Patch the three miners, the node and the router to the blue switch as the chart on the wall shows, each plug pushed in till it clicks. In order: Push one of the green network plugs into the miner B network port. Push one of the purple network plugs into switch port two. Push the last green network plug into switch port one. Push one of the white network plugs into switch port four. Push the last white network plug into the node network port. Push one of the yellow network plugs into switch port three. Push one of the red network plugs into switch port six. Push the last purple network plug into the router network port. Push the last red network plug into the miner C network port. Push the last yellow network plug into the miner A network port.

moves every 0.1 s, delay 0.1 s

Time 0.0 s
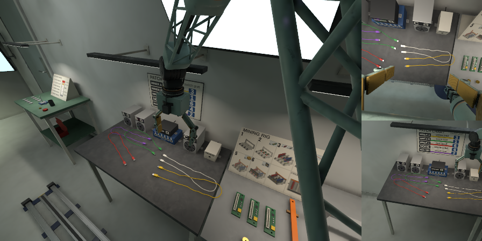C534 R491617385500600500586500449176e524469291 E531533

hold
R500502500
R500507500e500507500
R500513500e500514499
R500519500e500519500
R500523500e499521501
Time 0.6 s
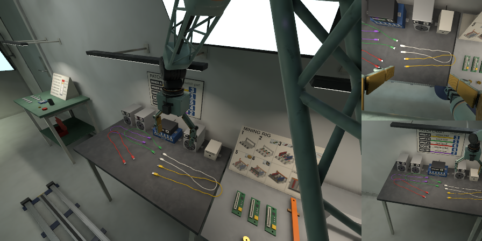C534 R491618385500600500586500449176e523469291 E531533

R500527500e499522502
R500524500e499521501
R500520500e500520500
R500519500e500520499
R500520500e500520499
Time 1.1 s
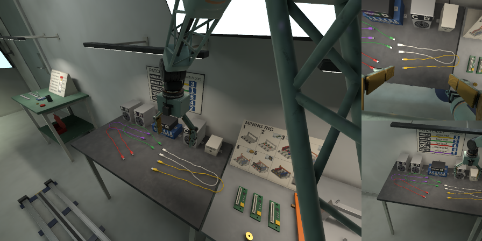C534 R491619385500600500586500449176e523469292 E531533

R500520500e500520500
R500519500e500520500
R500520500e500520499
R500520500e500520499
R500519500e500520499
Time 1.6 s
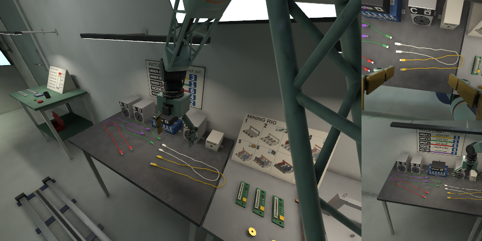C534 R491619385500600500586500449176e523469292 E531533

R500521500e500521500
R500520500e500521500
R500515500e501519498
R500508500e501513497
hold
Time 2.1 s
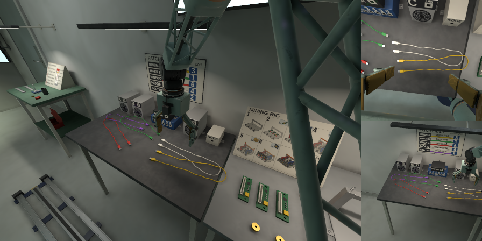C534 R491617385500600500586500449176e524469291 E531533

hold
hold
hold
hold
B500502500
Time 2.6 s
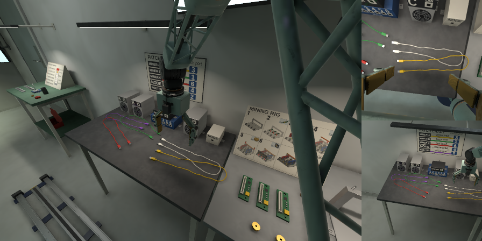C534 R491617385500600500586500449176e524469291 E531533

B500509500
B500521500
B500534500
B499545500
B499552500
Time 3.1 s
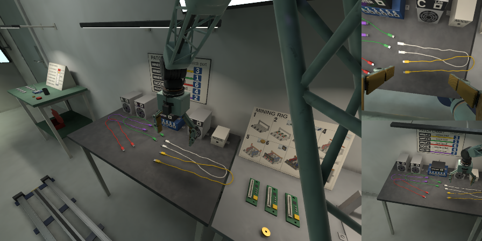C534 R491617385499600500586501449176e524469291 E531533

B500556500
B500558500
B499558500
B499554500
B500547500
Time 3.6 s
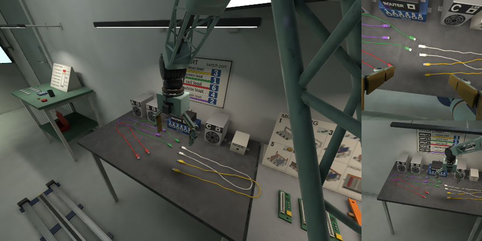C534 R491617385500600500586500449176e526469289 E531533

B500538500
B500528500
B500516500
hold
hold
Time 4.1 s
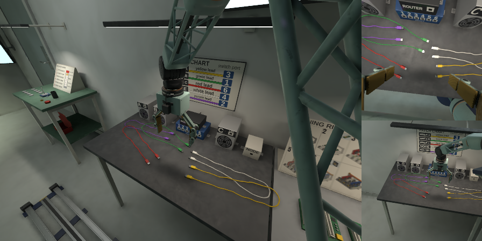C534 R491617385501600500586499449176e523469291 E531533

hold
hold
hold
R503506509501511499460
R506511517503523498460
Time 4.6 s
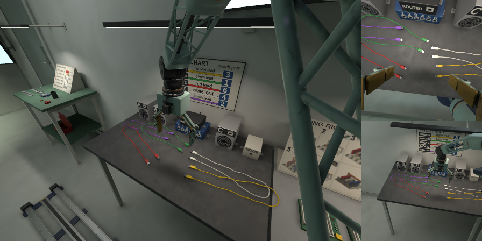C534 R491618386501600501582500443176e523469292 E531533

R508514521504527497460
R509510519504528496460
R509510519503528495460
R508510517503528495460
R507509518503528495460
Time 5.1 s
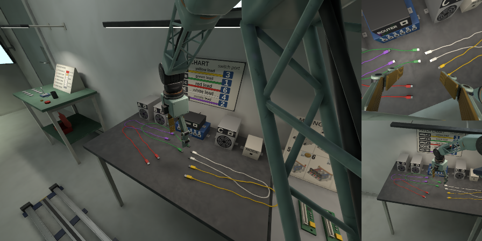C534 R496624396509600503541499409114e521475301 E531533

R508509517503528495460
R508509518502528495460
R508508517501528495460
R509509518501527494469
R509510518500527494500
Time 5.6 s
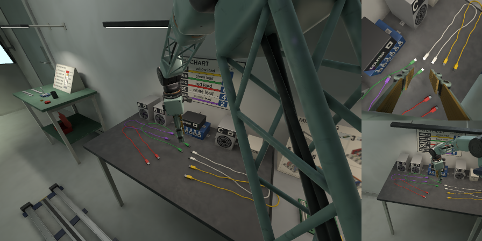C534 R500629406519598497487499401042e517486313 E531533

R508511518499528495500
R509513519499528495500
R509515518499528496500
R508517516498526496500
R506518511498520497500
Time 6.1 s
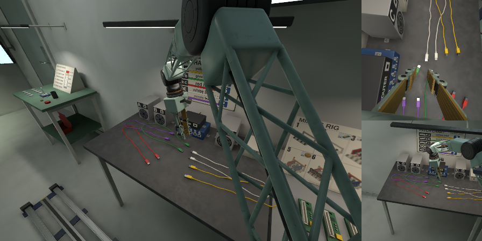C534 R505636416521596482438499422040e517502330 E531533

R503517506499512498500
R501509502501505499500
hold
R500499500501500500500
R499500500
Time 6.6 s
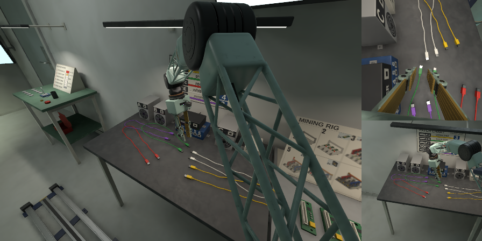C534 R506641418521596479429500429040e517507334 E531533

R500502500500500500487
R501511501
R502521503
R502525503
R501523502500501500500
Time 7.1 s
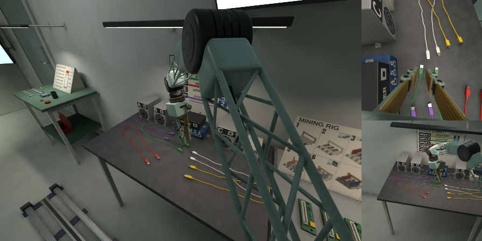C534 R507648419521595479429500430027e516511337 E531533

R500518501
R500513501
R500506500
hold
hold
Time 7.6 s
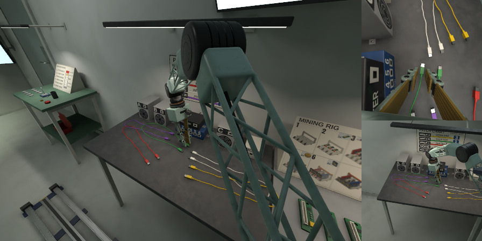C534 R507655419521595478428500430027e516514339 E531533

R500499500500500500490
R500500500500500500473
hold
hold
hold
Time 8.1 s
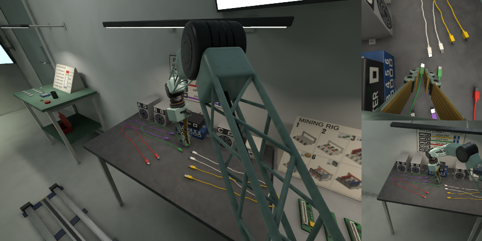C534 R507654419521595479428500430014e516514339 E531533

hold
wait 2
R500486500500498500500
R499472500500494500500
R495461502500486500500
R491461504500479500500
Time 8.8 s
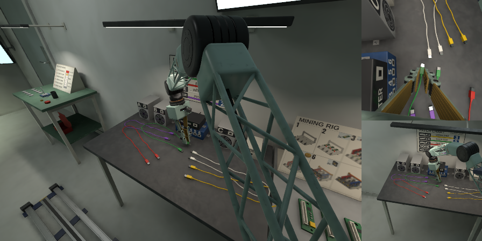C534 R506648419522595480431500427014e516511337 E531533

R485465507500476499500
R480471510500475499500
R476480514500474499500
R473486516500475499500
R471492517500475500500
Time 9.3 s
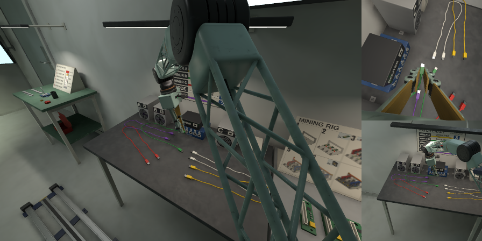C534 R497631424528596491471500404014e510504329 E531533

R472494518501475500500
R473495518501475500500
R472496517501475500500
R472498517501474501500
R472498517502475501500
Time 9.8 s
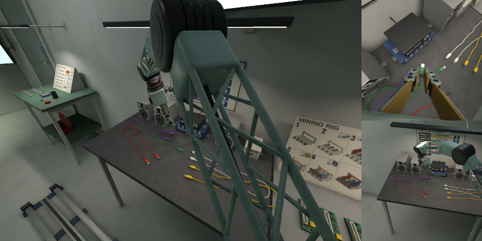C534 R480627434530595506523498403014e499507327 E531533

R473498518502475501500
R472498519501475501500
R472498521501474501500
R472499522501475501500
R474498523502477502500
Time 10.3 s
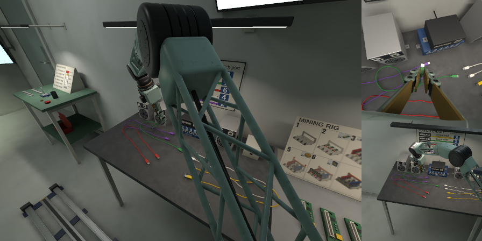C534 R465625444524595519567498425014e494510328 E531533

R477498525501479502500
R484498524501484501500
R492500522502489501500
R499500518502494501500
R503500512
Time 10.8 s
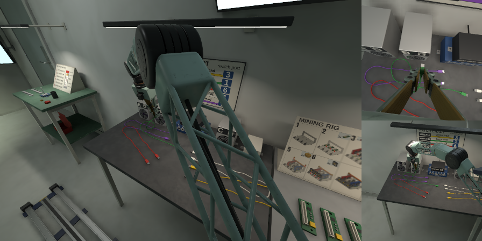C534 R455624457516595525586499449014e492517333 E531533

R503500506
hold
hold
hold
R503501503
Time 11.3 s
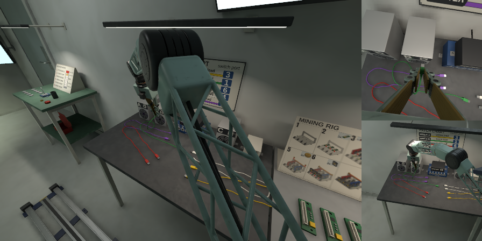C534 R456624459515595526586500450014e493518333 E531533

R505501508500499500500
R505501509
R504500508
R504500507
R504500508
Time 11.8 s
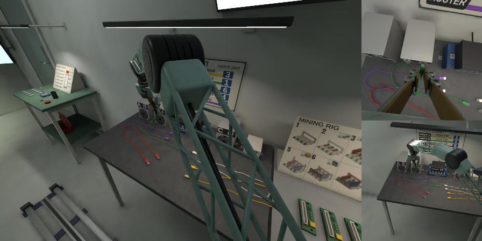C534 R458625463515595526587500450014e494521336 E531533

R505500508
R506500509
R505500509
R505501509
R504501508
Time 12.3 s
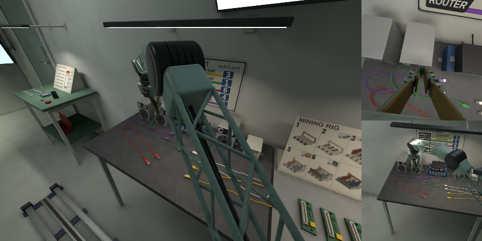C534 R460624466515596525587499450014e495524339 E531533

R503501506
R501501503
R499501500
hold
R501500500
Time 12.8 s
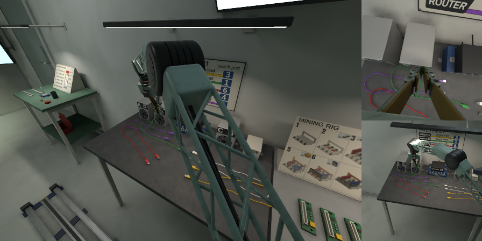C534 R460625465515595526587500450014e495522337 E531533

hold
hold
R500500500500500500510
R500500500500500500507
hold
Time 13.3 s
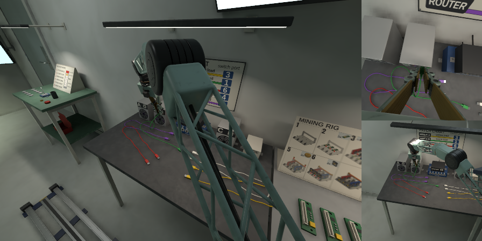C534 R460625465515595526587500451020e495522337 E531533

hold
R499493496
R498480489500502500500
R500474480500509500519
R505483472500521500500
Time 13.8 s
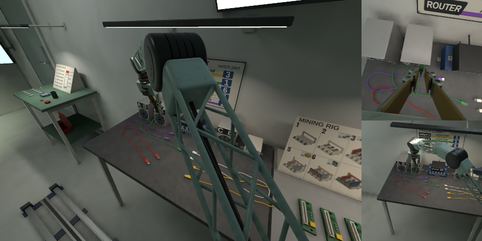C534 R460618461516595526584501445021e495517333 E531533

R508497470499529500500
R510505470499531499500
R511512474498531499500
R510516477498531500500
R509520480498532500500
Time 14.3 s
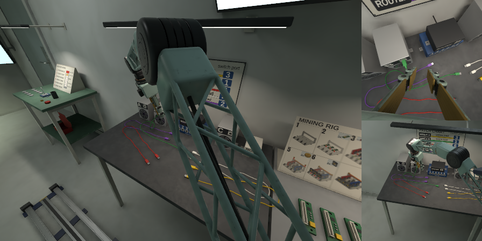C534 R465620446527595514541502409040e493514330 E531533

R508522480498532500500
R508524482498531499500
R509524483498531499500
R508526484499531500500
R508529486499529500500
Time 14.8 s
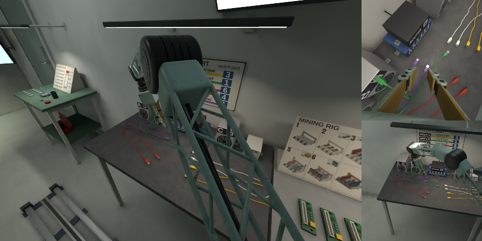C534 R470633436529595496482501402040e493522336 E531533

R506527489499524501500
R503523495499516501500
R501514498499509500500
R500506499
hold
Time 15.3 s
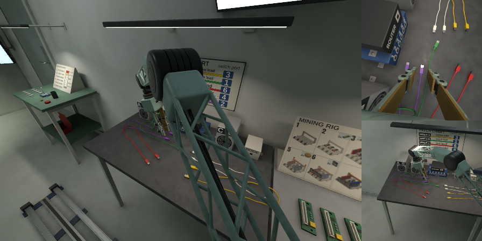C534 R471643433527595487456500410040e494528340 E531533

hold
hold
hold
R500509501500500500486
R500519501
R500522501
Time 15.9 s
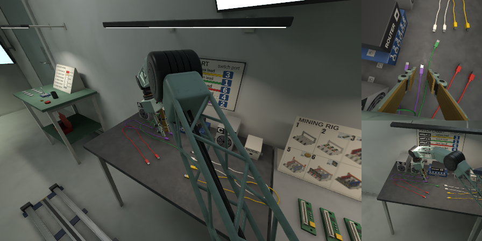C534 R471647433527595487456500410032e494529341 E531533

R500518500
R500514500
R500511500
R500505500
hold
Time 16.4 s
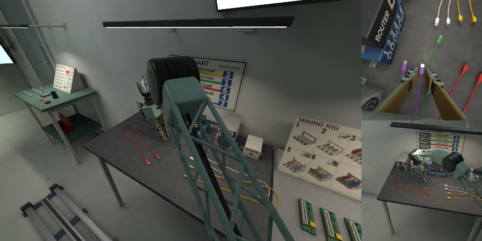C534 R471654433527595487456500410026e493532343 E531533

R500500500
R500500500500500501474
hold
hold
hold
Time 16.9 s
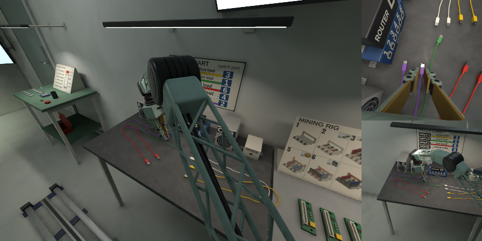C534 R471654433526596487456500410014e494532343 E531533

hold
hold
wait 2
R500489500500498500500
R501478500500495500500
R503475499500487500500
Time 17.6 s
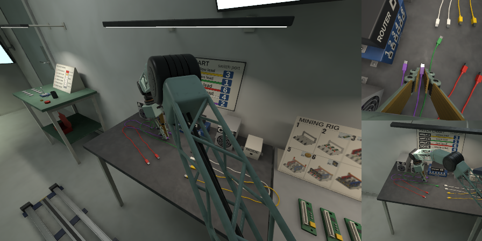C534 R472650433527596488460500409014e494529341 E531533

R505481499500479500500
R506485498500476499500
R508486498500476499500
R511490498500476500500
R513492498500476500500
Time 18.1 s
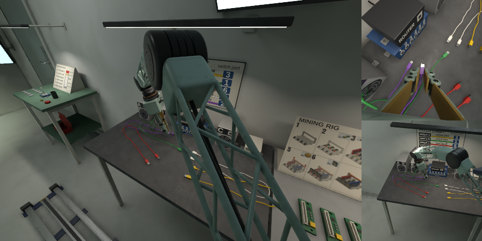C534 R476642432530596500503499400014e496515333 E531533

R514495498501476500500
R514498498500476500500
R515501498500476500500
R515502499500476500500
R515503500500476501500
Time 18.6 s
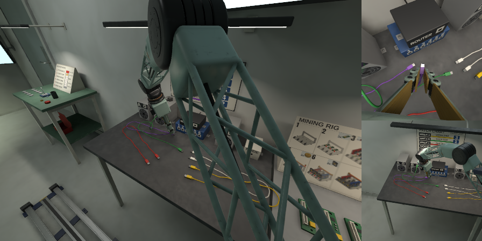C534 R484641431526595514548500412014e502502325 E531533

R515503501500476501500
R515505503500476500500
R514506504500477500500
R513510508500479500500
R512510509500483500500
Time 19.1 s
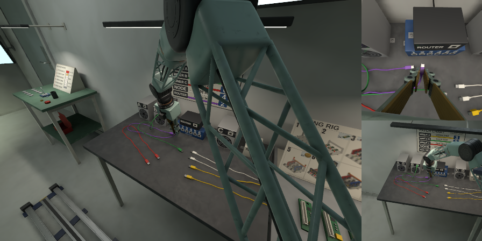C534 R492645433517595524582500442014e510496322 E531533

R509509510500490500500
R506507508
R503504504500500500500
hold
hold
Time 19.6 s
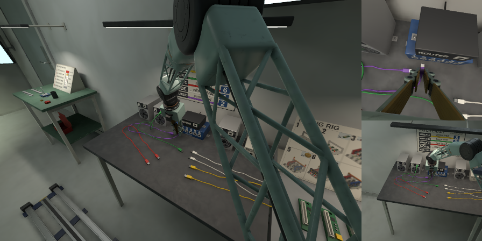C534 R495648437515596525586500450014e513498325 E531533

R500500500
R500500501
R502500505
R505500509500499500500
R506501509
R505500507
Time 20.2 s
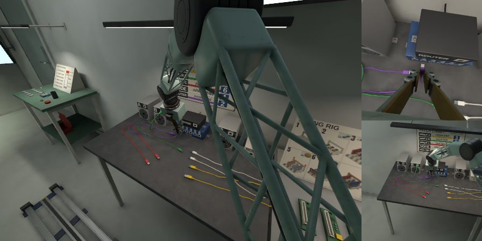C534 R496648439515596525587499450014e514499326 E531533

R504500507
R504499508
R504500509
R505500510
R505501509
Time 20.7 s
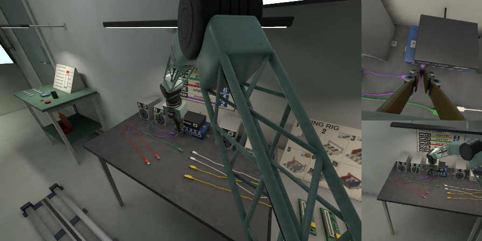C534 R498648443515596524587499450014e515502329 E531533

R505501510
hold
hold
R502501503
R500501500
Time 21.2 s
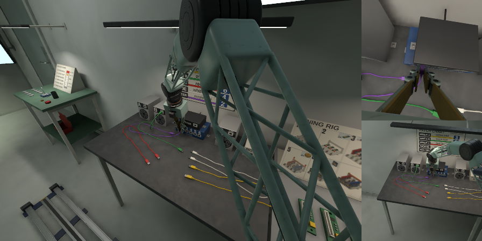C534 R499648444514596524587499450014e515502329 E531533

hold
R500500500
hold
hold
R501500500500500500510
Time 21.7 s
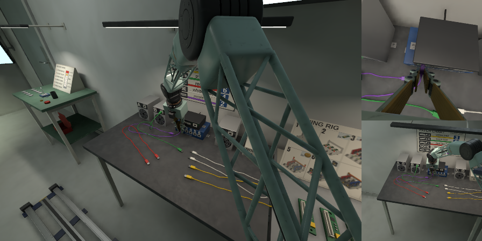C534 R498648443515596525587500450014e515501328 E531533

R501500500500500500507
hold
hold
R498494497
R496482490
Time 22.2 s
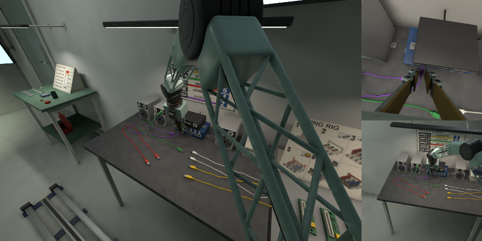C534 R499648443515596525587500450021e515500328 E531533

R495476484500507500519
R495481481500518500500
R495490482499526500500
R497493481499529499500
R498497482499529499500
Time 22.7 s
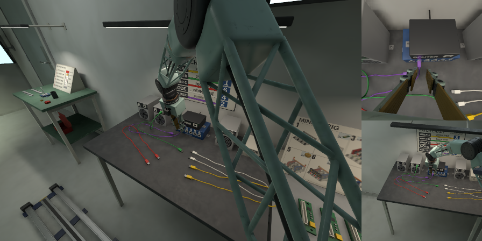C534 R496638434521595521569501428040e512495322 E531533

R498499482499529500500
R499499483498529500500
R499500483498529499500
R499501483499528499500
R499500483499528500500
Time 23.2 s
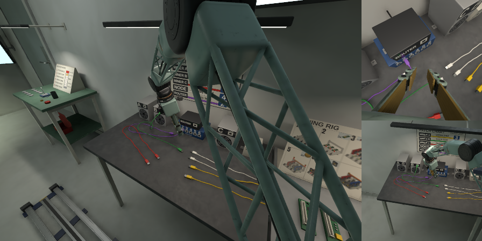C534 R495637424529596507521501402040e508498323 E531533

R499500483499528500500
R500501484499529500500
R500501483499528500500
R500502482498528500500
R500504482498528500500
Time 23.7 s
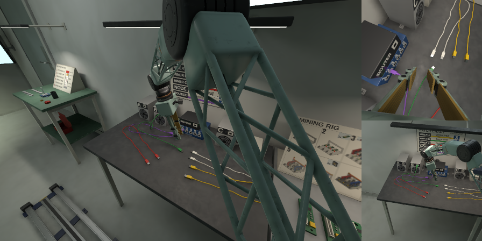C534 R495637415528596491467501406040e508500326 E531533

R501507482499529500500
R501510485499525501500
R501513491499518501500
R500512496499511500500
hold
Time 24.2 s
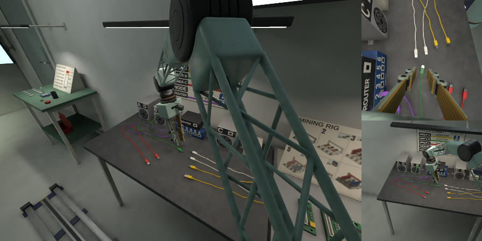C534 R495642408521596480429500429040e511503328 E531533

R500501500
R501500500
hold
hold
R500509500500500500487
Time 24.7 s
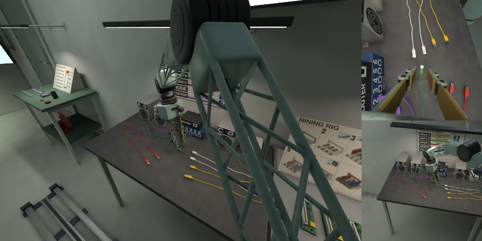C534 R495643407521596479428500430040e511503329 E531533

R499518501
R499522501500499500500
R500518500
R500515500
R500511501
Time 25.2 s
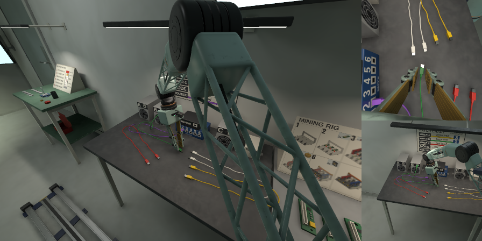C534 R495653408521595479429500430027e510508332 E531533

R500505501
R500501500
hold
R500500500500500500473
hold
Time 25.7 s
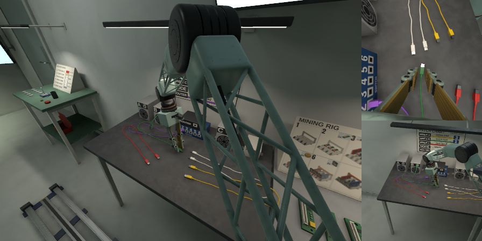C534 R495654408521595479429500430027e509508333 E531533

hold
hold
hold
hold
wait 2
R500488500500498500500
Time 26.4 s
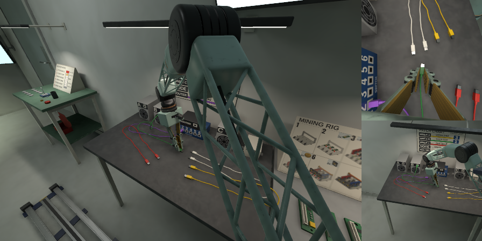C534 R495655408521595479429500430014e509508333 E531533

R499477502500495500500
R497475504500487500500
R496481506500479500500
R494485509500477500500
R494487512500476499500
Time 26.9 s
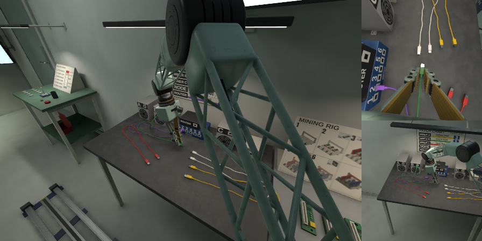C534 R493643411525596486451500413014e508503327 E531533

R494493513500476499500
R493495513500476500500
R493497514501476500500
R494498513501476500500
R494500514501476500500
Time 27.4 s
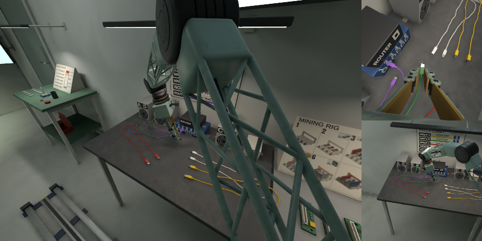C534 R490640418530595498496499400014e504502325 E531533

R494501514501477500500
R494501513501476500500
R495500513501476501500
R495501514501476501500
R496503515501476501500
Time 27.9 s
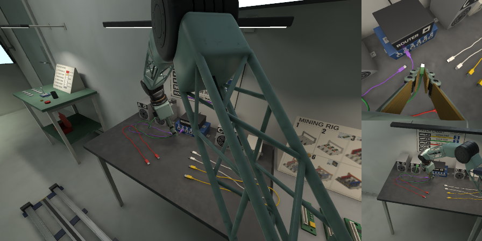C534 R487641426527596511541499409014e504500323 E531533

R496503515501476501500
R497503516501476501500
R499505516501477501500
R501508516501477500500
R503509517501480501500
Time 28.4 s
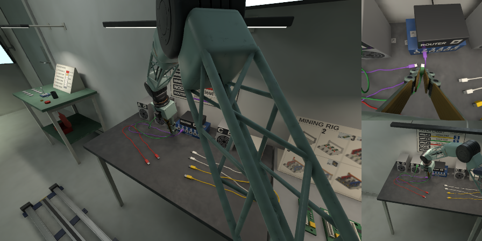C534 R486643434520596521574499433014e506499323 E531533

R504510516501484501500
R505509513501491501500
R504507509
R503503504
R501501501
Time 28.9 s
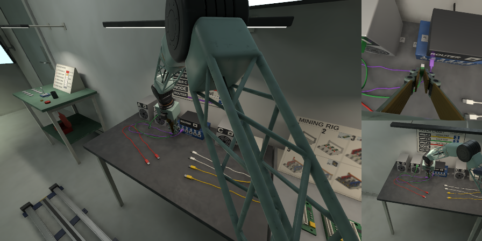C534 R488648440515596526586500449014e509502327 E531533

hold
hold
R503500504500499499500
R505500508
R505501509
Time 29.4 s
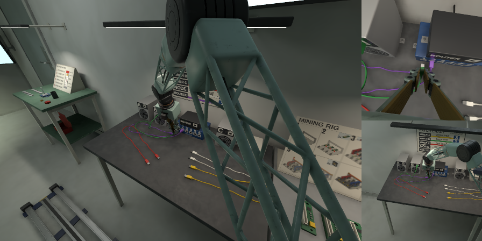C534 R489648442515595526587500450014e509502328 E531533

R505501508
R504500508
R504500508
R505500508
R506500509
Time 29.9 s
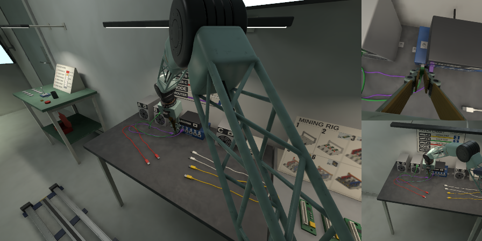C534 R491648446515596525586499450014e511505330 E531533

R505500509
R505500510
hold
hold
R501501503
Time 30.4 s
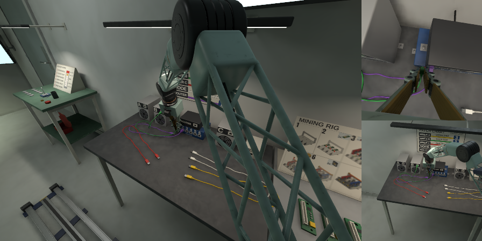C534 R492648448515596524587499450014e511506332 E531533

R500500500
R500500500
hold
R501500500
hold
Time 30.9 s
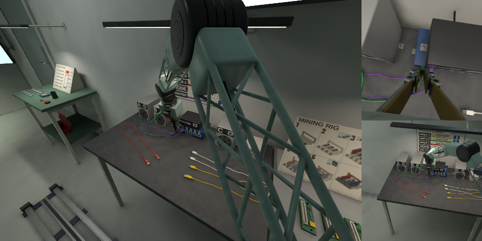C534 R491648447515595526587500450014e511505330 E531533

R501500500500500500510
R500500500500500500507
hold
hold
R500498499
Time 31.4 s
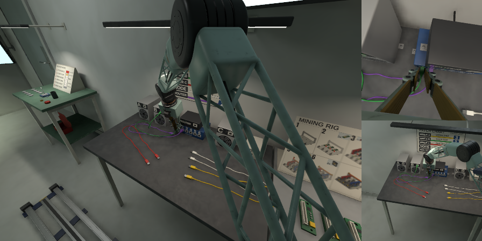C534 R491648447515595526587500450021e511505330 E531533

R499487493
R499476485499498501519
R503475476496489502500
R509484471492480503500
R513491469490476503500
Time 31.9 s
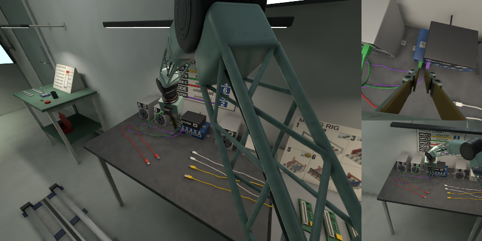C534 R493639438509597524594500465031e516495322 E531533

R514496469489474503500
R514499469489473502500
R515500469490472501500
R516500469492471500500
R518500470494470499500
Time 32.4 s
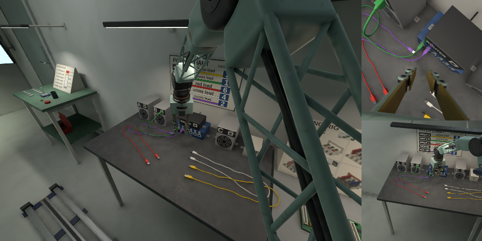C534 R501637421499599511599500516040e526487317 E531533

R520500470496470499500
R522500471498471500500
R524500472499471501500
R525501473501472501500
R525503475502475502500
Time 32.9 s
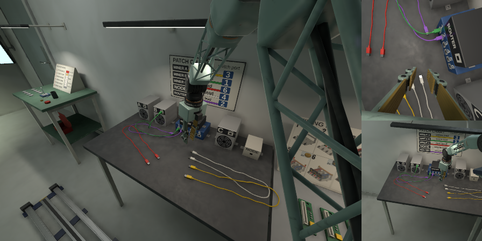C534 R513638405493599508575500567040e535478308 E531533

R523507477501477502500
R517511484500482502500
R509514491500489501500
R504512496500494500500
R501506499
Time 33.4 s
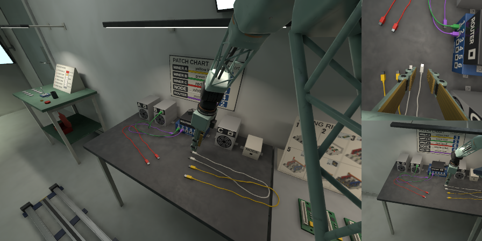C534 R521643398487599508552499585040e541477307 E531533

R501500500499500500500
hold
hold
hold
R500510501500500500487
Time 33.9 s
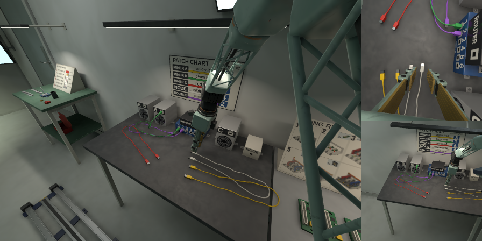C534 R521643398487599508552500585040e541477307 E531533

R500519501
R500522501
R500518500
R500514500
R500511500
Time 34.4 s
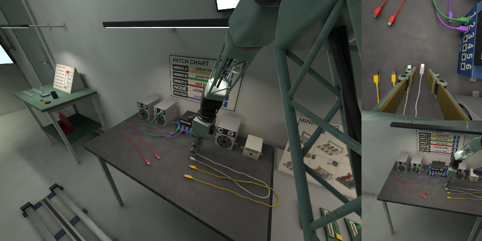C534 R521653398487599507552500585038e541482313 E531533

R500506500
R500502500
hold
R500500500500500500473
hold
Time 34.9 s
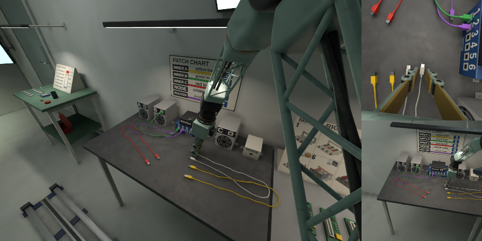C534 R521655398487599508552500585018e540482314 E531533

hold
hold
hold
hold
R499488501500502500500
R498476502500506500500
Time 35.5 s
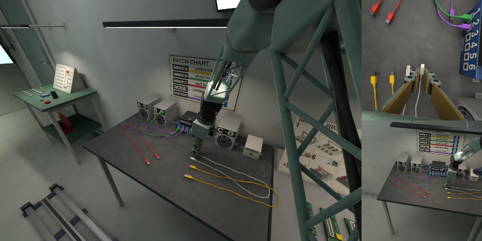C534 R521653398487599508553500585014e541481313 E531533

R497473504500514500500
R494479508500522500500
R492484512500525500500
R490488514500525499500
R489494515500524500500
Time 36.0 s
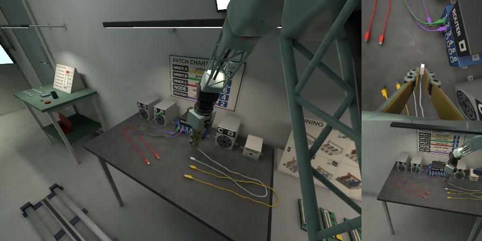C534 R518642403491599512582500558014e537478308 E531533

R489496516500525500500
R489499516501525500500
R489500516501525500500
R490501516501525500500
R490503517501525500500
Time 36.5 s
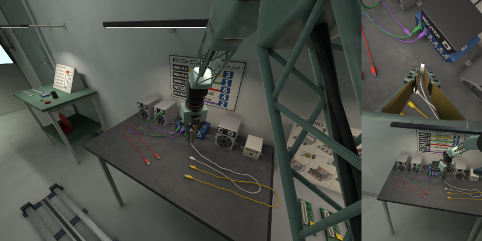C534 R512641412498599514599500513014e531481311 E531533

R491504517501525500500
R492504518501525500500
R493505519501525500500
R494508520501524500500
R498510520501522500500
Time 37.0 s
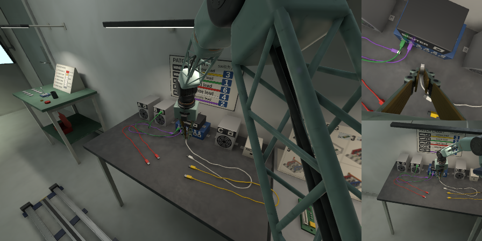C534 R507644422505599513594500465014e525489319 E531533

R502512519501518500500
R504510515502510500500
R504507509
R502503504
R501502501
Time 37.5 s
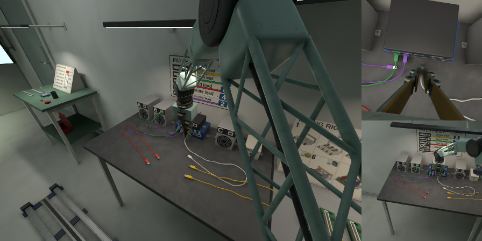C534 R509648429507599513587500450014e524495325 E531533

hold
hold
R502500505
R505500510
R506500510499501501500
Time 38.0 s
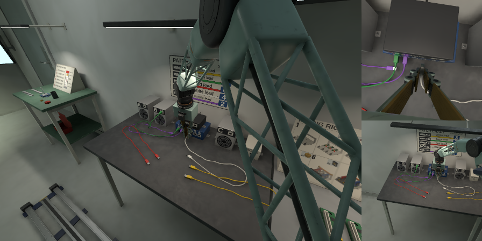C534 R510648431508599513587500450014e525496326 E531533

R505500507
R504500507501500500500
R504500508
R505500508
R505500510
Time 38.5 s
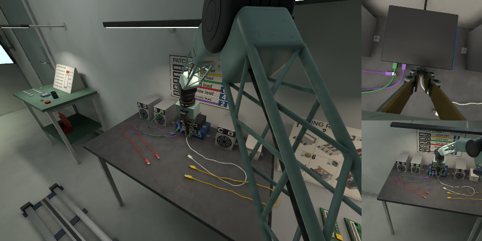C534 R512648435507599512586500449014e527498329 E531533

R505500510
R505500510
R504500508
hold
R502500504
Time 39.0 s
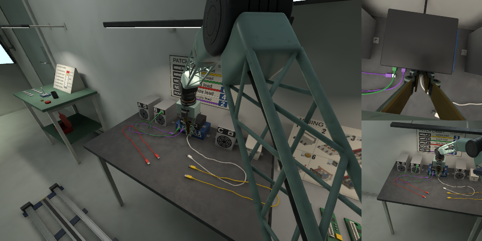C534 R513648436507599512586500449014e527500330 E531533

R500500501
R500500500
hold
hold
R501500500500500500510
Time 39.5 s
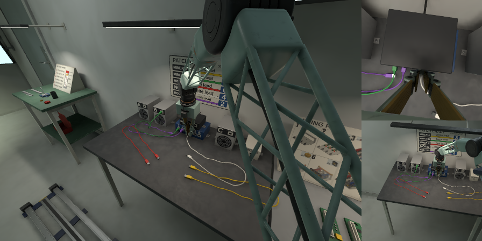C534 R512649436507599513586501450014e527499329 E531533

R501500500500500499507
hold
hold
R500500500
hold
R498493496
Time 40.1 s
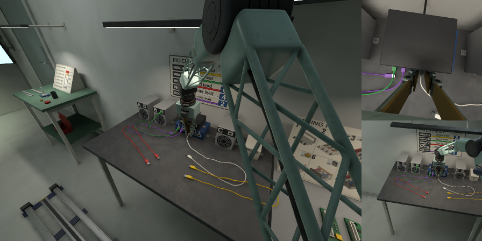C534 R513648436508599513586500450021e527499329 E531533

R495481490
R493474481499493501519
R492478472496481502500
R492487466494474502500
R492494465494471502500
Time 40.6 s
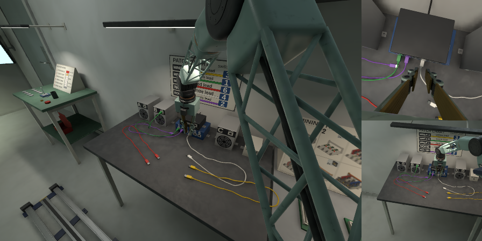C534 R510639426504599512594500467039e528489319 E531533

R496498465495471501500
R500499465497471500500
R504498466500471500500
R509498467503471501500
R511499468504473502500
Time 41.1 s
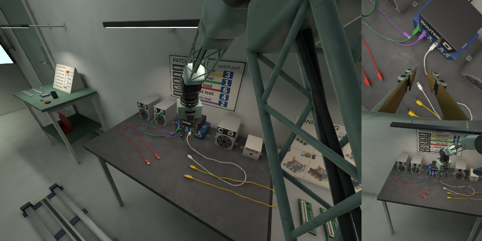C534 R510638407498599511598500522040e531478307 E531533

R509498470505476503500
R506499473506479504500
R504502477505482504500
R502507480504484504500
R502510485503486504500
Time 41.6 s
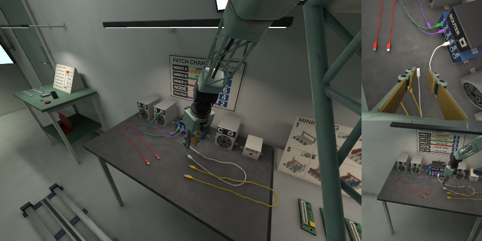C534 R513638392486597520580499560040e538469296 E531533

R502512490502490503500
R501513496501494502500
R500508499500497501500
hold
hold
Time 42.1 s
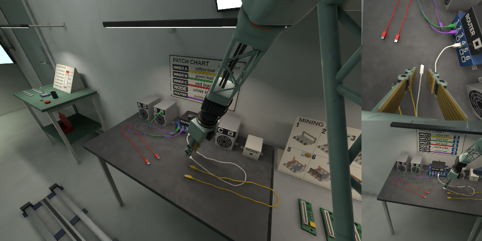C534 R514643389479596521571500570040e541470298 E531533

R500500500
R500504500500500500487
R500512501
R500519501
R500520500
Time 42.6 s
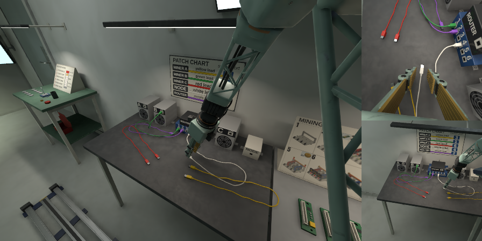C534 R514647389479596521571500570032e540473301 E531533

R500517500
R500514500
R500510499
hold
hold
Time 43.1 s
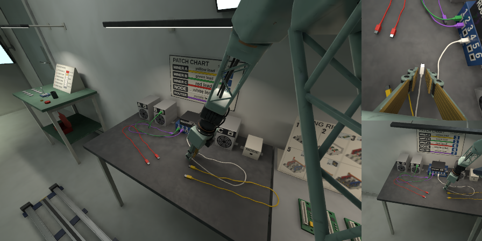C534 R514654389479596521571500570027e540476306 E531533

R500500500
R500501500500500500473
hold
hold
hold
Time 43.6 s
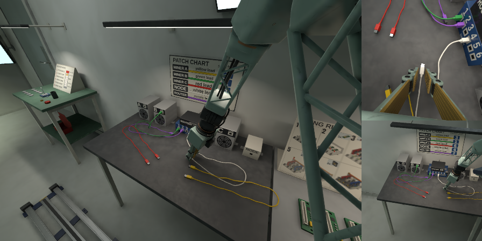C534 R514655389479596521571500570015e540476306 E531533

hold
hold
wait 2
R501486500500502500500
R504472499500504500500
R515464496500509500500
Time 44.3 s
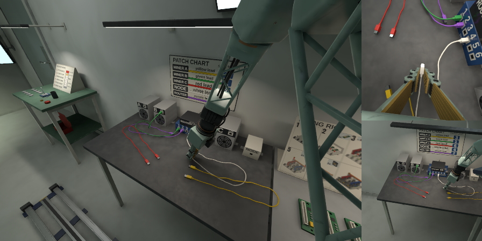C534 R514650389479595521573500568014e540472301 E531533

R526468494500514500500
R538475490499518500500
R547485490499521499500
R550492489499522499500
R550493488500523498500
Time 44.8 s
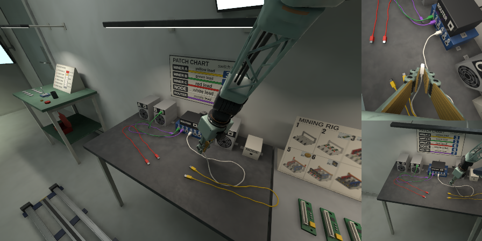C534 R530637385485595526589501546014e547465289 E531533

R551494488499524498500
R550495489499524498500
R551495489499524498500
R551495489499524498500
R551497489499524498500
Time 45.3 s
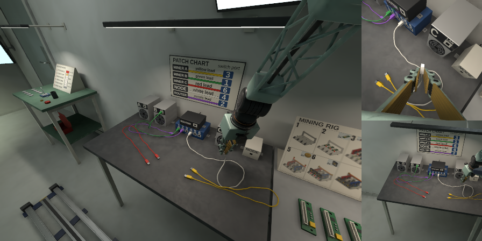C534 R560633379498595530600502499014e557460279 E531533

R550503489499523497500
R546512490499521497500
R539519493499519498500
R531524499499516498500
R524524505499513498500
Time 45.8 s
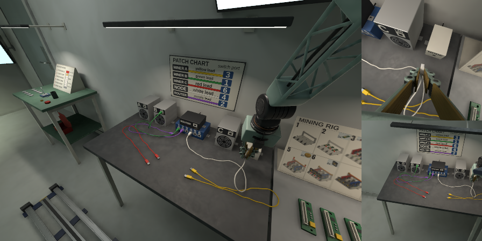C534 R584638374510596528592502461014e565462283 E531533

R518522510500509498500
R513517512500506498500
R508512511
R505508508
R503503504
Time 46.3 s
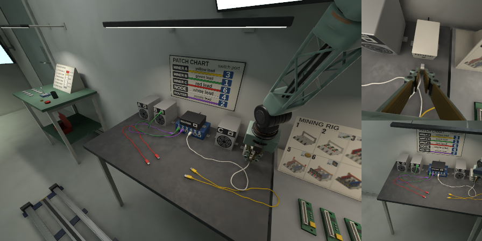C534 R592648379515596525586500450014e567469294 E531533

hold
hold
hold
R502500505
R504500509
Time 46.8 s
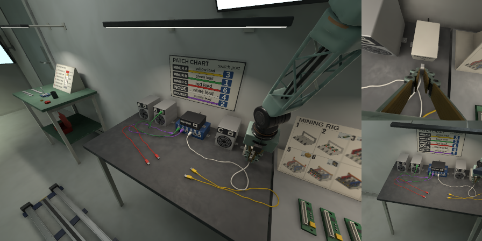C534 R593648380515595526587500450014e568469294 E531533

R505501509
R505500508
R505500507501500500500
R505500507
R505499508
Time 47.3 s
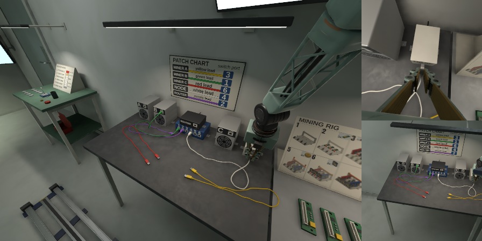C534 R595648384515596526586500450014e569471297 E531533

R506499510
R505500510
R505500509
R504500507
hold
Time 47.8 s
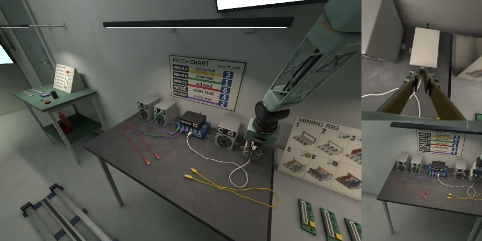C534 R597648387514596525586500450014e570471298 E531533

R502500504
R500500501
R500500500
hold
hold
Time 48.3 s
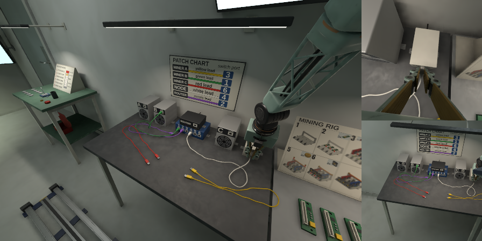C534 R596648386514595526587500450014e570471298 E531533

hold
R500499500500500500510
R500499500500500501507
hold
R500500500
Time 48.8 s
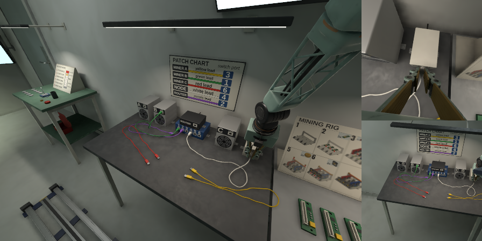C534 R596648387515596526586500450024e570471298 E531533

R499498499
R497488494499499500500
R495477489499497500516
R493478486497493501500
R493485484495488503500
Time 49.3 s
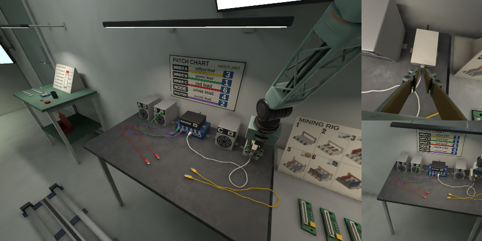C534 R595641383514596525588500453029e568466290 E531533

R494489484493486503500
R493489482493483503500
R490491478493479503500
R489493472494476502500
R487493469498474501500
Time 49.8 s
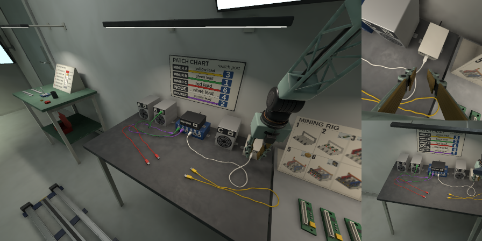C534 R590635372503598517599500484040e569462282 E531533

R488494469501474501500
R490494472503478501500
R492496477504482501500
R492496478504484502500
R492496479504485503500
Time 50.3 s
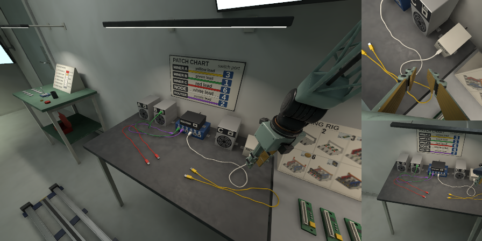C534 R585632357495597522597499526040e569456268 E531533

R492496479504486503500
R495497484503490502500
R498499493502495501500
hold
hold
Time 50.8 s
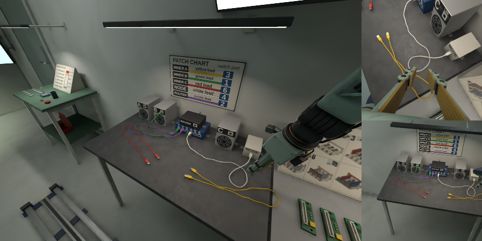C534 R582631349488595528590499543040e569454261 E531533

hold
B500502500
B500510500
B500522500
R499500500499500500500 B499533500
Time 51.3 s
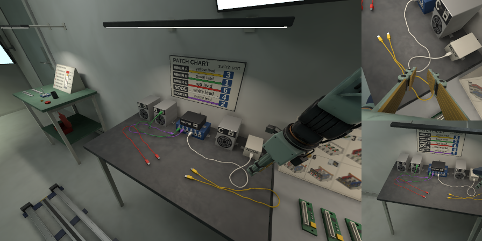C534 R582631349487595527590500543040e568454262 E531533

R499500500 B499543499
B500550499
B500556500
B499559500
B499560499
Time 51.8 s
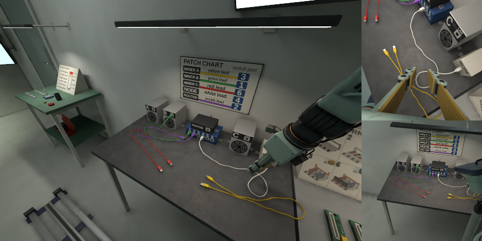C534 R582631349487596527590500543040e570454262 E531533

B500559499
B499555500
B499550500
B500542500
B500533499
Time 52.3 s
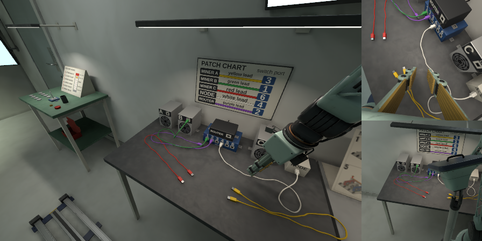C534 R582631349488596526590500543040e568454263 E531533

B500522500
B499511500
hold
hold
hold
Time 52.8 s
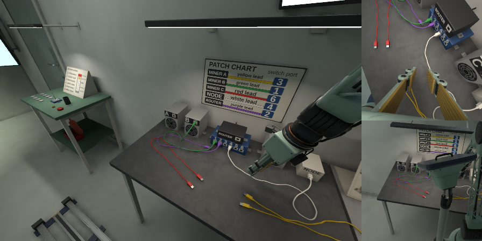C534 R582631349488596526590500543040e570454262 E531533

hold
hold
R497505489500494500500
R494511479500487500500
R492514473500482500500
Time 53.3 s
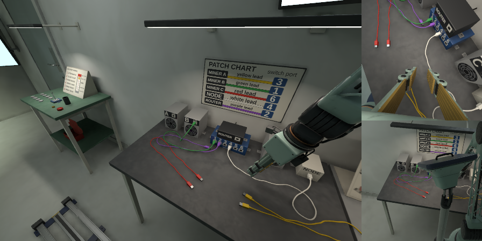C534 R581632346486596525587500549040e571454262 E531533

R492515472499480501500
R493515474499482501500
R494515480499485500500
R495514485499490500500
R498512492499494500500
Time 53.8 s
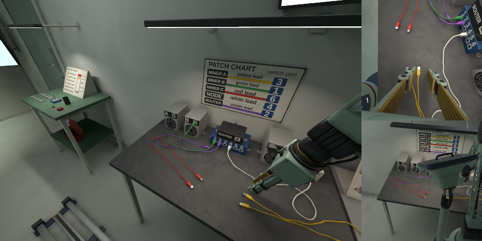C534 R577640333478595520567500574040e575456265 E531533

R499508496
hold
hold
hold
R500509500500500500487
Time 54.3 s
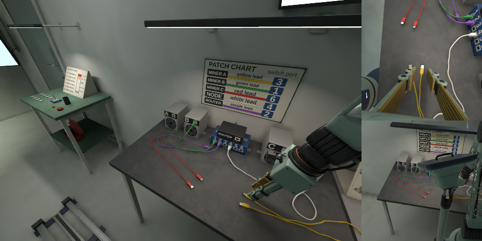C534 R577643331477596519565500576040e575457267 E531533

R500518500
R501522501
R500518500500501500500
R500515500
R500511499
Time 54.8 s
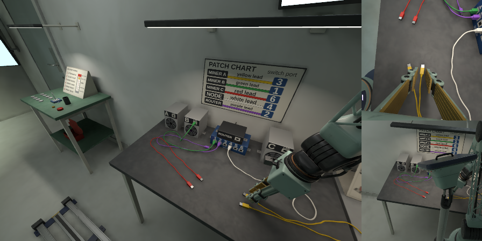C534 R577652331477596519565501576027e580462277 E531533

hold
hold
R500500500
R500501500500500500473
R500500500
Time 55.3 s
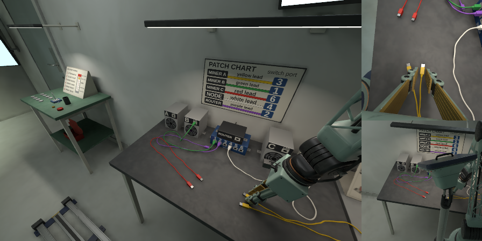C534 R577654331477596519565501576027e580462278 E531533

hold
hold
hold
hold
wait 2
R500487501499501499500
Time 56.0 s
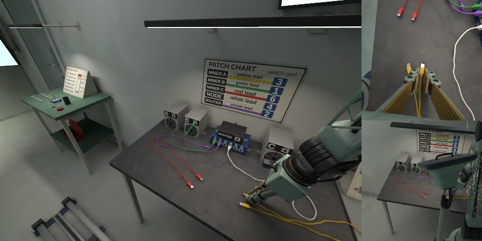C534 R577654331477596519565501576014e580462278 E531533

R499476503498503498500
R496476506497505497500
R496484511497507497500
R495487512496508497500
R495487512496509496500
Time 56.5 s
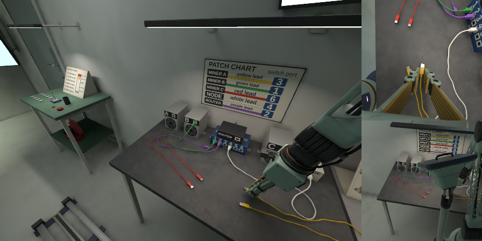C534 R576644334483597516572501569014e571457269 E531533

R495489514496509496500
R494493518495510496500
R493496520495511497500
R493497522495512497500
R492498524495514497500
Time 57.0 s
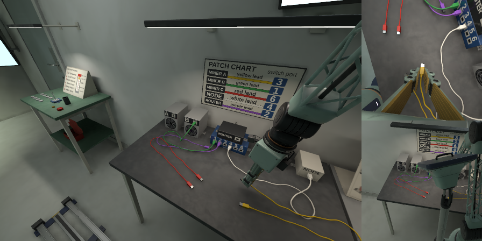C534 R573640342492599509583501556014e565457271 E531533

R490501529495517497500
R490501532495519497500
R489502535496521498500
R488502537499523500500
R488502538502524501500
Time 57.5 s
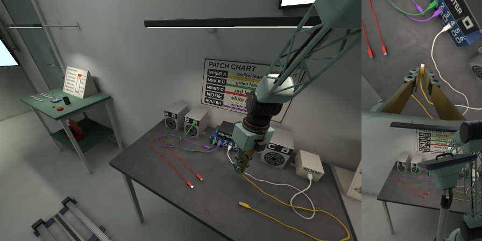C534 R567640361500600499598500521014e559465289 E531533

R488502537505524501500
R488502536509523500500
R488502535511522499500
R489502533513521498500
R492504531513519497500
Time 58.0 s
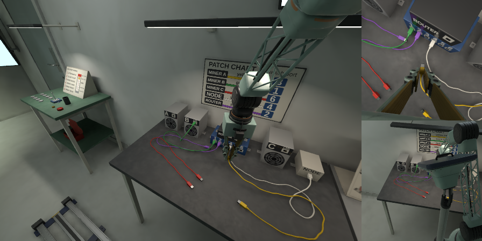C534 R560641381503600509597500477014e554469296 E531533

R494506528512516497500
R497508526510514496500
R500509522508511497500
R502510518507507498500
R504509513504504499500
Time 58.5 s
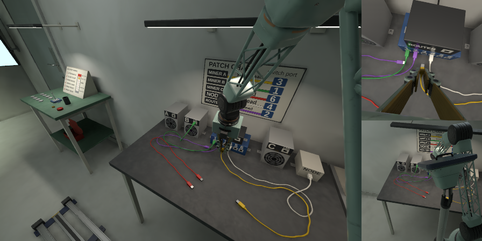C534 R558645395513597523588500452014e549473302 E531533

R504507508502501499500
R503504504
R501502501501500500500
hold
hold
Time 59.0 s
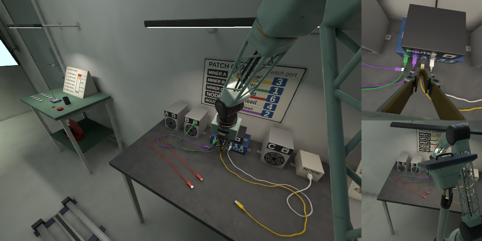C534 R559648399514596525587501450014e549474304 E531533

hold
hold
R503499505
R506499510
R506500510
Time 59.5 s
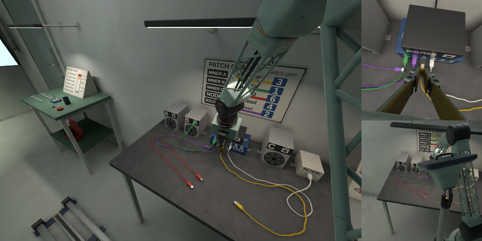C534 R560648400514596525587500450014e550475305 E531533

R505501508
R504500507
R504500507
R505500508
R506500510
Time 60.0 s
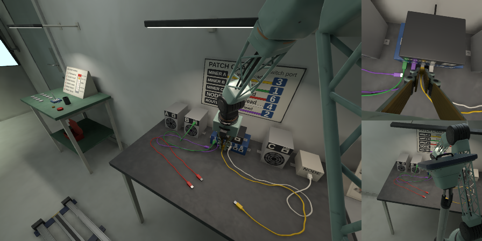C534 R562648404514596524587500450014e551476307 E531533

R505500510
R505500510
R504500508
hold
R501500503
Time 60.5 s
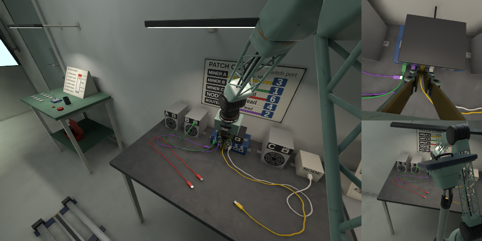C534 R564648406513596523587501450014e552477309 E531533

R500500500
R499500500
R500500500
hold
R500500500501501499500
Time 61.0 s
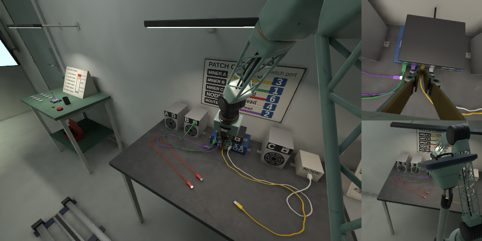C534 R563648405513596525587501450014e552477308 E531533

R500500500
hold
hold
R501501502501500499500
R502501504500500497500
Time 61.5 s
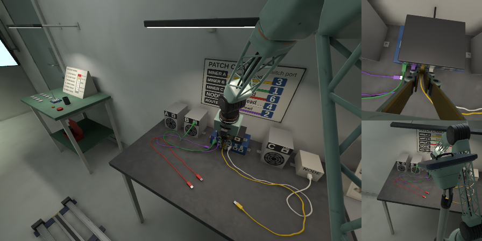C534 R563648405514596526586501450014e551477308 E531533

R503501505
R503501507501500501500
R505502508
R505502509
hold
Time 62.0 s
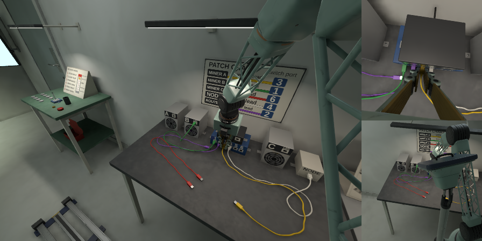C534 R564648406515596523586499450014e552478309 E531533

hold
R502502505
R501502502
R501502501
hold
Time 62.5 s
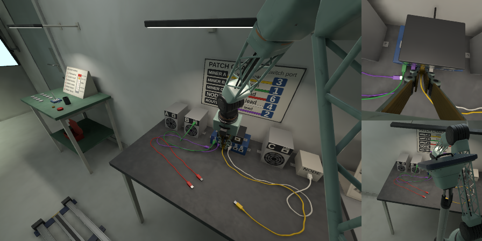C534 R563648406516595525586499450014e551477308 E531533

R501501502
hold
R500500500500500500500
hold
hold
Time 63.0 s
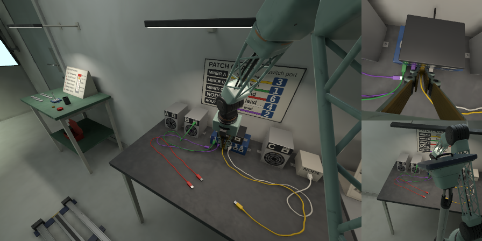C534 R563648405514596524587500450014e552477308 E531533

hold
hold
hold
hold
hold
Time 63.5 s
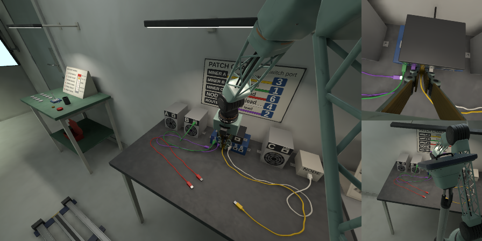C534 R563648406513596524587501450014e552477308 E531533

R499499500498500501500
hold
hold
hold
hold
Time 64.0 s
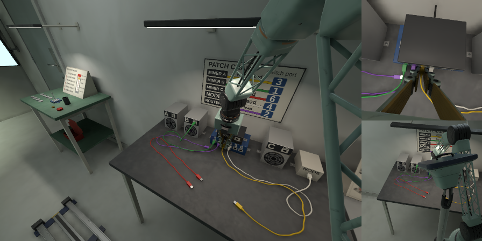C534 R564648405514595526586501449014e551477308 E531533

hold
hold
hold
R499500501498499500510
R499499501498499502507
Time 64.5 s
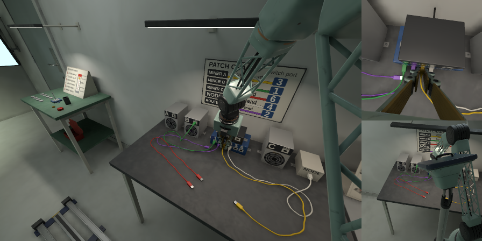C534 R563648405515596525586500449014e551477308 E531533

R499500500500499502500
hold
R499495498501500498500
R495485493501501497500
R489478487500504499519
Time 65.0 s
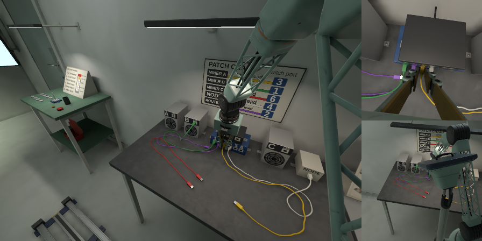C534 R563646405514596525587500450021e550475305 E531533

R481479480498514501500
R473485474495524503500
R469491471494528504500
R471497472495529505500
R471499473496529505500
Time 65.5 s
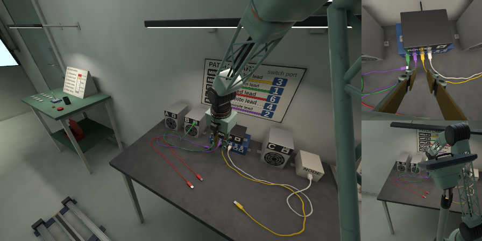C534 R550638392518597515563500422040e542470298 E531533

R472500474496529505500
R472500474497530504500
R473500474498530503500
R473500474498529502500
R474500474498529501500
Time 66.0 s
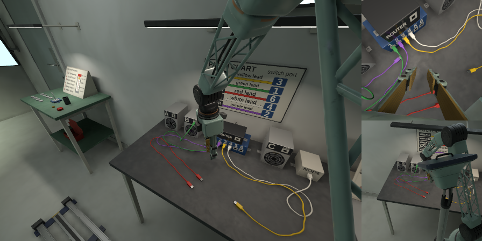C534 R535637377517599503512501401040e535469294 E531533

R473500474498530500500
R472500474498530499500
R471500474497529498500
R471500473497529497500
R471501474496528496500
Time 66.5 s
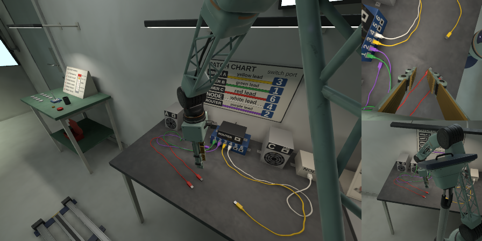C534 R522637364518598493462501407040e529468292 E531533

R473502474495526496500
R476507478495522497500
R481511483495517498500
R489514490496512499500
R495513495497508500500
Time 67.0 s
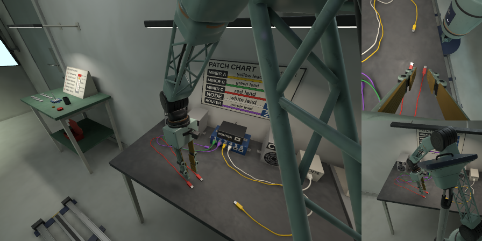C534 R508640351520596479425501434040e519472295 E531533

R499508498
hold
R500500500
hold
hold
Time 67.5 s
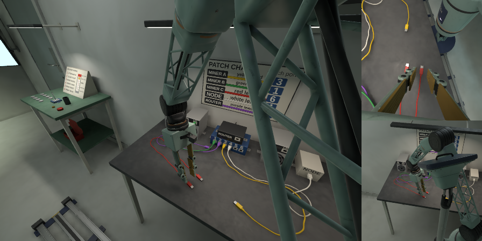C534 R507643351519595476422500438040e519474298 E531533

R500509500500500501487
R500518500501499501500
R500521500
R499518500
R500515501
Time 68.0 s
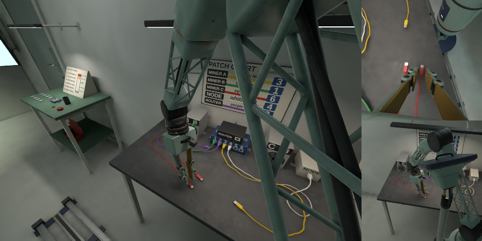C534 R507650351518595477422500437027e517477302 E531533

R500511500
hold
R500501500
hold
R500500500500500500473
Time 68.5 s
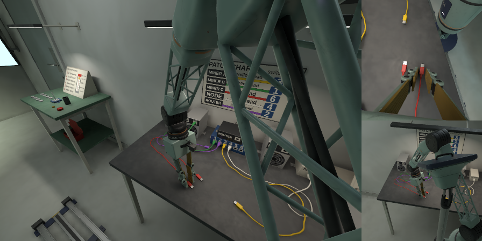C534 R507654351518596477422500437027e517479304 E531533

hold
hold
hold
hold
hold
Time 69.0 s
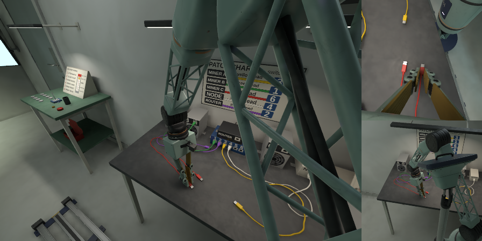C534 R507654351518596477422500437014e517479304 E531533

hold
hold
R501487501500498500500
R503474502500495500500
R510468507500488500500
R519472515500480499500
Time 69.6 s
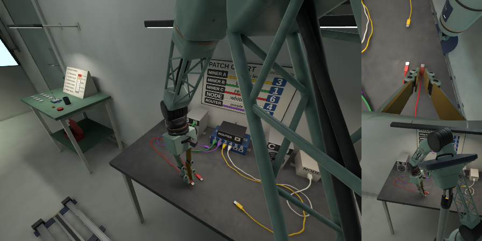C534 R509645352520596479429500430014e519474298 E531533

R526481519499476499500
R530491521500475499500
R530498522500475499500
R529500521501475498500
R529502520501475498500
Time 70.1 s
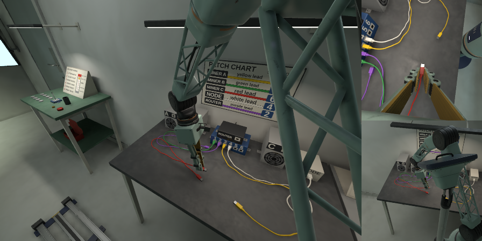C534 R525640363527596489468498405014e525472296 E531533

R530501518502475499500
R530501516502475499500
R530501515501475499500
R531501515501474499500
R532501515501474499500
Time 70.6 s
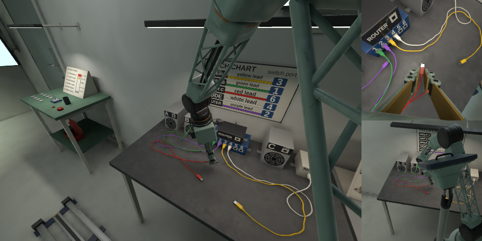C534 R541640373528596503515498401014e533469295 E531533

R532500514502475499500
R532502512501476499500
R534501511501475499500
R536501510501475499500
R538501506501476500500
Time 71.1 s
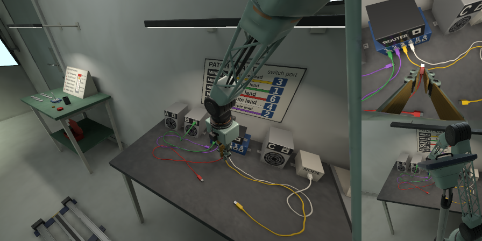C534 R560641380523596516559499419014e545467293 E531533

R539502503501476500500
R537506504501478499500
R532509507501482499500
R523512511500487499500
R515512512500491499500
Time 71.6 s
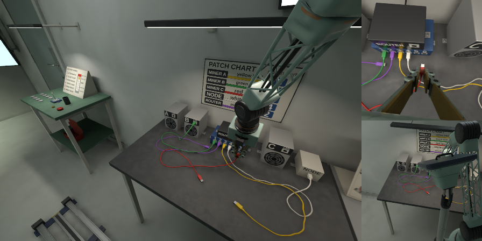C534 R577644383515596524584501445014e557467292 E531533

R509510510
R505506507501499499500
R502503504
hold
hold
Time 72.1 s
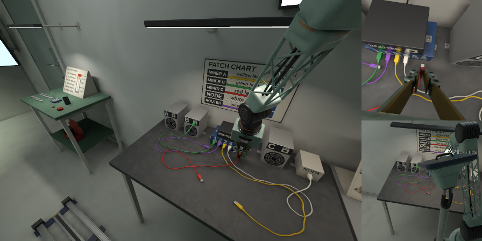C534 R580648387515596525587500450014e561470298 E531533

hold
hold
hold
hold
R503500505500499500500
R506499509
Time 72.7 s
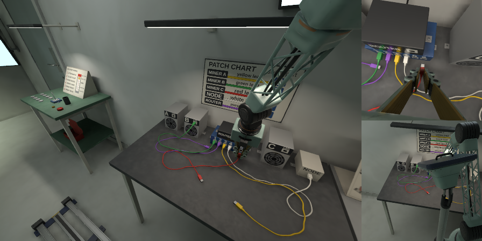C534 R580648387515596526587500450014e561470298 E531533

R506500510
R504500507
R504500507501500499500
R505500508
R505500509
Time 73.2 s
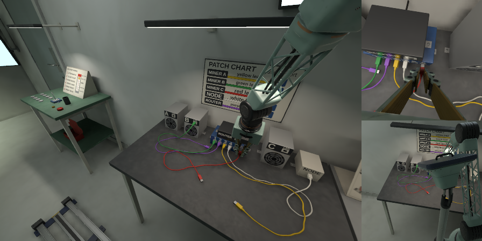C534 R583648392515596525587500451014e562472301 E531533

R505500508
R504500508
R504500508
R504500507
R504500508
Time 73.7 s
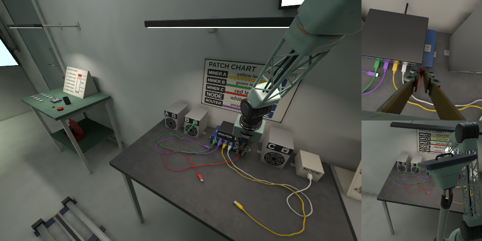C534 R584648394514596525587500451014e563473302 E531533

R504500509
R504500508
R502500505
R500500501
R500500501
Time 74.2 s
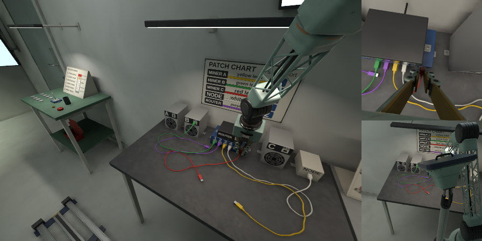C534 R584648394515596525587499450014e563473302 E531533

hold
hold
R500500500
hold
hold
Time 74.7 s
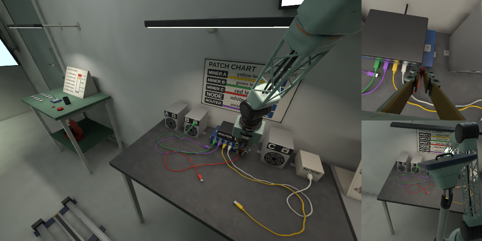C534 R584648393517595526587498450014e563473301 E531533

R500500500
hold
hold
hold
R500500500501500501510
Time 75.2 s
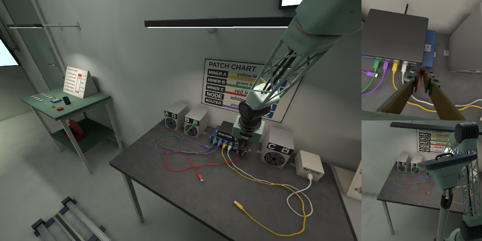C534 R584648393515596525587499451014e563473301 E531533

R500501500501500499507
hold
hold
R500499500
R496490497500501500500
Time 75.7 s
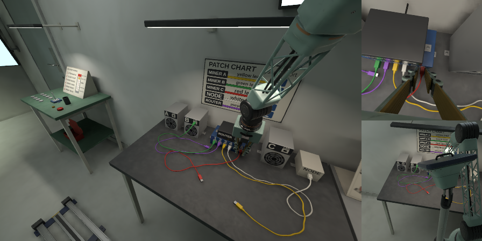C534 R584648393515595526587500451024e563473301 E531533

R490477493500502500516
R483475491500506500500
R479486494500513499500
R477493496500517499500
R476493496501518499500
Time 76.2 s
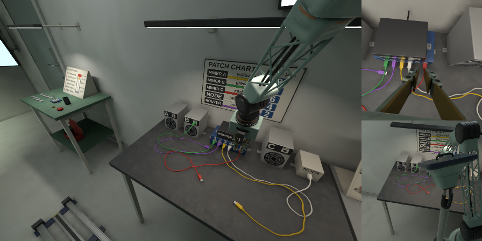C534 R576639390519595524579500439025e555468294 E531533

R473495496501520499500
R470499497501522499500
R468501499501525498500
R466500501500528498500
R465500507500530498500
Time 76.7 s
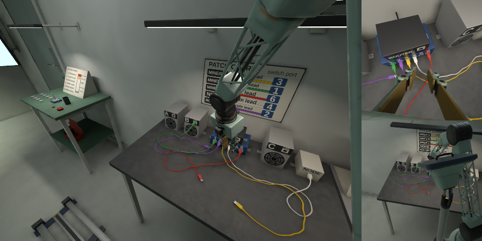C534 R560637389531594516546500411040e541470298 E531533

R467500513500531498500
R470501520500531498500
R475501526500531497500
R479501531499530497500
R481502535499530498500
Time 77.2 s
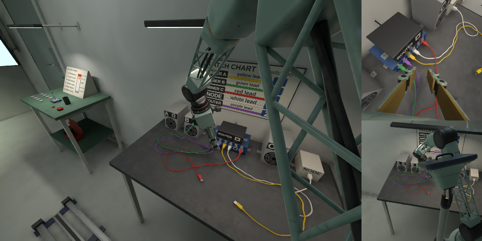C534 R544636398540592495488500401040e529486316 E531533

R483505535500529498500
R485509533500526498500
R489513525500520499500
R495517515500513499500
R499514506501507500500
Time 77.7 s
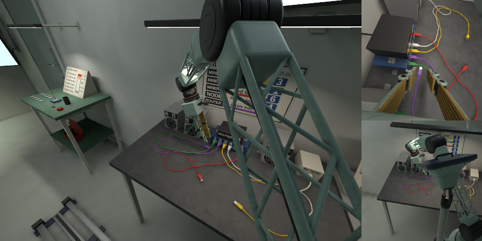C534 R535640414536590475444499417040e526507336 E531533

R500508503
hold
hold
hold
hold
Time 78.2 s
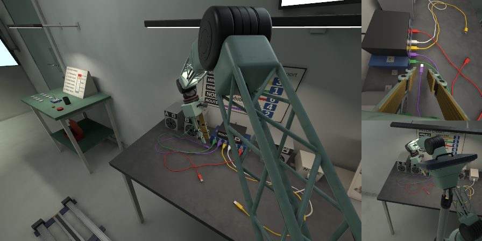C534 R535643416535590474441500419040e526508337 E531533

hold
R501500500
hold
hold
hold
R500511500500500500483
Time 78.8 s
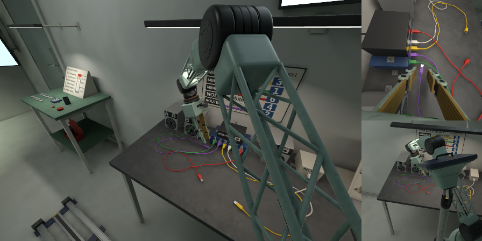C534 R535643416535590474441500419040e526508337 E531533

R500522500
R501525500
R502520498
R505514496500500500500
R507507495
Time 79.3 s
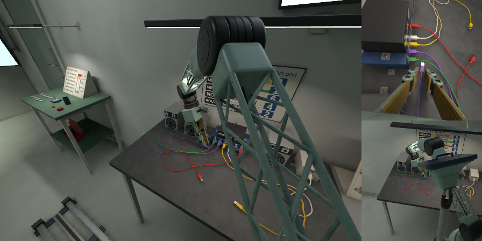C534 R536653415535590474441500419023e526513340 E531533

R505501496
hold
hold
R499500500500500500477
hold
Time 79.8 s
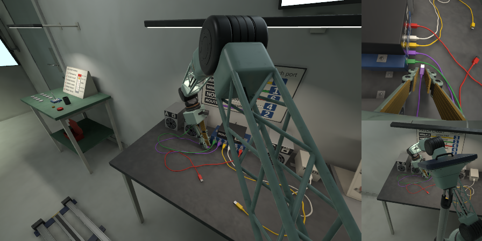C534 R538654414535590474441500419023e527512340 E531533

hold
hold
hold
hold
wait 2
R496490504500497500500
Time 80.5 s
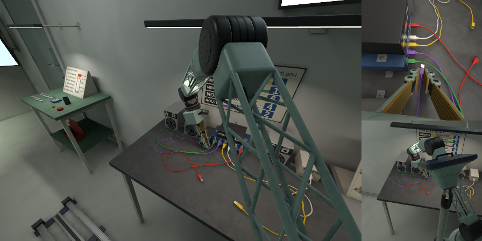C534 R537654414535590474441500419014e527512340 E531533

R492479506500494500500
R495472502500487500500
R502472496500479499500
R508475489500475499500
R513481485500475500500
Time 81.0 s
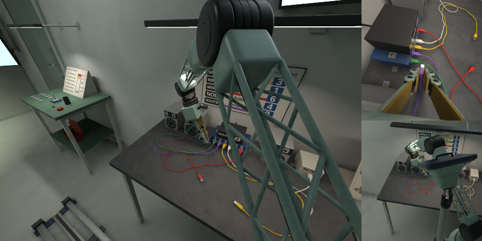C534 R536642414540590483463499407014e524500329 E531533

R516487483500476500500
R517490483500476500500
R518492483500476500500
R518493483499476500500
R518493482499476500500
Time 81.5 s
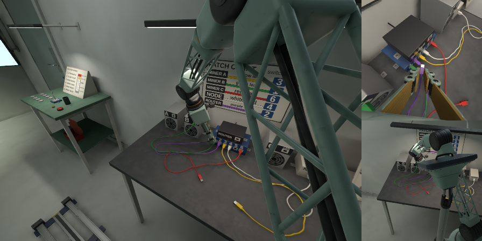C534 R546636405544590505510500401014e529482312 E531533

R518494482499476500500
R519494482499476500500
R519494483499476501500
R520494482499476501500
R521494482500476500500
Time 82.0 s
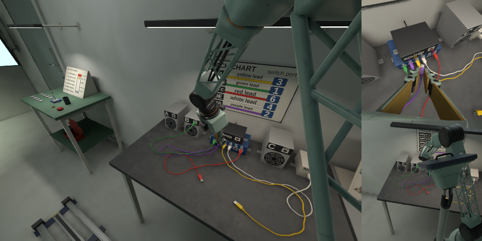C534 R555634396538590522551500414014e537471298 E531533

R523494483500476500500
R525494486499477500500
R525495493499481500500
R523496501499487500500
R516497506499494500500
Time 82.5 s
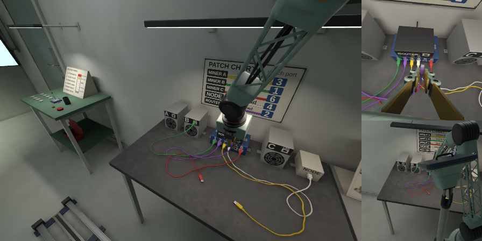C534 R569630388523590537585500447014e552462283 E531533

R509499508499498499500
hold
R501500502
hold
hold
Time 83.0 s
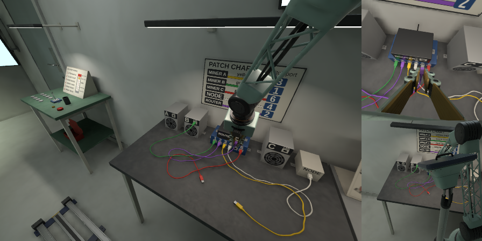C534 R573630391522590537587499450014e553462284 E531533

R502500504
R505500509501499500500
R505500509
R504499508
R504499508
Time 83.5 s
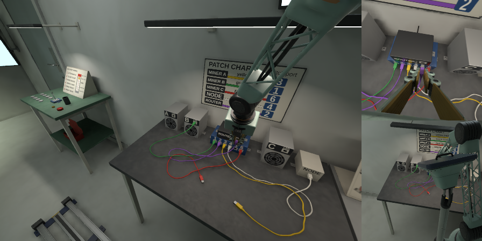C534 R574630394522590538587499451014e554463286 E531533

R505500508
R505500507
R505500509
R504500509
R505500509
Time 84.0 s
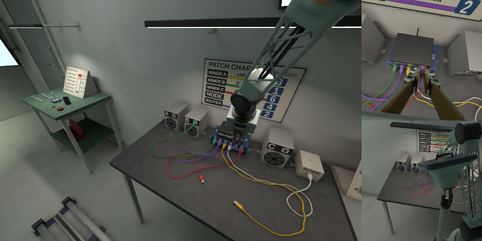C534 R576630397522590537587499451014e555465289 E531533

R504500508
R505500508
R505500509
R505500508
R502500505502500499500
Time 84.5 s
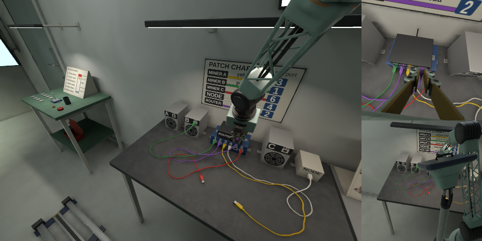C534 R577630398521591536587499451014e555465289 E531533

R501500501
R500500500
hold
hold
R501500500500500500510
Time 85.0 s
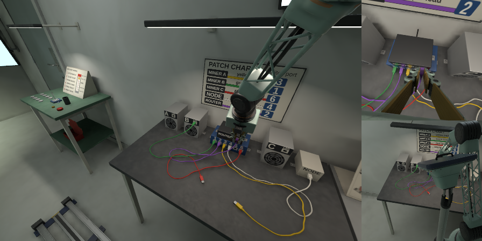C534 R576630398522590538587500451014e555465288 E531533

R501500500500500500507
hold
hold
R499493498500501500500
R498480493500502500500
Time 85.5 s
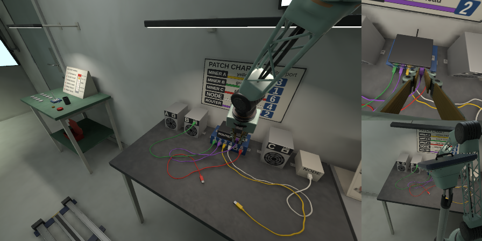C534 R577630398522590538587500451021e555465288 E531533

R502477488500509500519
R512487485500519500500
R517500483499526500500
R514506478498528500500
R509509475498529500500
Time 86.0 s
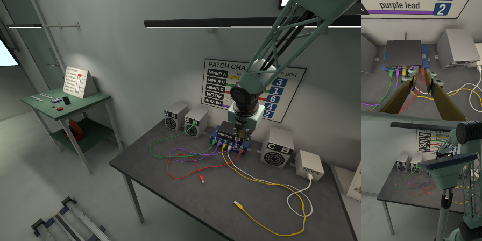C534 R581623390531590530568501427038e553462283 E531533

R506509474499529500500
R504508474499529500500
R501507475498529501500
R500506476498529501500
R499505475498529500500
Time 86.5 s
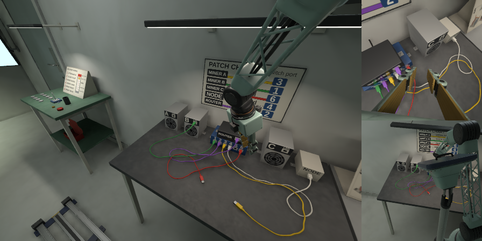C534 R584627376540591509520501402040e551464287 E531533

R498506474499528501500
R497506474499528501500
R497505472498529501500
R496505472498529501500
R497504472499527501500
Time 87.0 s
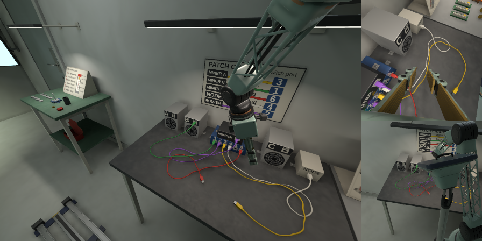C534 R582629361537592488467501406040e551466291 E531533

R496504472499524501500
R497504479499518501500
hold
R500500498
hold
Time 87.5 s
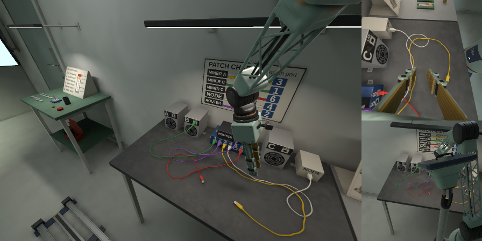C534 R581631351531592477440501420040e553466291 E531533

hold
R500501500 B500502500
B500509499
B500520499
B500530500
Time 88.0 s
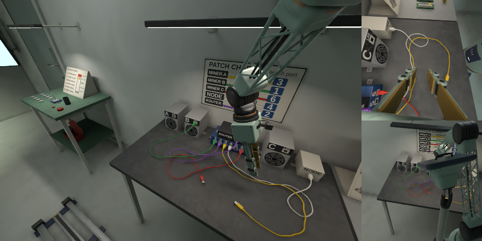C534 R581631351530592477440500420040e552466292 E531533

B499539500
B499546499
B500553499
B499558499
B499561499
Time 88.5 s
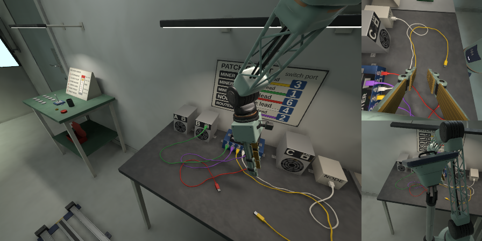C534 R581631351530592477440500420040e550466293 E531533

B499562499
B499562499
B499560500
B499556499
B499551499
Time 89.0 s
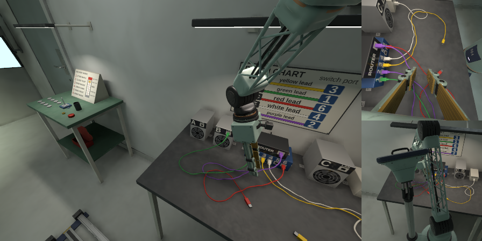C534 R581631351531592476440500420040e551466293 E531533

B499545499
B499538500
B499529500
B500519500
B500509500
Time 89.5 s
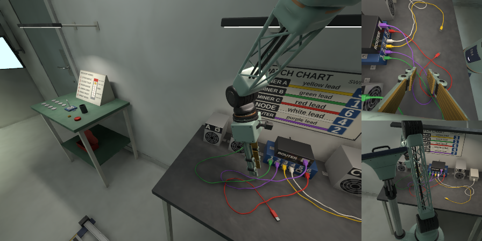C534 R581631351531592476440500420040e553466292 E531533

hold
hold
hold
hold
R506500486500507500500
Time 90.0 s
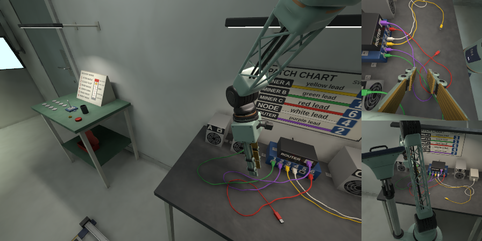C534 R581631351531592477440500420040e553466291 E531533

R513500471500515500500
R518502460501522501500
R519504455501527501500
R520507455500528501500
R518511460500526500500
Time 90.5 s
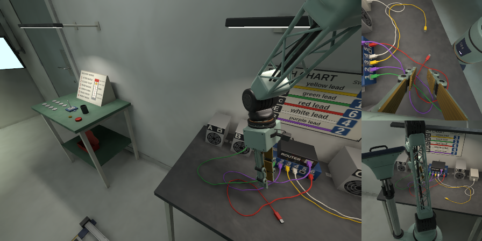C534 R589632333520593469415500447040e563463284 E531533

R516515466499522500500
R511517474499517500500
R507518485499512500500
R503517493499507499500
R501511498
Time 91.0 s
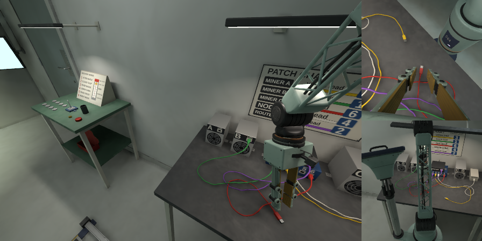C534 R596641318507593465402499479040e573465286 E531533

hold
hold
R500499501501500500500
hold
E498501
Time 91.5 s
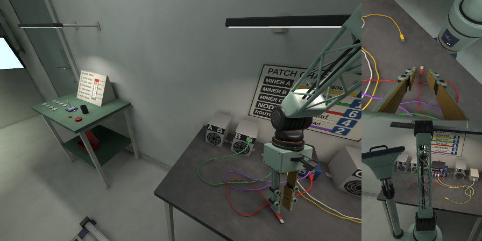C534 R596643318507593464402500480040e573465286 E531533

R500501500 E481511
E454528
E428544
E418550
E432541
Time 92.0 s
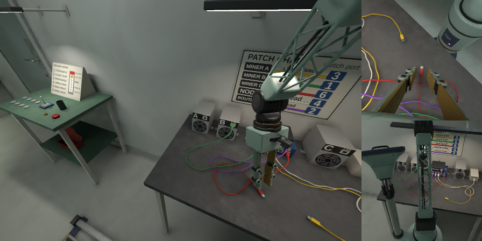C541 R575640336514593467408500461040e559462301 E519540

hold
hold
hold
hold
hold
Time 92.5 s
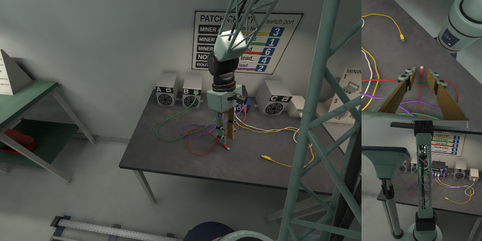C548 R553638350520593470417500444040e544460312 E509547

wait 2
R500509500500500500487
R500518501
R501521501
R501518500
R500515500
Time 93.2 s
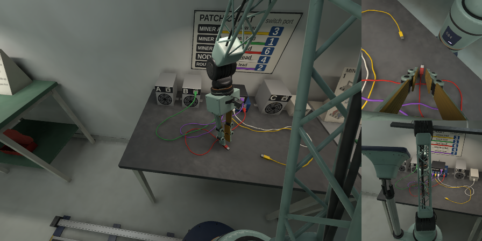C548 R553645350520593469417500444027e543464319 E509547

R500511500
R500505500
hold
hold
R500500500500500500473
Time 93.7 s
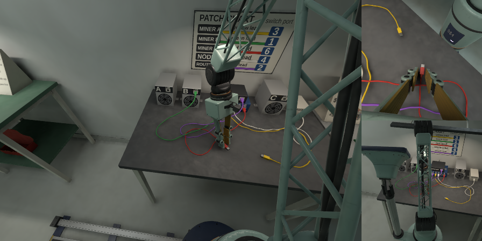C548 R553649350520593470417500444027e543465321 E509547

hold
hold
hold
hold
hold
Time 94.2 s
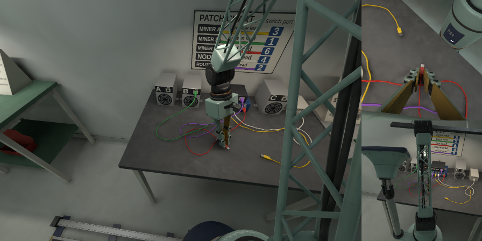C548 R553649350520593470417500444014e543465321 E509547

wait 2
R501487500501498501500
R503474501502495501500
R510467502504488503500
R518469506505481504500
R526474508505477505500
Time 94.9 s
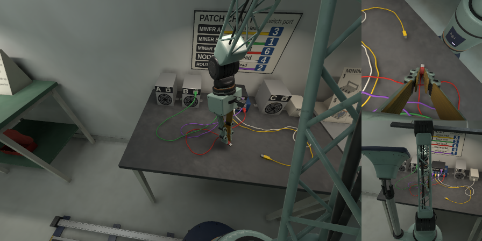C548 R557638351520595477426500433014e547456305 E509547

R530483510505476506500
R532490512504477506500
R531493512504477505500
R531495511504477504500
R530494511503477504500
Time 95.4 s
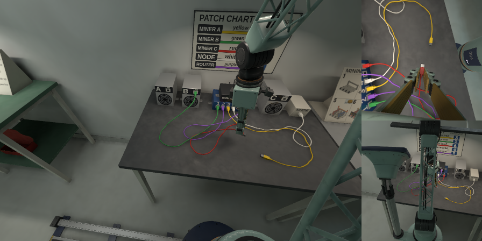C548 R573630357514599493462498407014e558451293 E509547

R530494512502477503500
R530495512501477503500
R530495512501476502500
R530495512501475501500
R529495512501475500500
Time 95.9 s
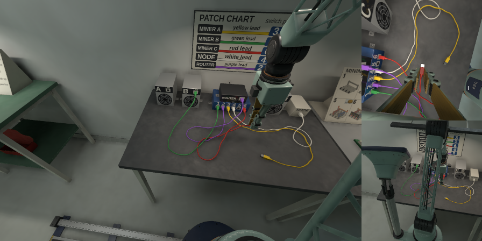C548 R588627363507600500502499400014e566451291 E509547

R529495512500476499500
R529495512500476497500
R529495512502476496500
R529495511503476496500
R529495512503476495500
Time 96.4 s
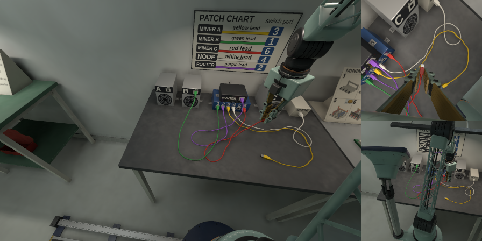C548 R606624370507600505552500415014e575452292 E509547

R529496512503476494500
R530495511505477494500
R530495510506478495500
R528495510506479495500
R526496511506480495500
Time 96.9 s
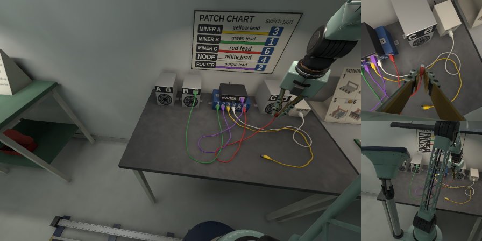C548 R622622377510598517584501446014e581452290 E509547

R524496510506483496500
R523497510506484497500
R522497511506485497500
R521497513506486498500
R518497514506487498500
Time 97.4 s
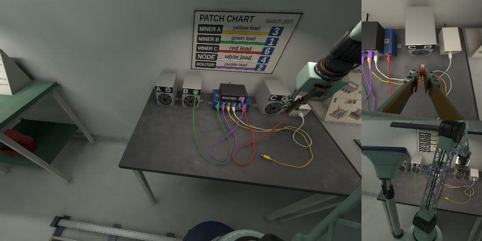C548 R635620383507595530597500475014e588453289 E509547

R514498516505490499500
R510498516504494499500
R505500513502497499500
R502500508
R500499504
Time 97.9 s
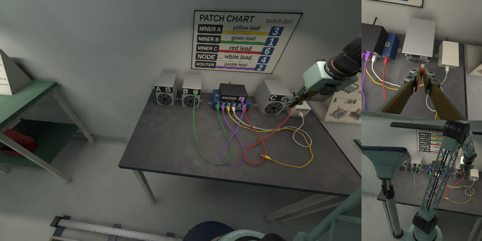C548 R641619391504593536599500489014e593455292 E509547

hold
hold
hold
R501500506
R502500511
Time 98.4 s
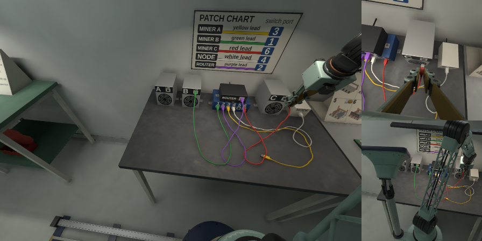C548 R641619391504593537599500489014e592455292 E509547

R501501511
R501500508
R501500508
R501500509
R501500509501499500500
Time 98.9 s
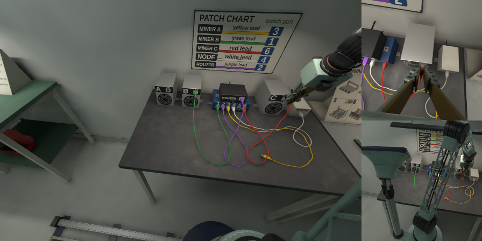C548 R642619397504593536599500489014e593457296 E509547

R502500510
R502500510
R501500510
R501500509
R501500510
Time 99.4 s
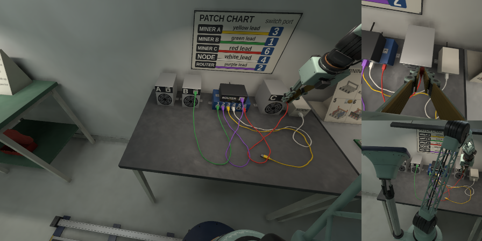C548 R642619399504594535599500489014e594458298 E509547

hold
hold
R501500506
R500500502
R500500501
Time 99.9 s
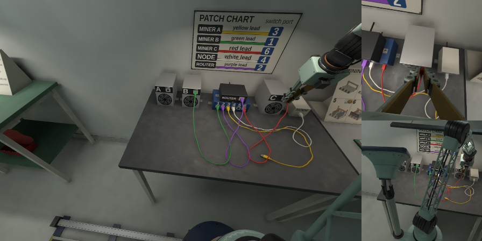C548 R642619399504593536599500489014e594458297 E509547

hold
R500499502500500500500
hold
hold
R500500500
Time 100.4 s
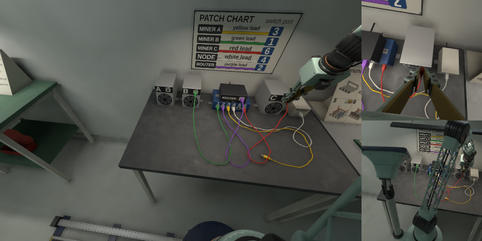C548 R642619399504593537599500489014e594458297 E509547

hold
hold
hold
R500500500501500500500
hold
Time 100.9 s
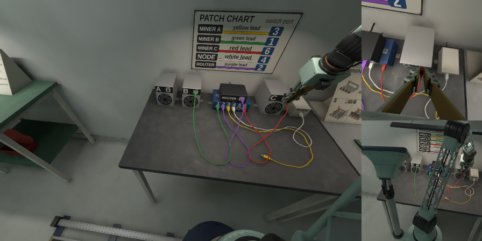C548 R642619399505593536599500489014e594457296 E509547

hold
hold
hold
hold
hold
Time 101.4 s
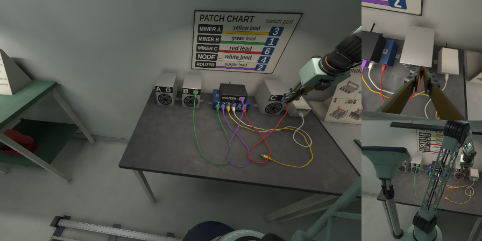C548 R642619399504592540599501489014e594457296 E509547

hold
R499501500500500499510
R500501500500500501507
R500500500
hold
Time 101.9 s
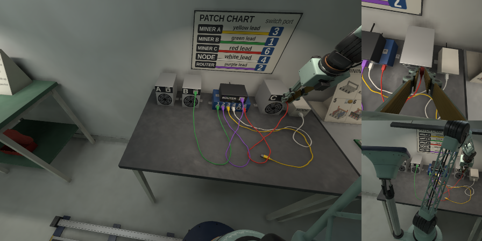C548 R642619399504593537599500489023e594458297 E509547

R499498499
R498490489499499499500
R493480477499497499519
R484477464500491500500
R477482456500484501500
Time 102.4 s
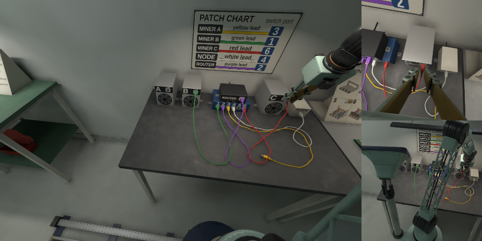C548 R640613392503593537600499493022e589452287 E509547

R470486451499478501500
R466490450498475501500
R464496451498474501500
R464503451498473501500
R465516453498472501500
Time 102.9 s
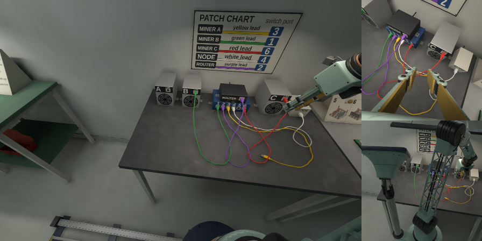C548 R623608365489593536594498535040e581445268 E509547

R468526456497472502500
R470532460497473502500
R472533462497475502500
R474532466498478501500
R478529471498481501500
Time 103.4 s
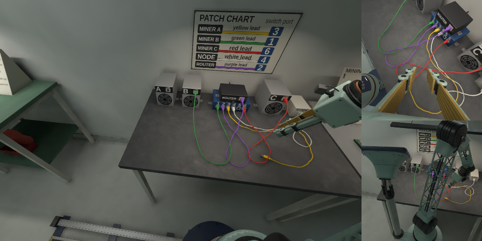C548 R607622342473593526566498575040e586447270 E509547

R482526475498484500500
R487526482498488500500
R491523489498492501500
R497519496498495501500
R498510498498497500500
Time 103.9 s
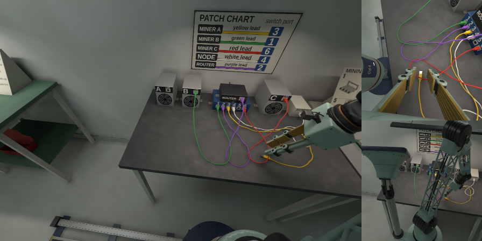C548 R599636332468593518547499588040e594451279 E509547

hold
hold
hold
R498507502500500500484
R495515504
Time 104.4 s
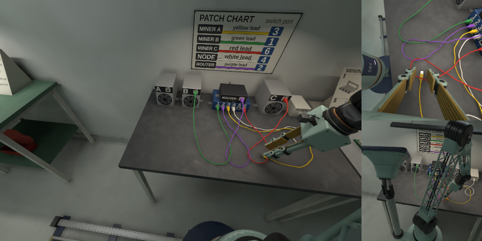C548 R599638332468593516546500589040e595452282 E509547

R495519505
R497518503
R503517500
R507514497
R512507494
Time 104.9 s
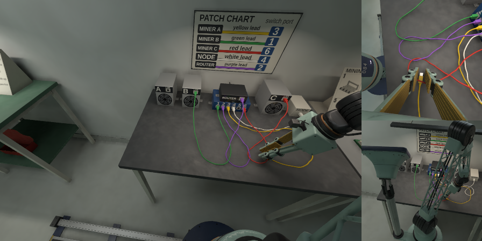C548 R598648333467593516545501589024e602458291 E509547

R515502492
R515500492
R512500494
R507500495
R502500497
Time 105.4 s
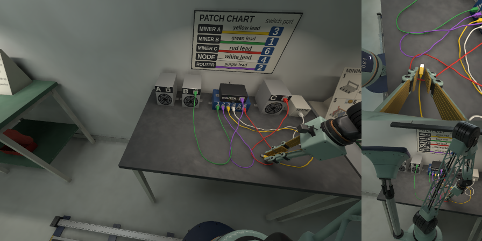C548 R605649330467593517545500589024e606458288 E509547

hold
hold
R498500500
R497500501
R497500500500500500490
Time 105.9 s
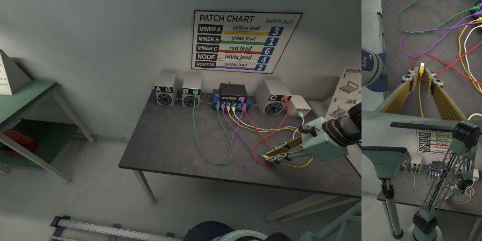C548 R605649330468593516545500589024e606458289 E509547

R499500500500500500490
R500500500500500500490
hold
R500500500500500500485
hold
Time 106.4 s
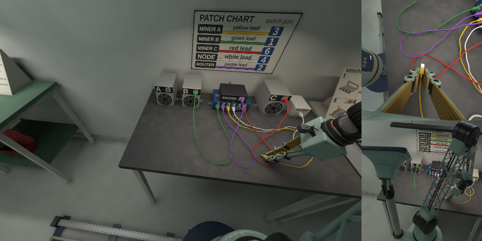C548 R604649330468593516545500589015e606458289 E509547

hold
hold
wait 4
R499500499
hold
hold
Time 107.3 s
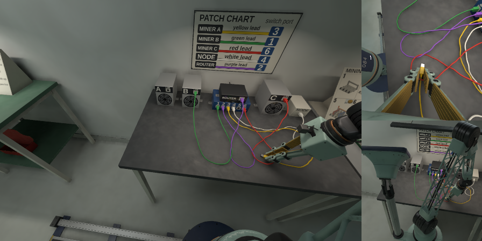C548 R604649330468593516545500589014e606458289 E509547

hold
R498487502500501500500
R494473504499503499500
R484465508499506497500
R475466515498510496500
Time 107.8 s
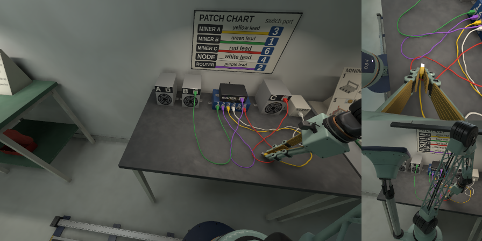C548 R603643330469593517547500588014e600454284 E509547

R469472518498512497500
R468480519498512498500
R468485519499512499500
R468488518499511499500
R468490519498511499500
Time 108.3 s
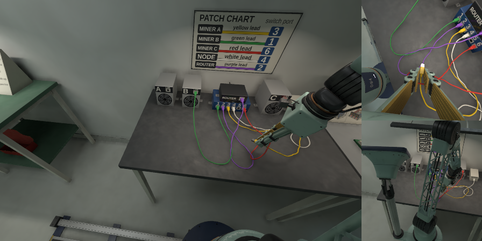C548 R585629341482597517567499574014e572445272 E509547

R468493519498511499500
R469494518498511499500
R469496518498511500500
R468497519498511500500
R467499521497511500500
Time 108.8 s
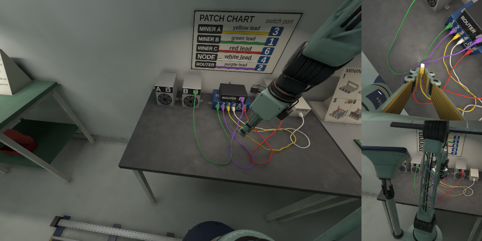C548 R568625351491598515581499558014e561445274 E509547

R467500520497510500500
R469501518498508501500
R476501513499506501500
R488501507
hold
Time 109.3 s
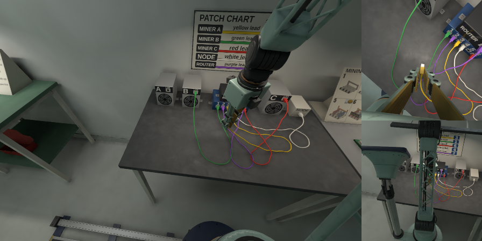C548 R553625360496599511589498545014e555446280 E509547

hold
hold
hold
hold
hold
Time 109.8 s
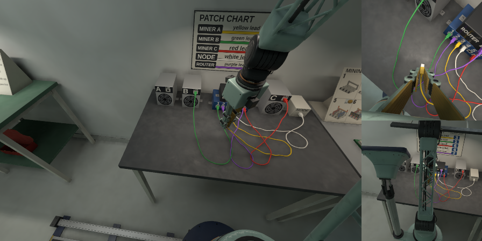C548 R552625360494599512589500545014e555446280 E509547

hold
B500504500
B500514500
B499527500
B499539499
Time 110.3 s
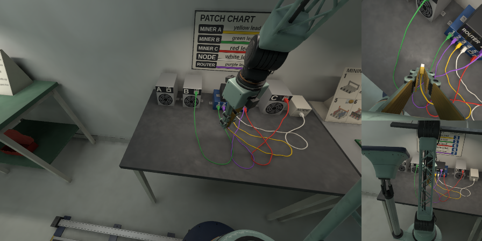C548 R552625360494599512589500545014e553446280 E508547

B499549499
B499555499
B499557499
B498557499
B499554499
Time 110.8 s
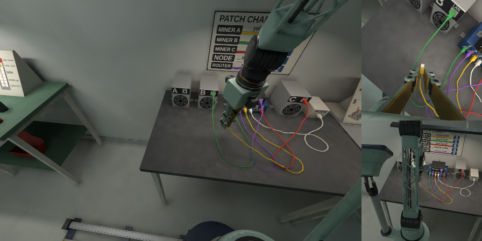C548 R552625360494599512589500545014e555446280 E509547

B499549500
B499540500
B499528499
B499516499
hold
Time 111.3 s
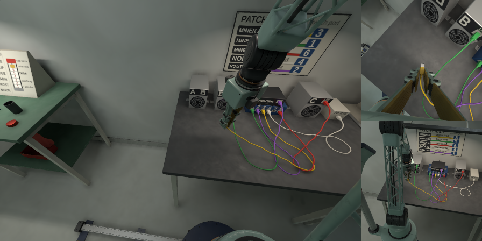C548 R553625360495599511589499545014e555446280 E509547

hold
hold
hold
hold
R488493502501504501500
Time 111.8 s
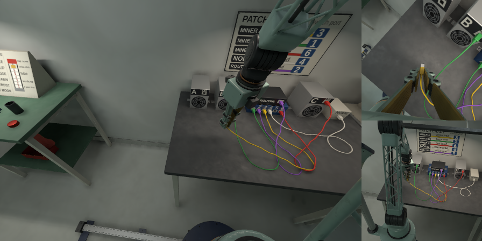C548 R552625360494599512589500545014e555446280 E509547

R476487506503508501500
R469484515505511502500
R468487527506514503500
R473491537507516504500
R480497544508517504500
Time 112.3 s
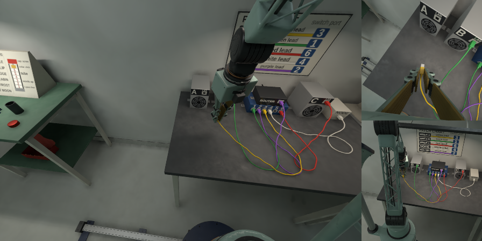C548 R539619369496598520597499526014e549445277 E509547

R485500545508516503500
R488501542508515502500
R491501538508513501500
R493502536507511500500
R496502532506509500500
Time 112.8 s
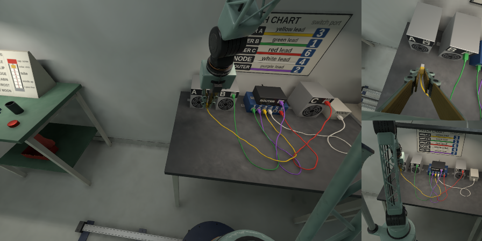C548 R532619391501595532600500498014e544450290 E509547

R499501528505507500500
R501500521
R502500515
R502500508
R501500503
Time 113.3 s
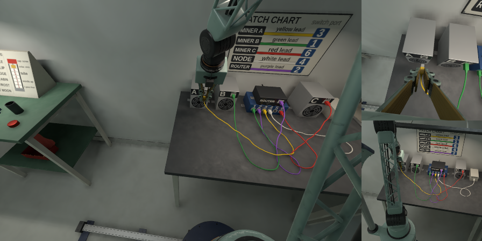C548 R531619403504593536599500489014e542452295 E509547

hold
hold
hold
hold
R500500505500501500500
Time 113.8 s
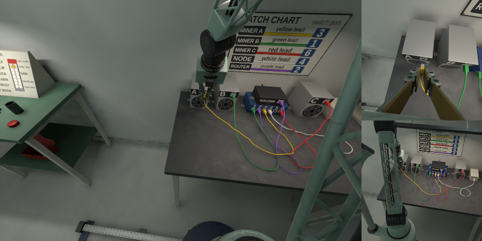C548 R531619403503593537599500490014e542452295 E509547

R501500510
R502501511
R501500509
R501499508
R501499508
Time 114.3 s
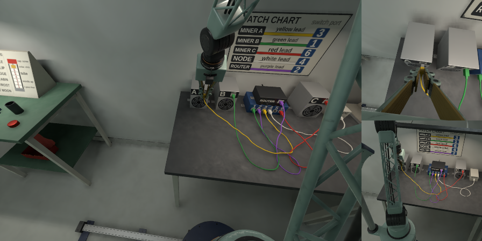C548 R532619409504593536599500489014e542454299 E509547

R501500509
R501500510
R501500509
R501500508
R501500507
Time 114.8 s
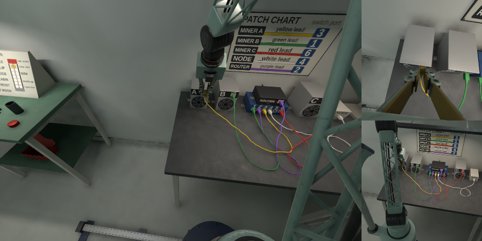C548 R532619412504594535599500489014e542455302 E509547

R501500508
R500500509502500500500
hold
R500500505
R500500501
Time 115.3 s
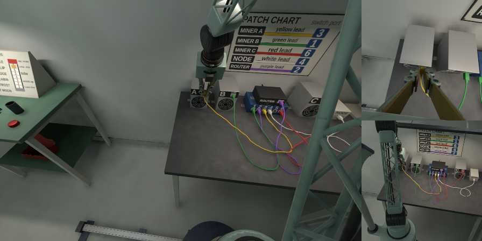C548 R532619412504593535599500489014e542455301 E509547

R500500500
hold
hold
R500500500500500500510
R500500500500500499507
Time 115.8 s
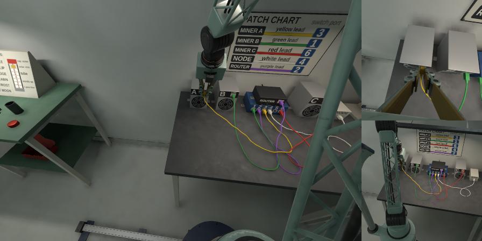C548 R532619411503593536599501489014e542454301 E509547

hold
hold
hold
hold
R500495495
R499487485
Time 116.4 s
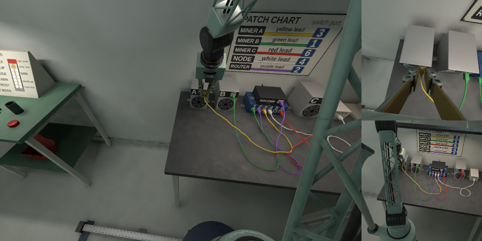C548 R532619411504593536599500489021e542454300 E509547

R498480473500500501540
R499478465500500500540
R501480457500500500540
R502482451499500500540
R503484451499500500540
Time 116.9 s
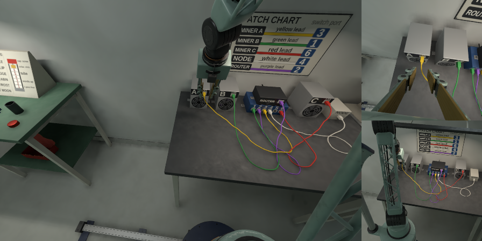C548 R532608393504593538599500489055e545445277 E509547

R504484454498500500528
R506483459
R507483465
R507485471
R506486478
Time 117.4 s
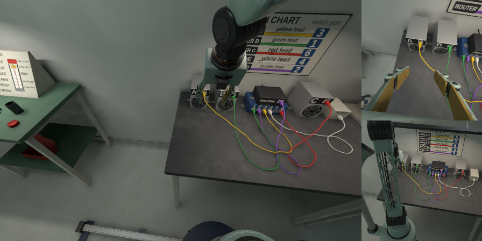C548 R535599371504592538599501489090e550440252 E509547

R504491485
R502496494
hold
hold
R500500500
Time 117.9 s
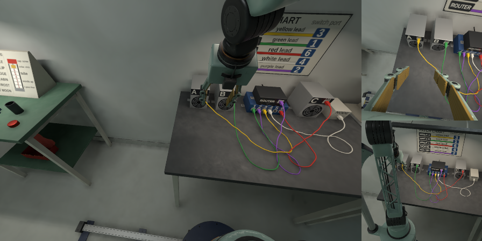C548 R536596365504593537599500489090e551440247 E509547

hold
hold
hold
hold
hold
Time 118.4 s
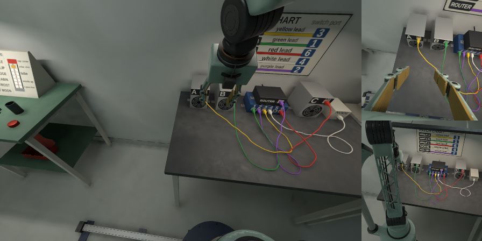C548 R536596365504593536599500489090e551440247 E509547

hold
hold
hold
hold
hold
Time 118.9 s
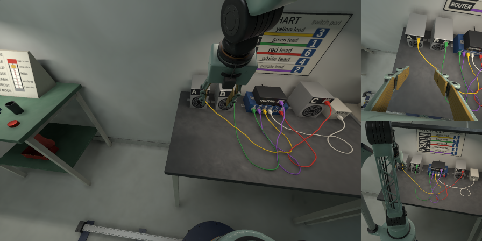C548 R536596365504593536599500489090e551440247 E509547

done
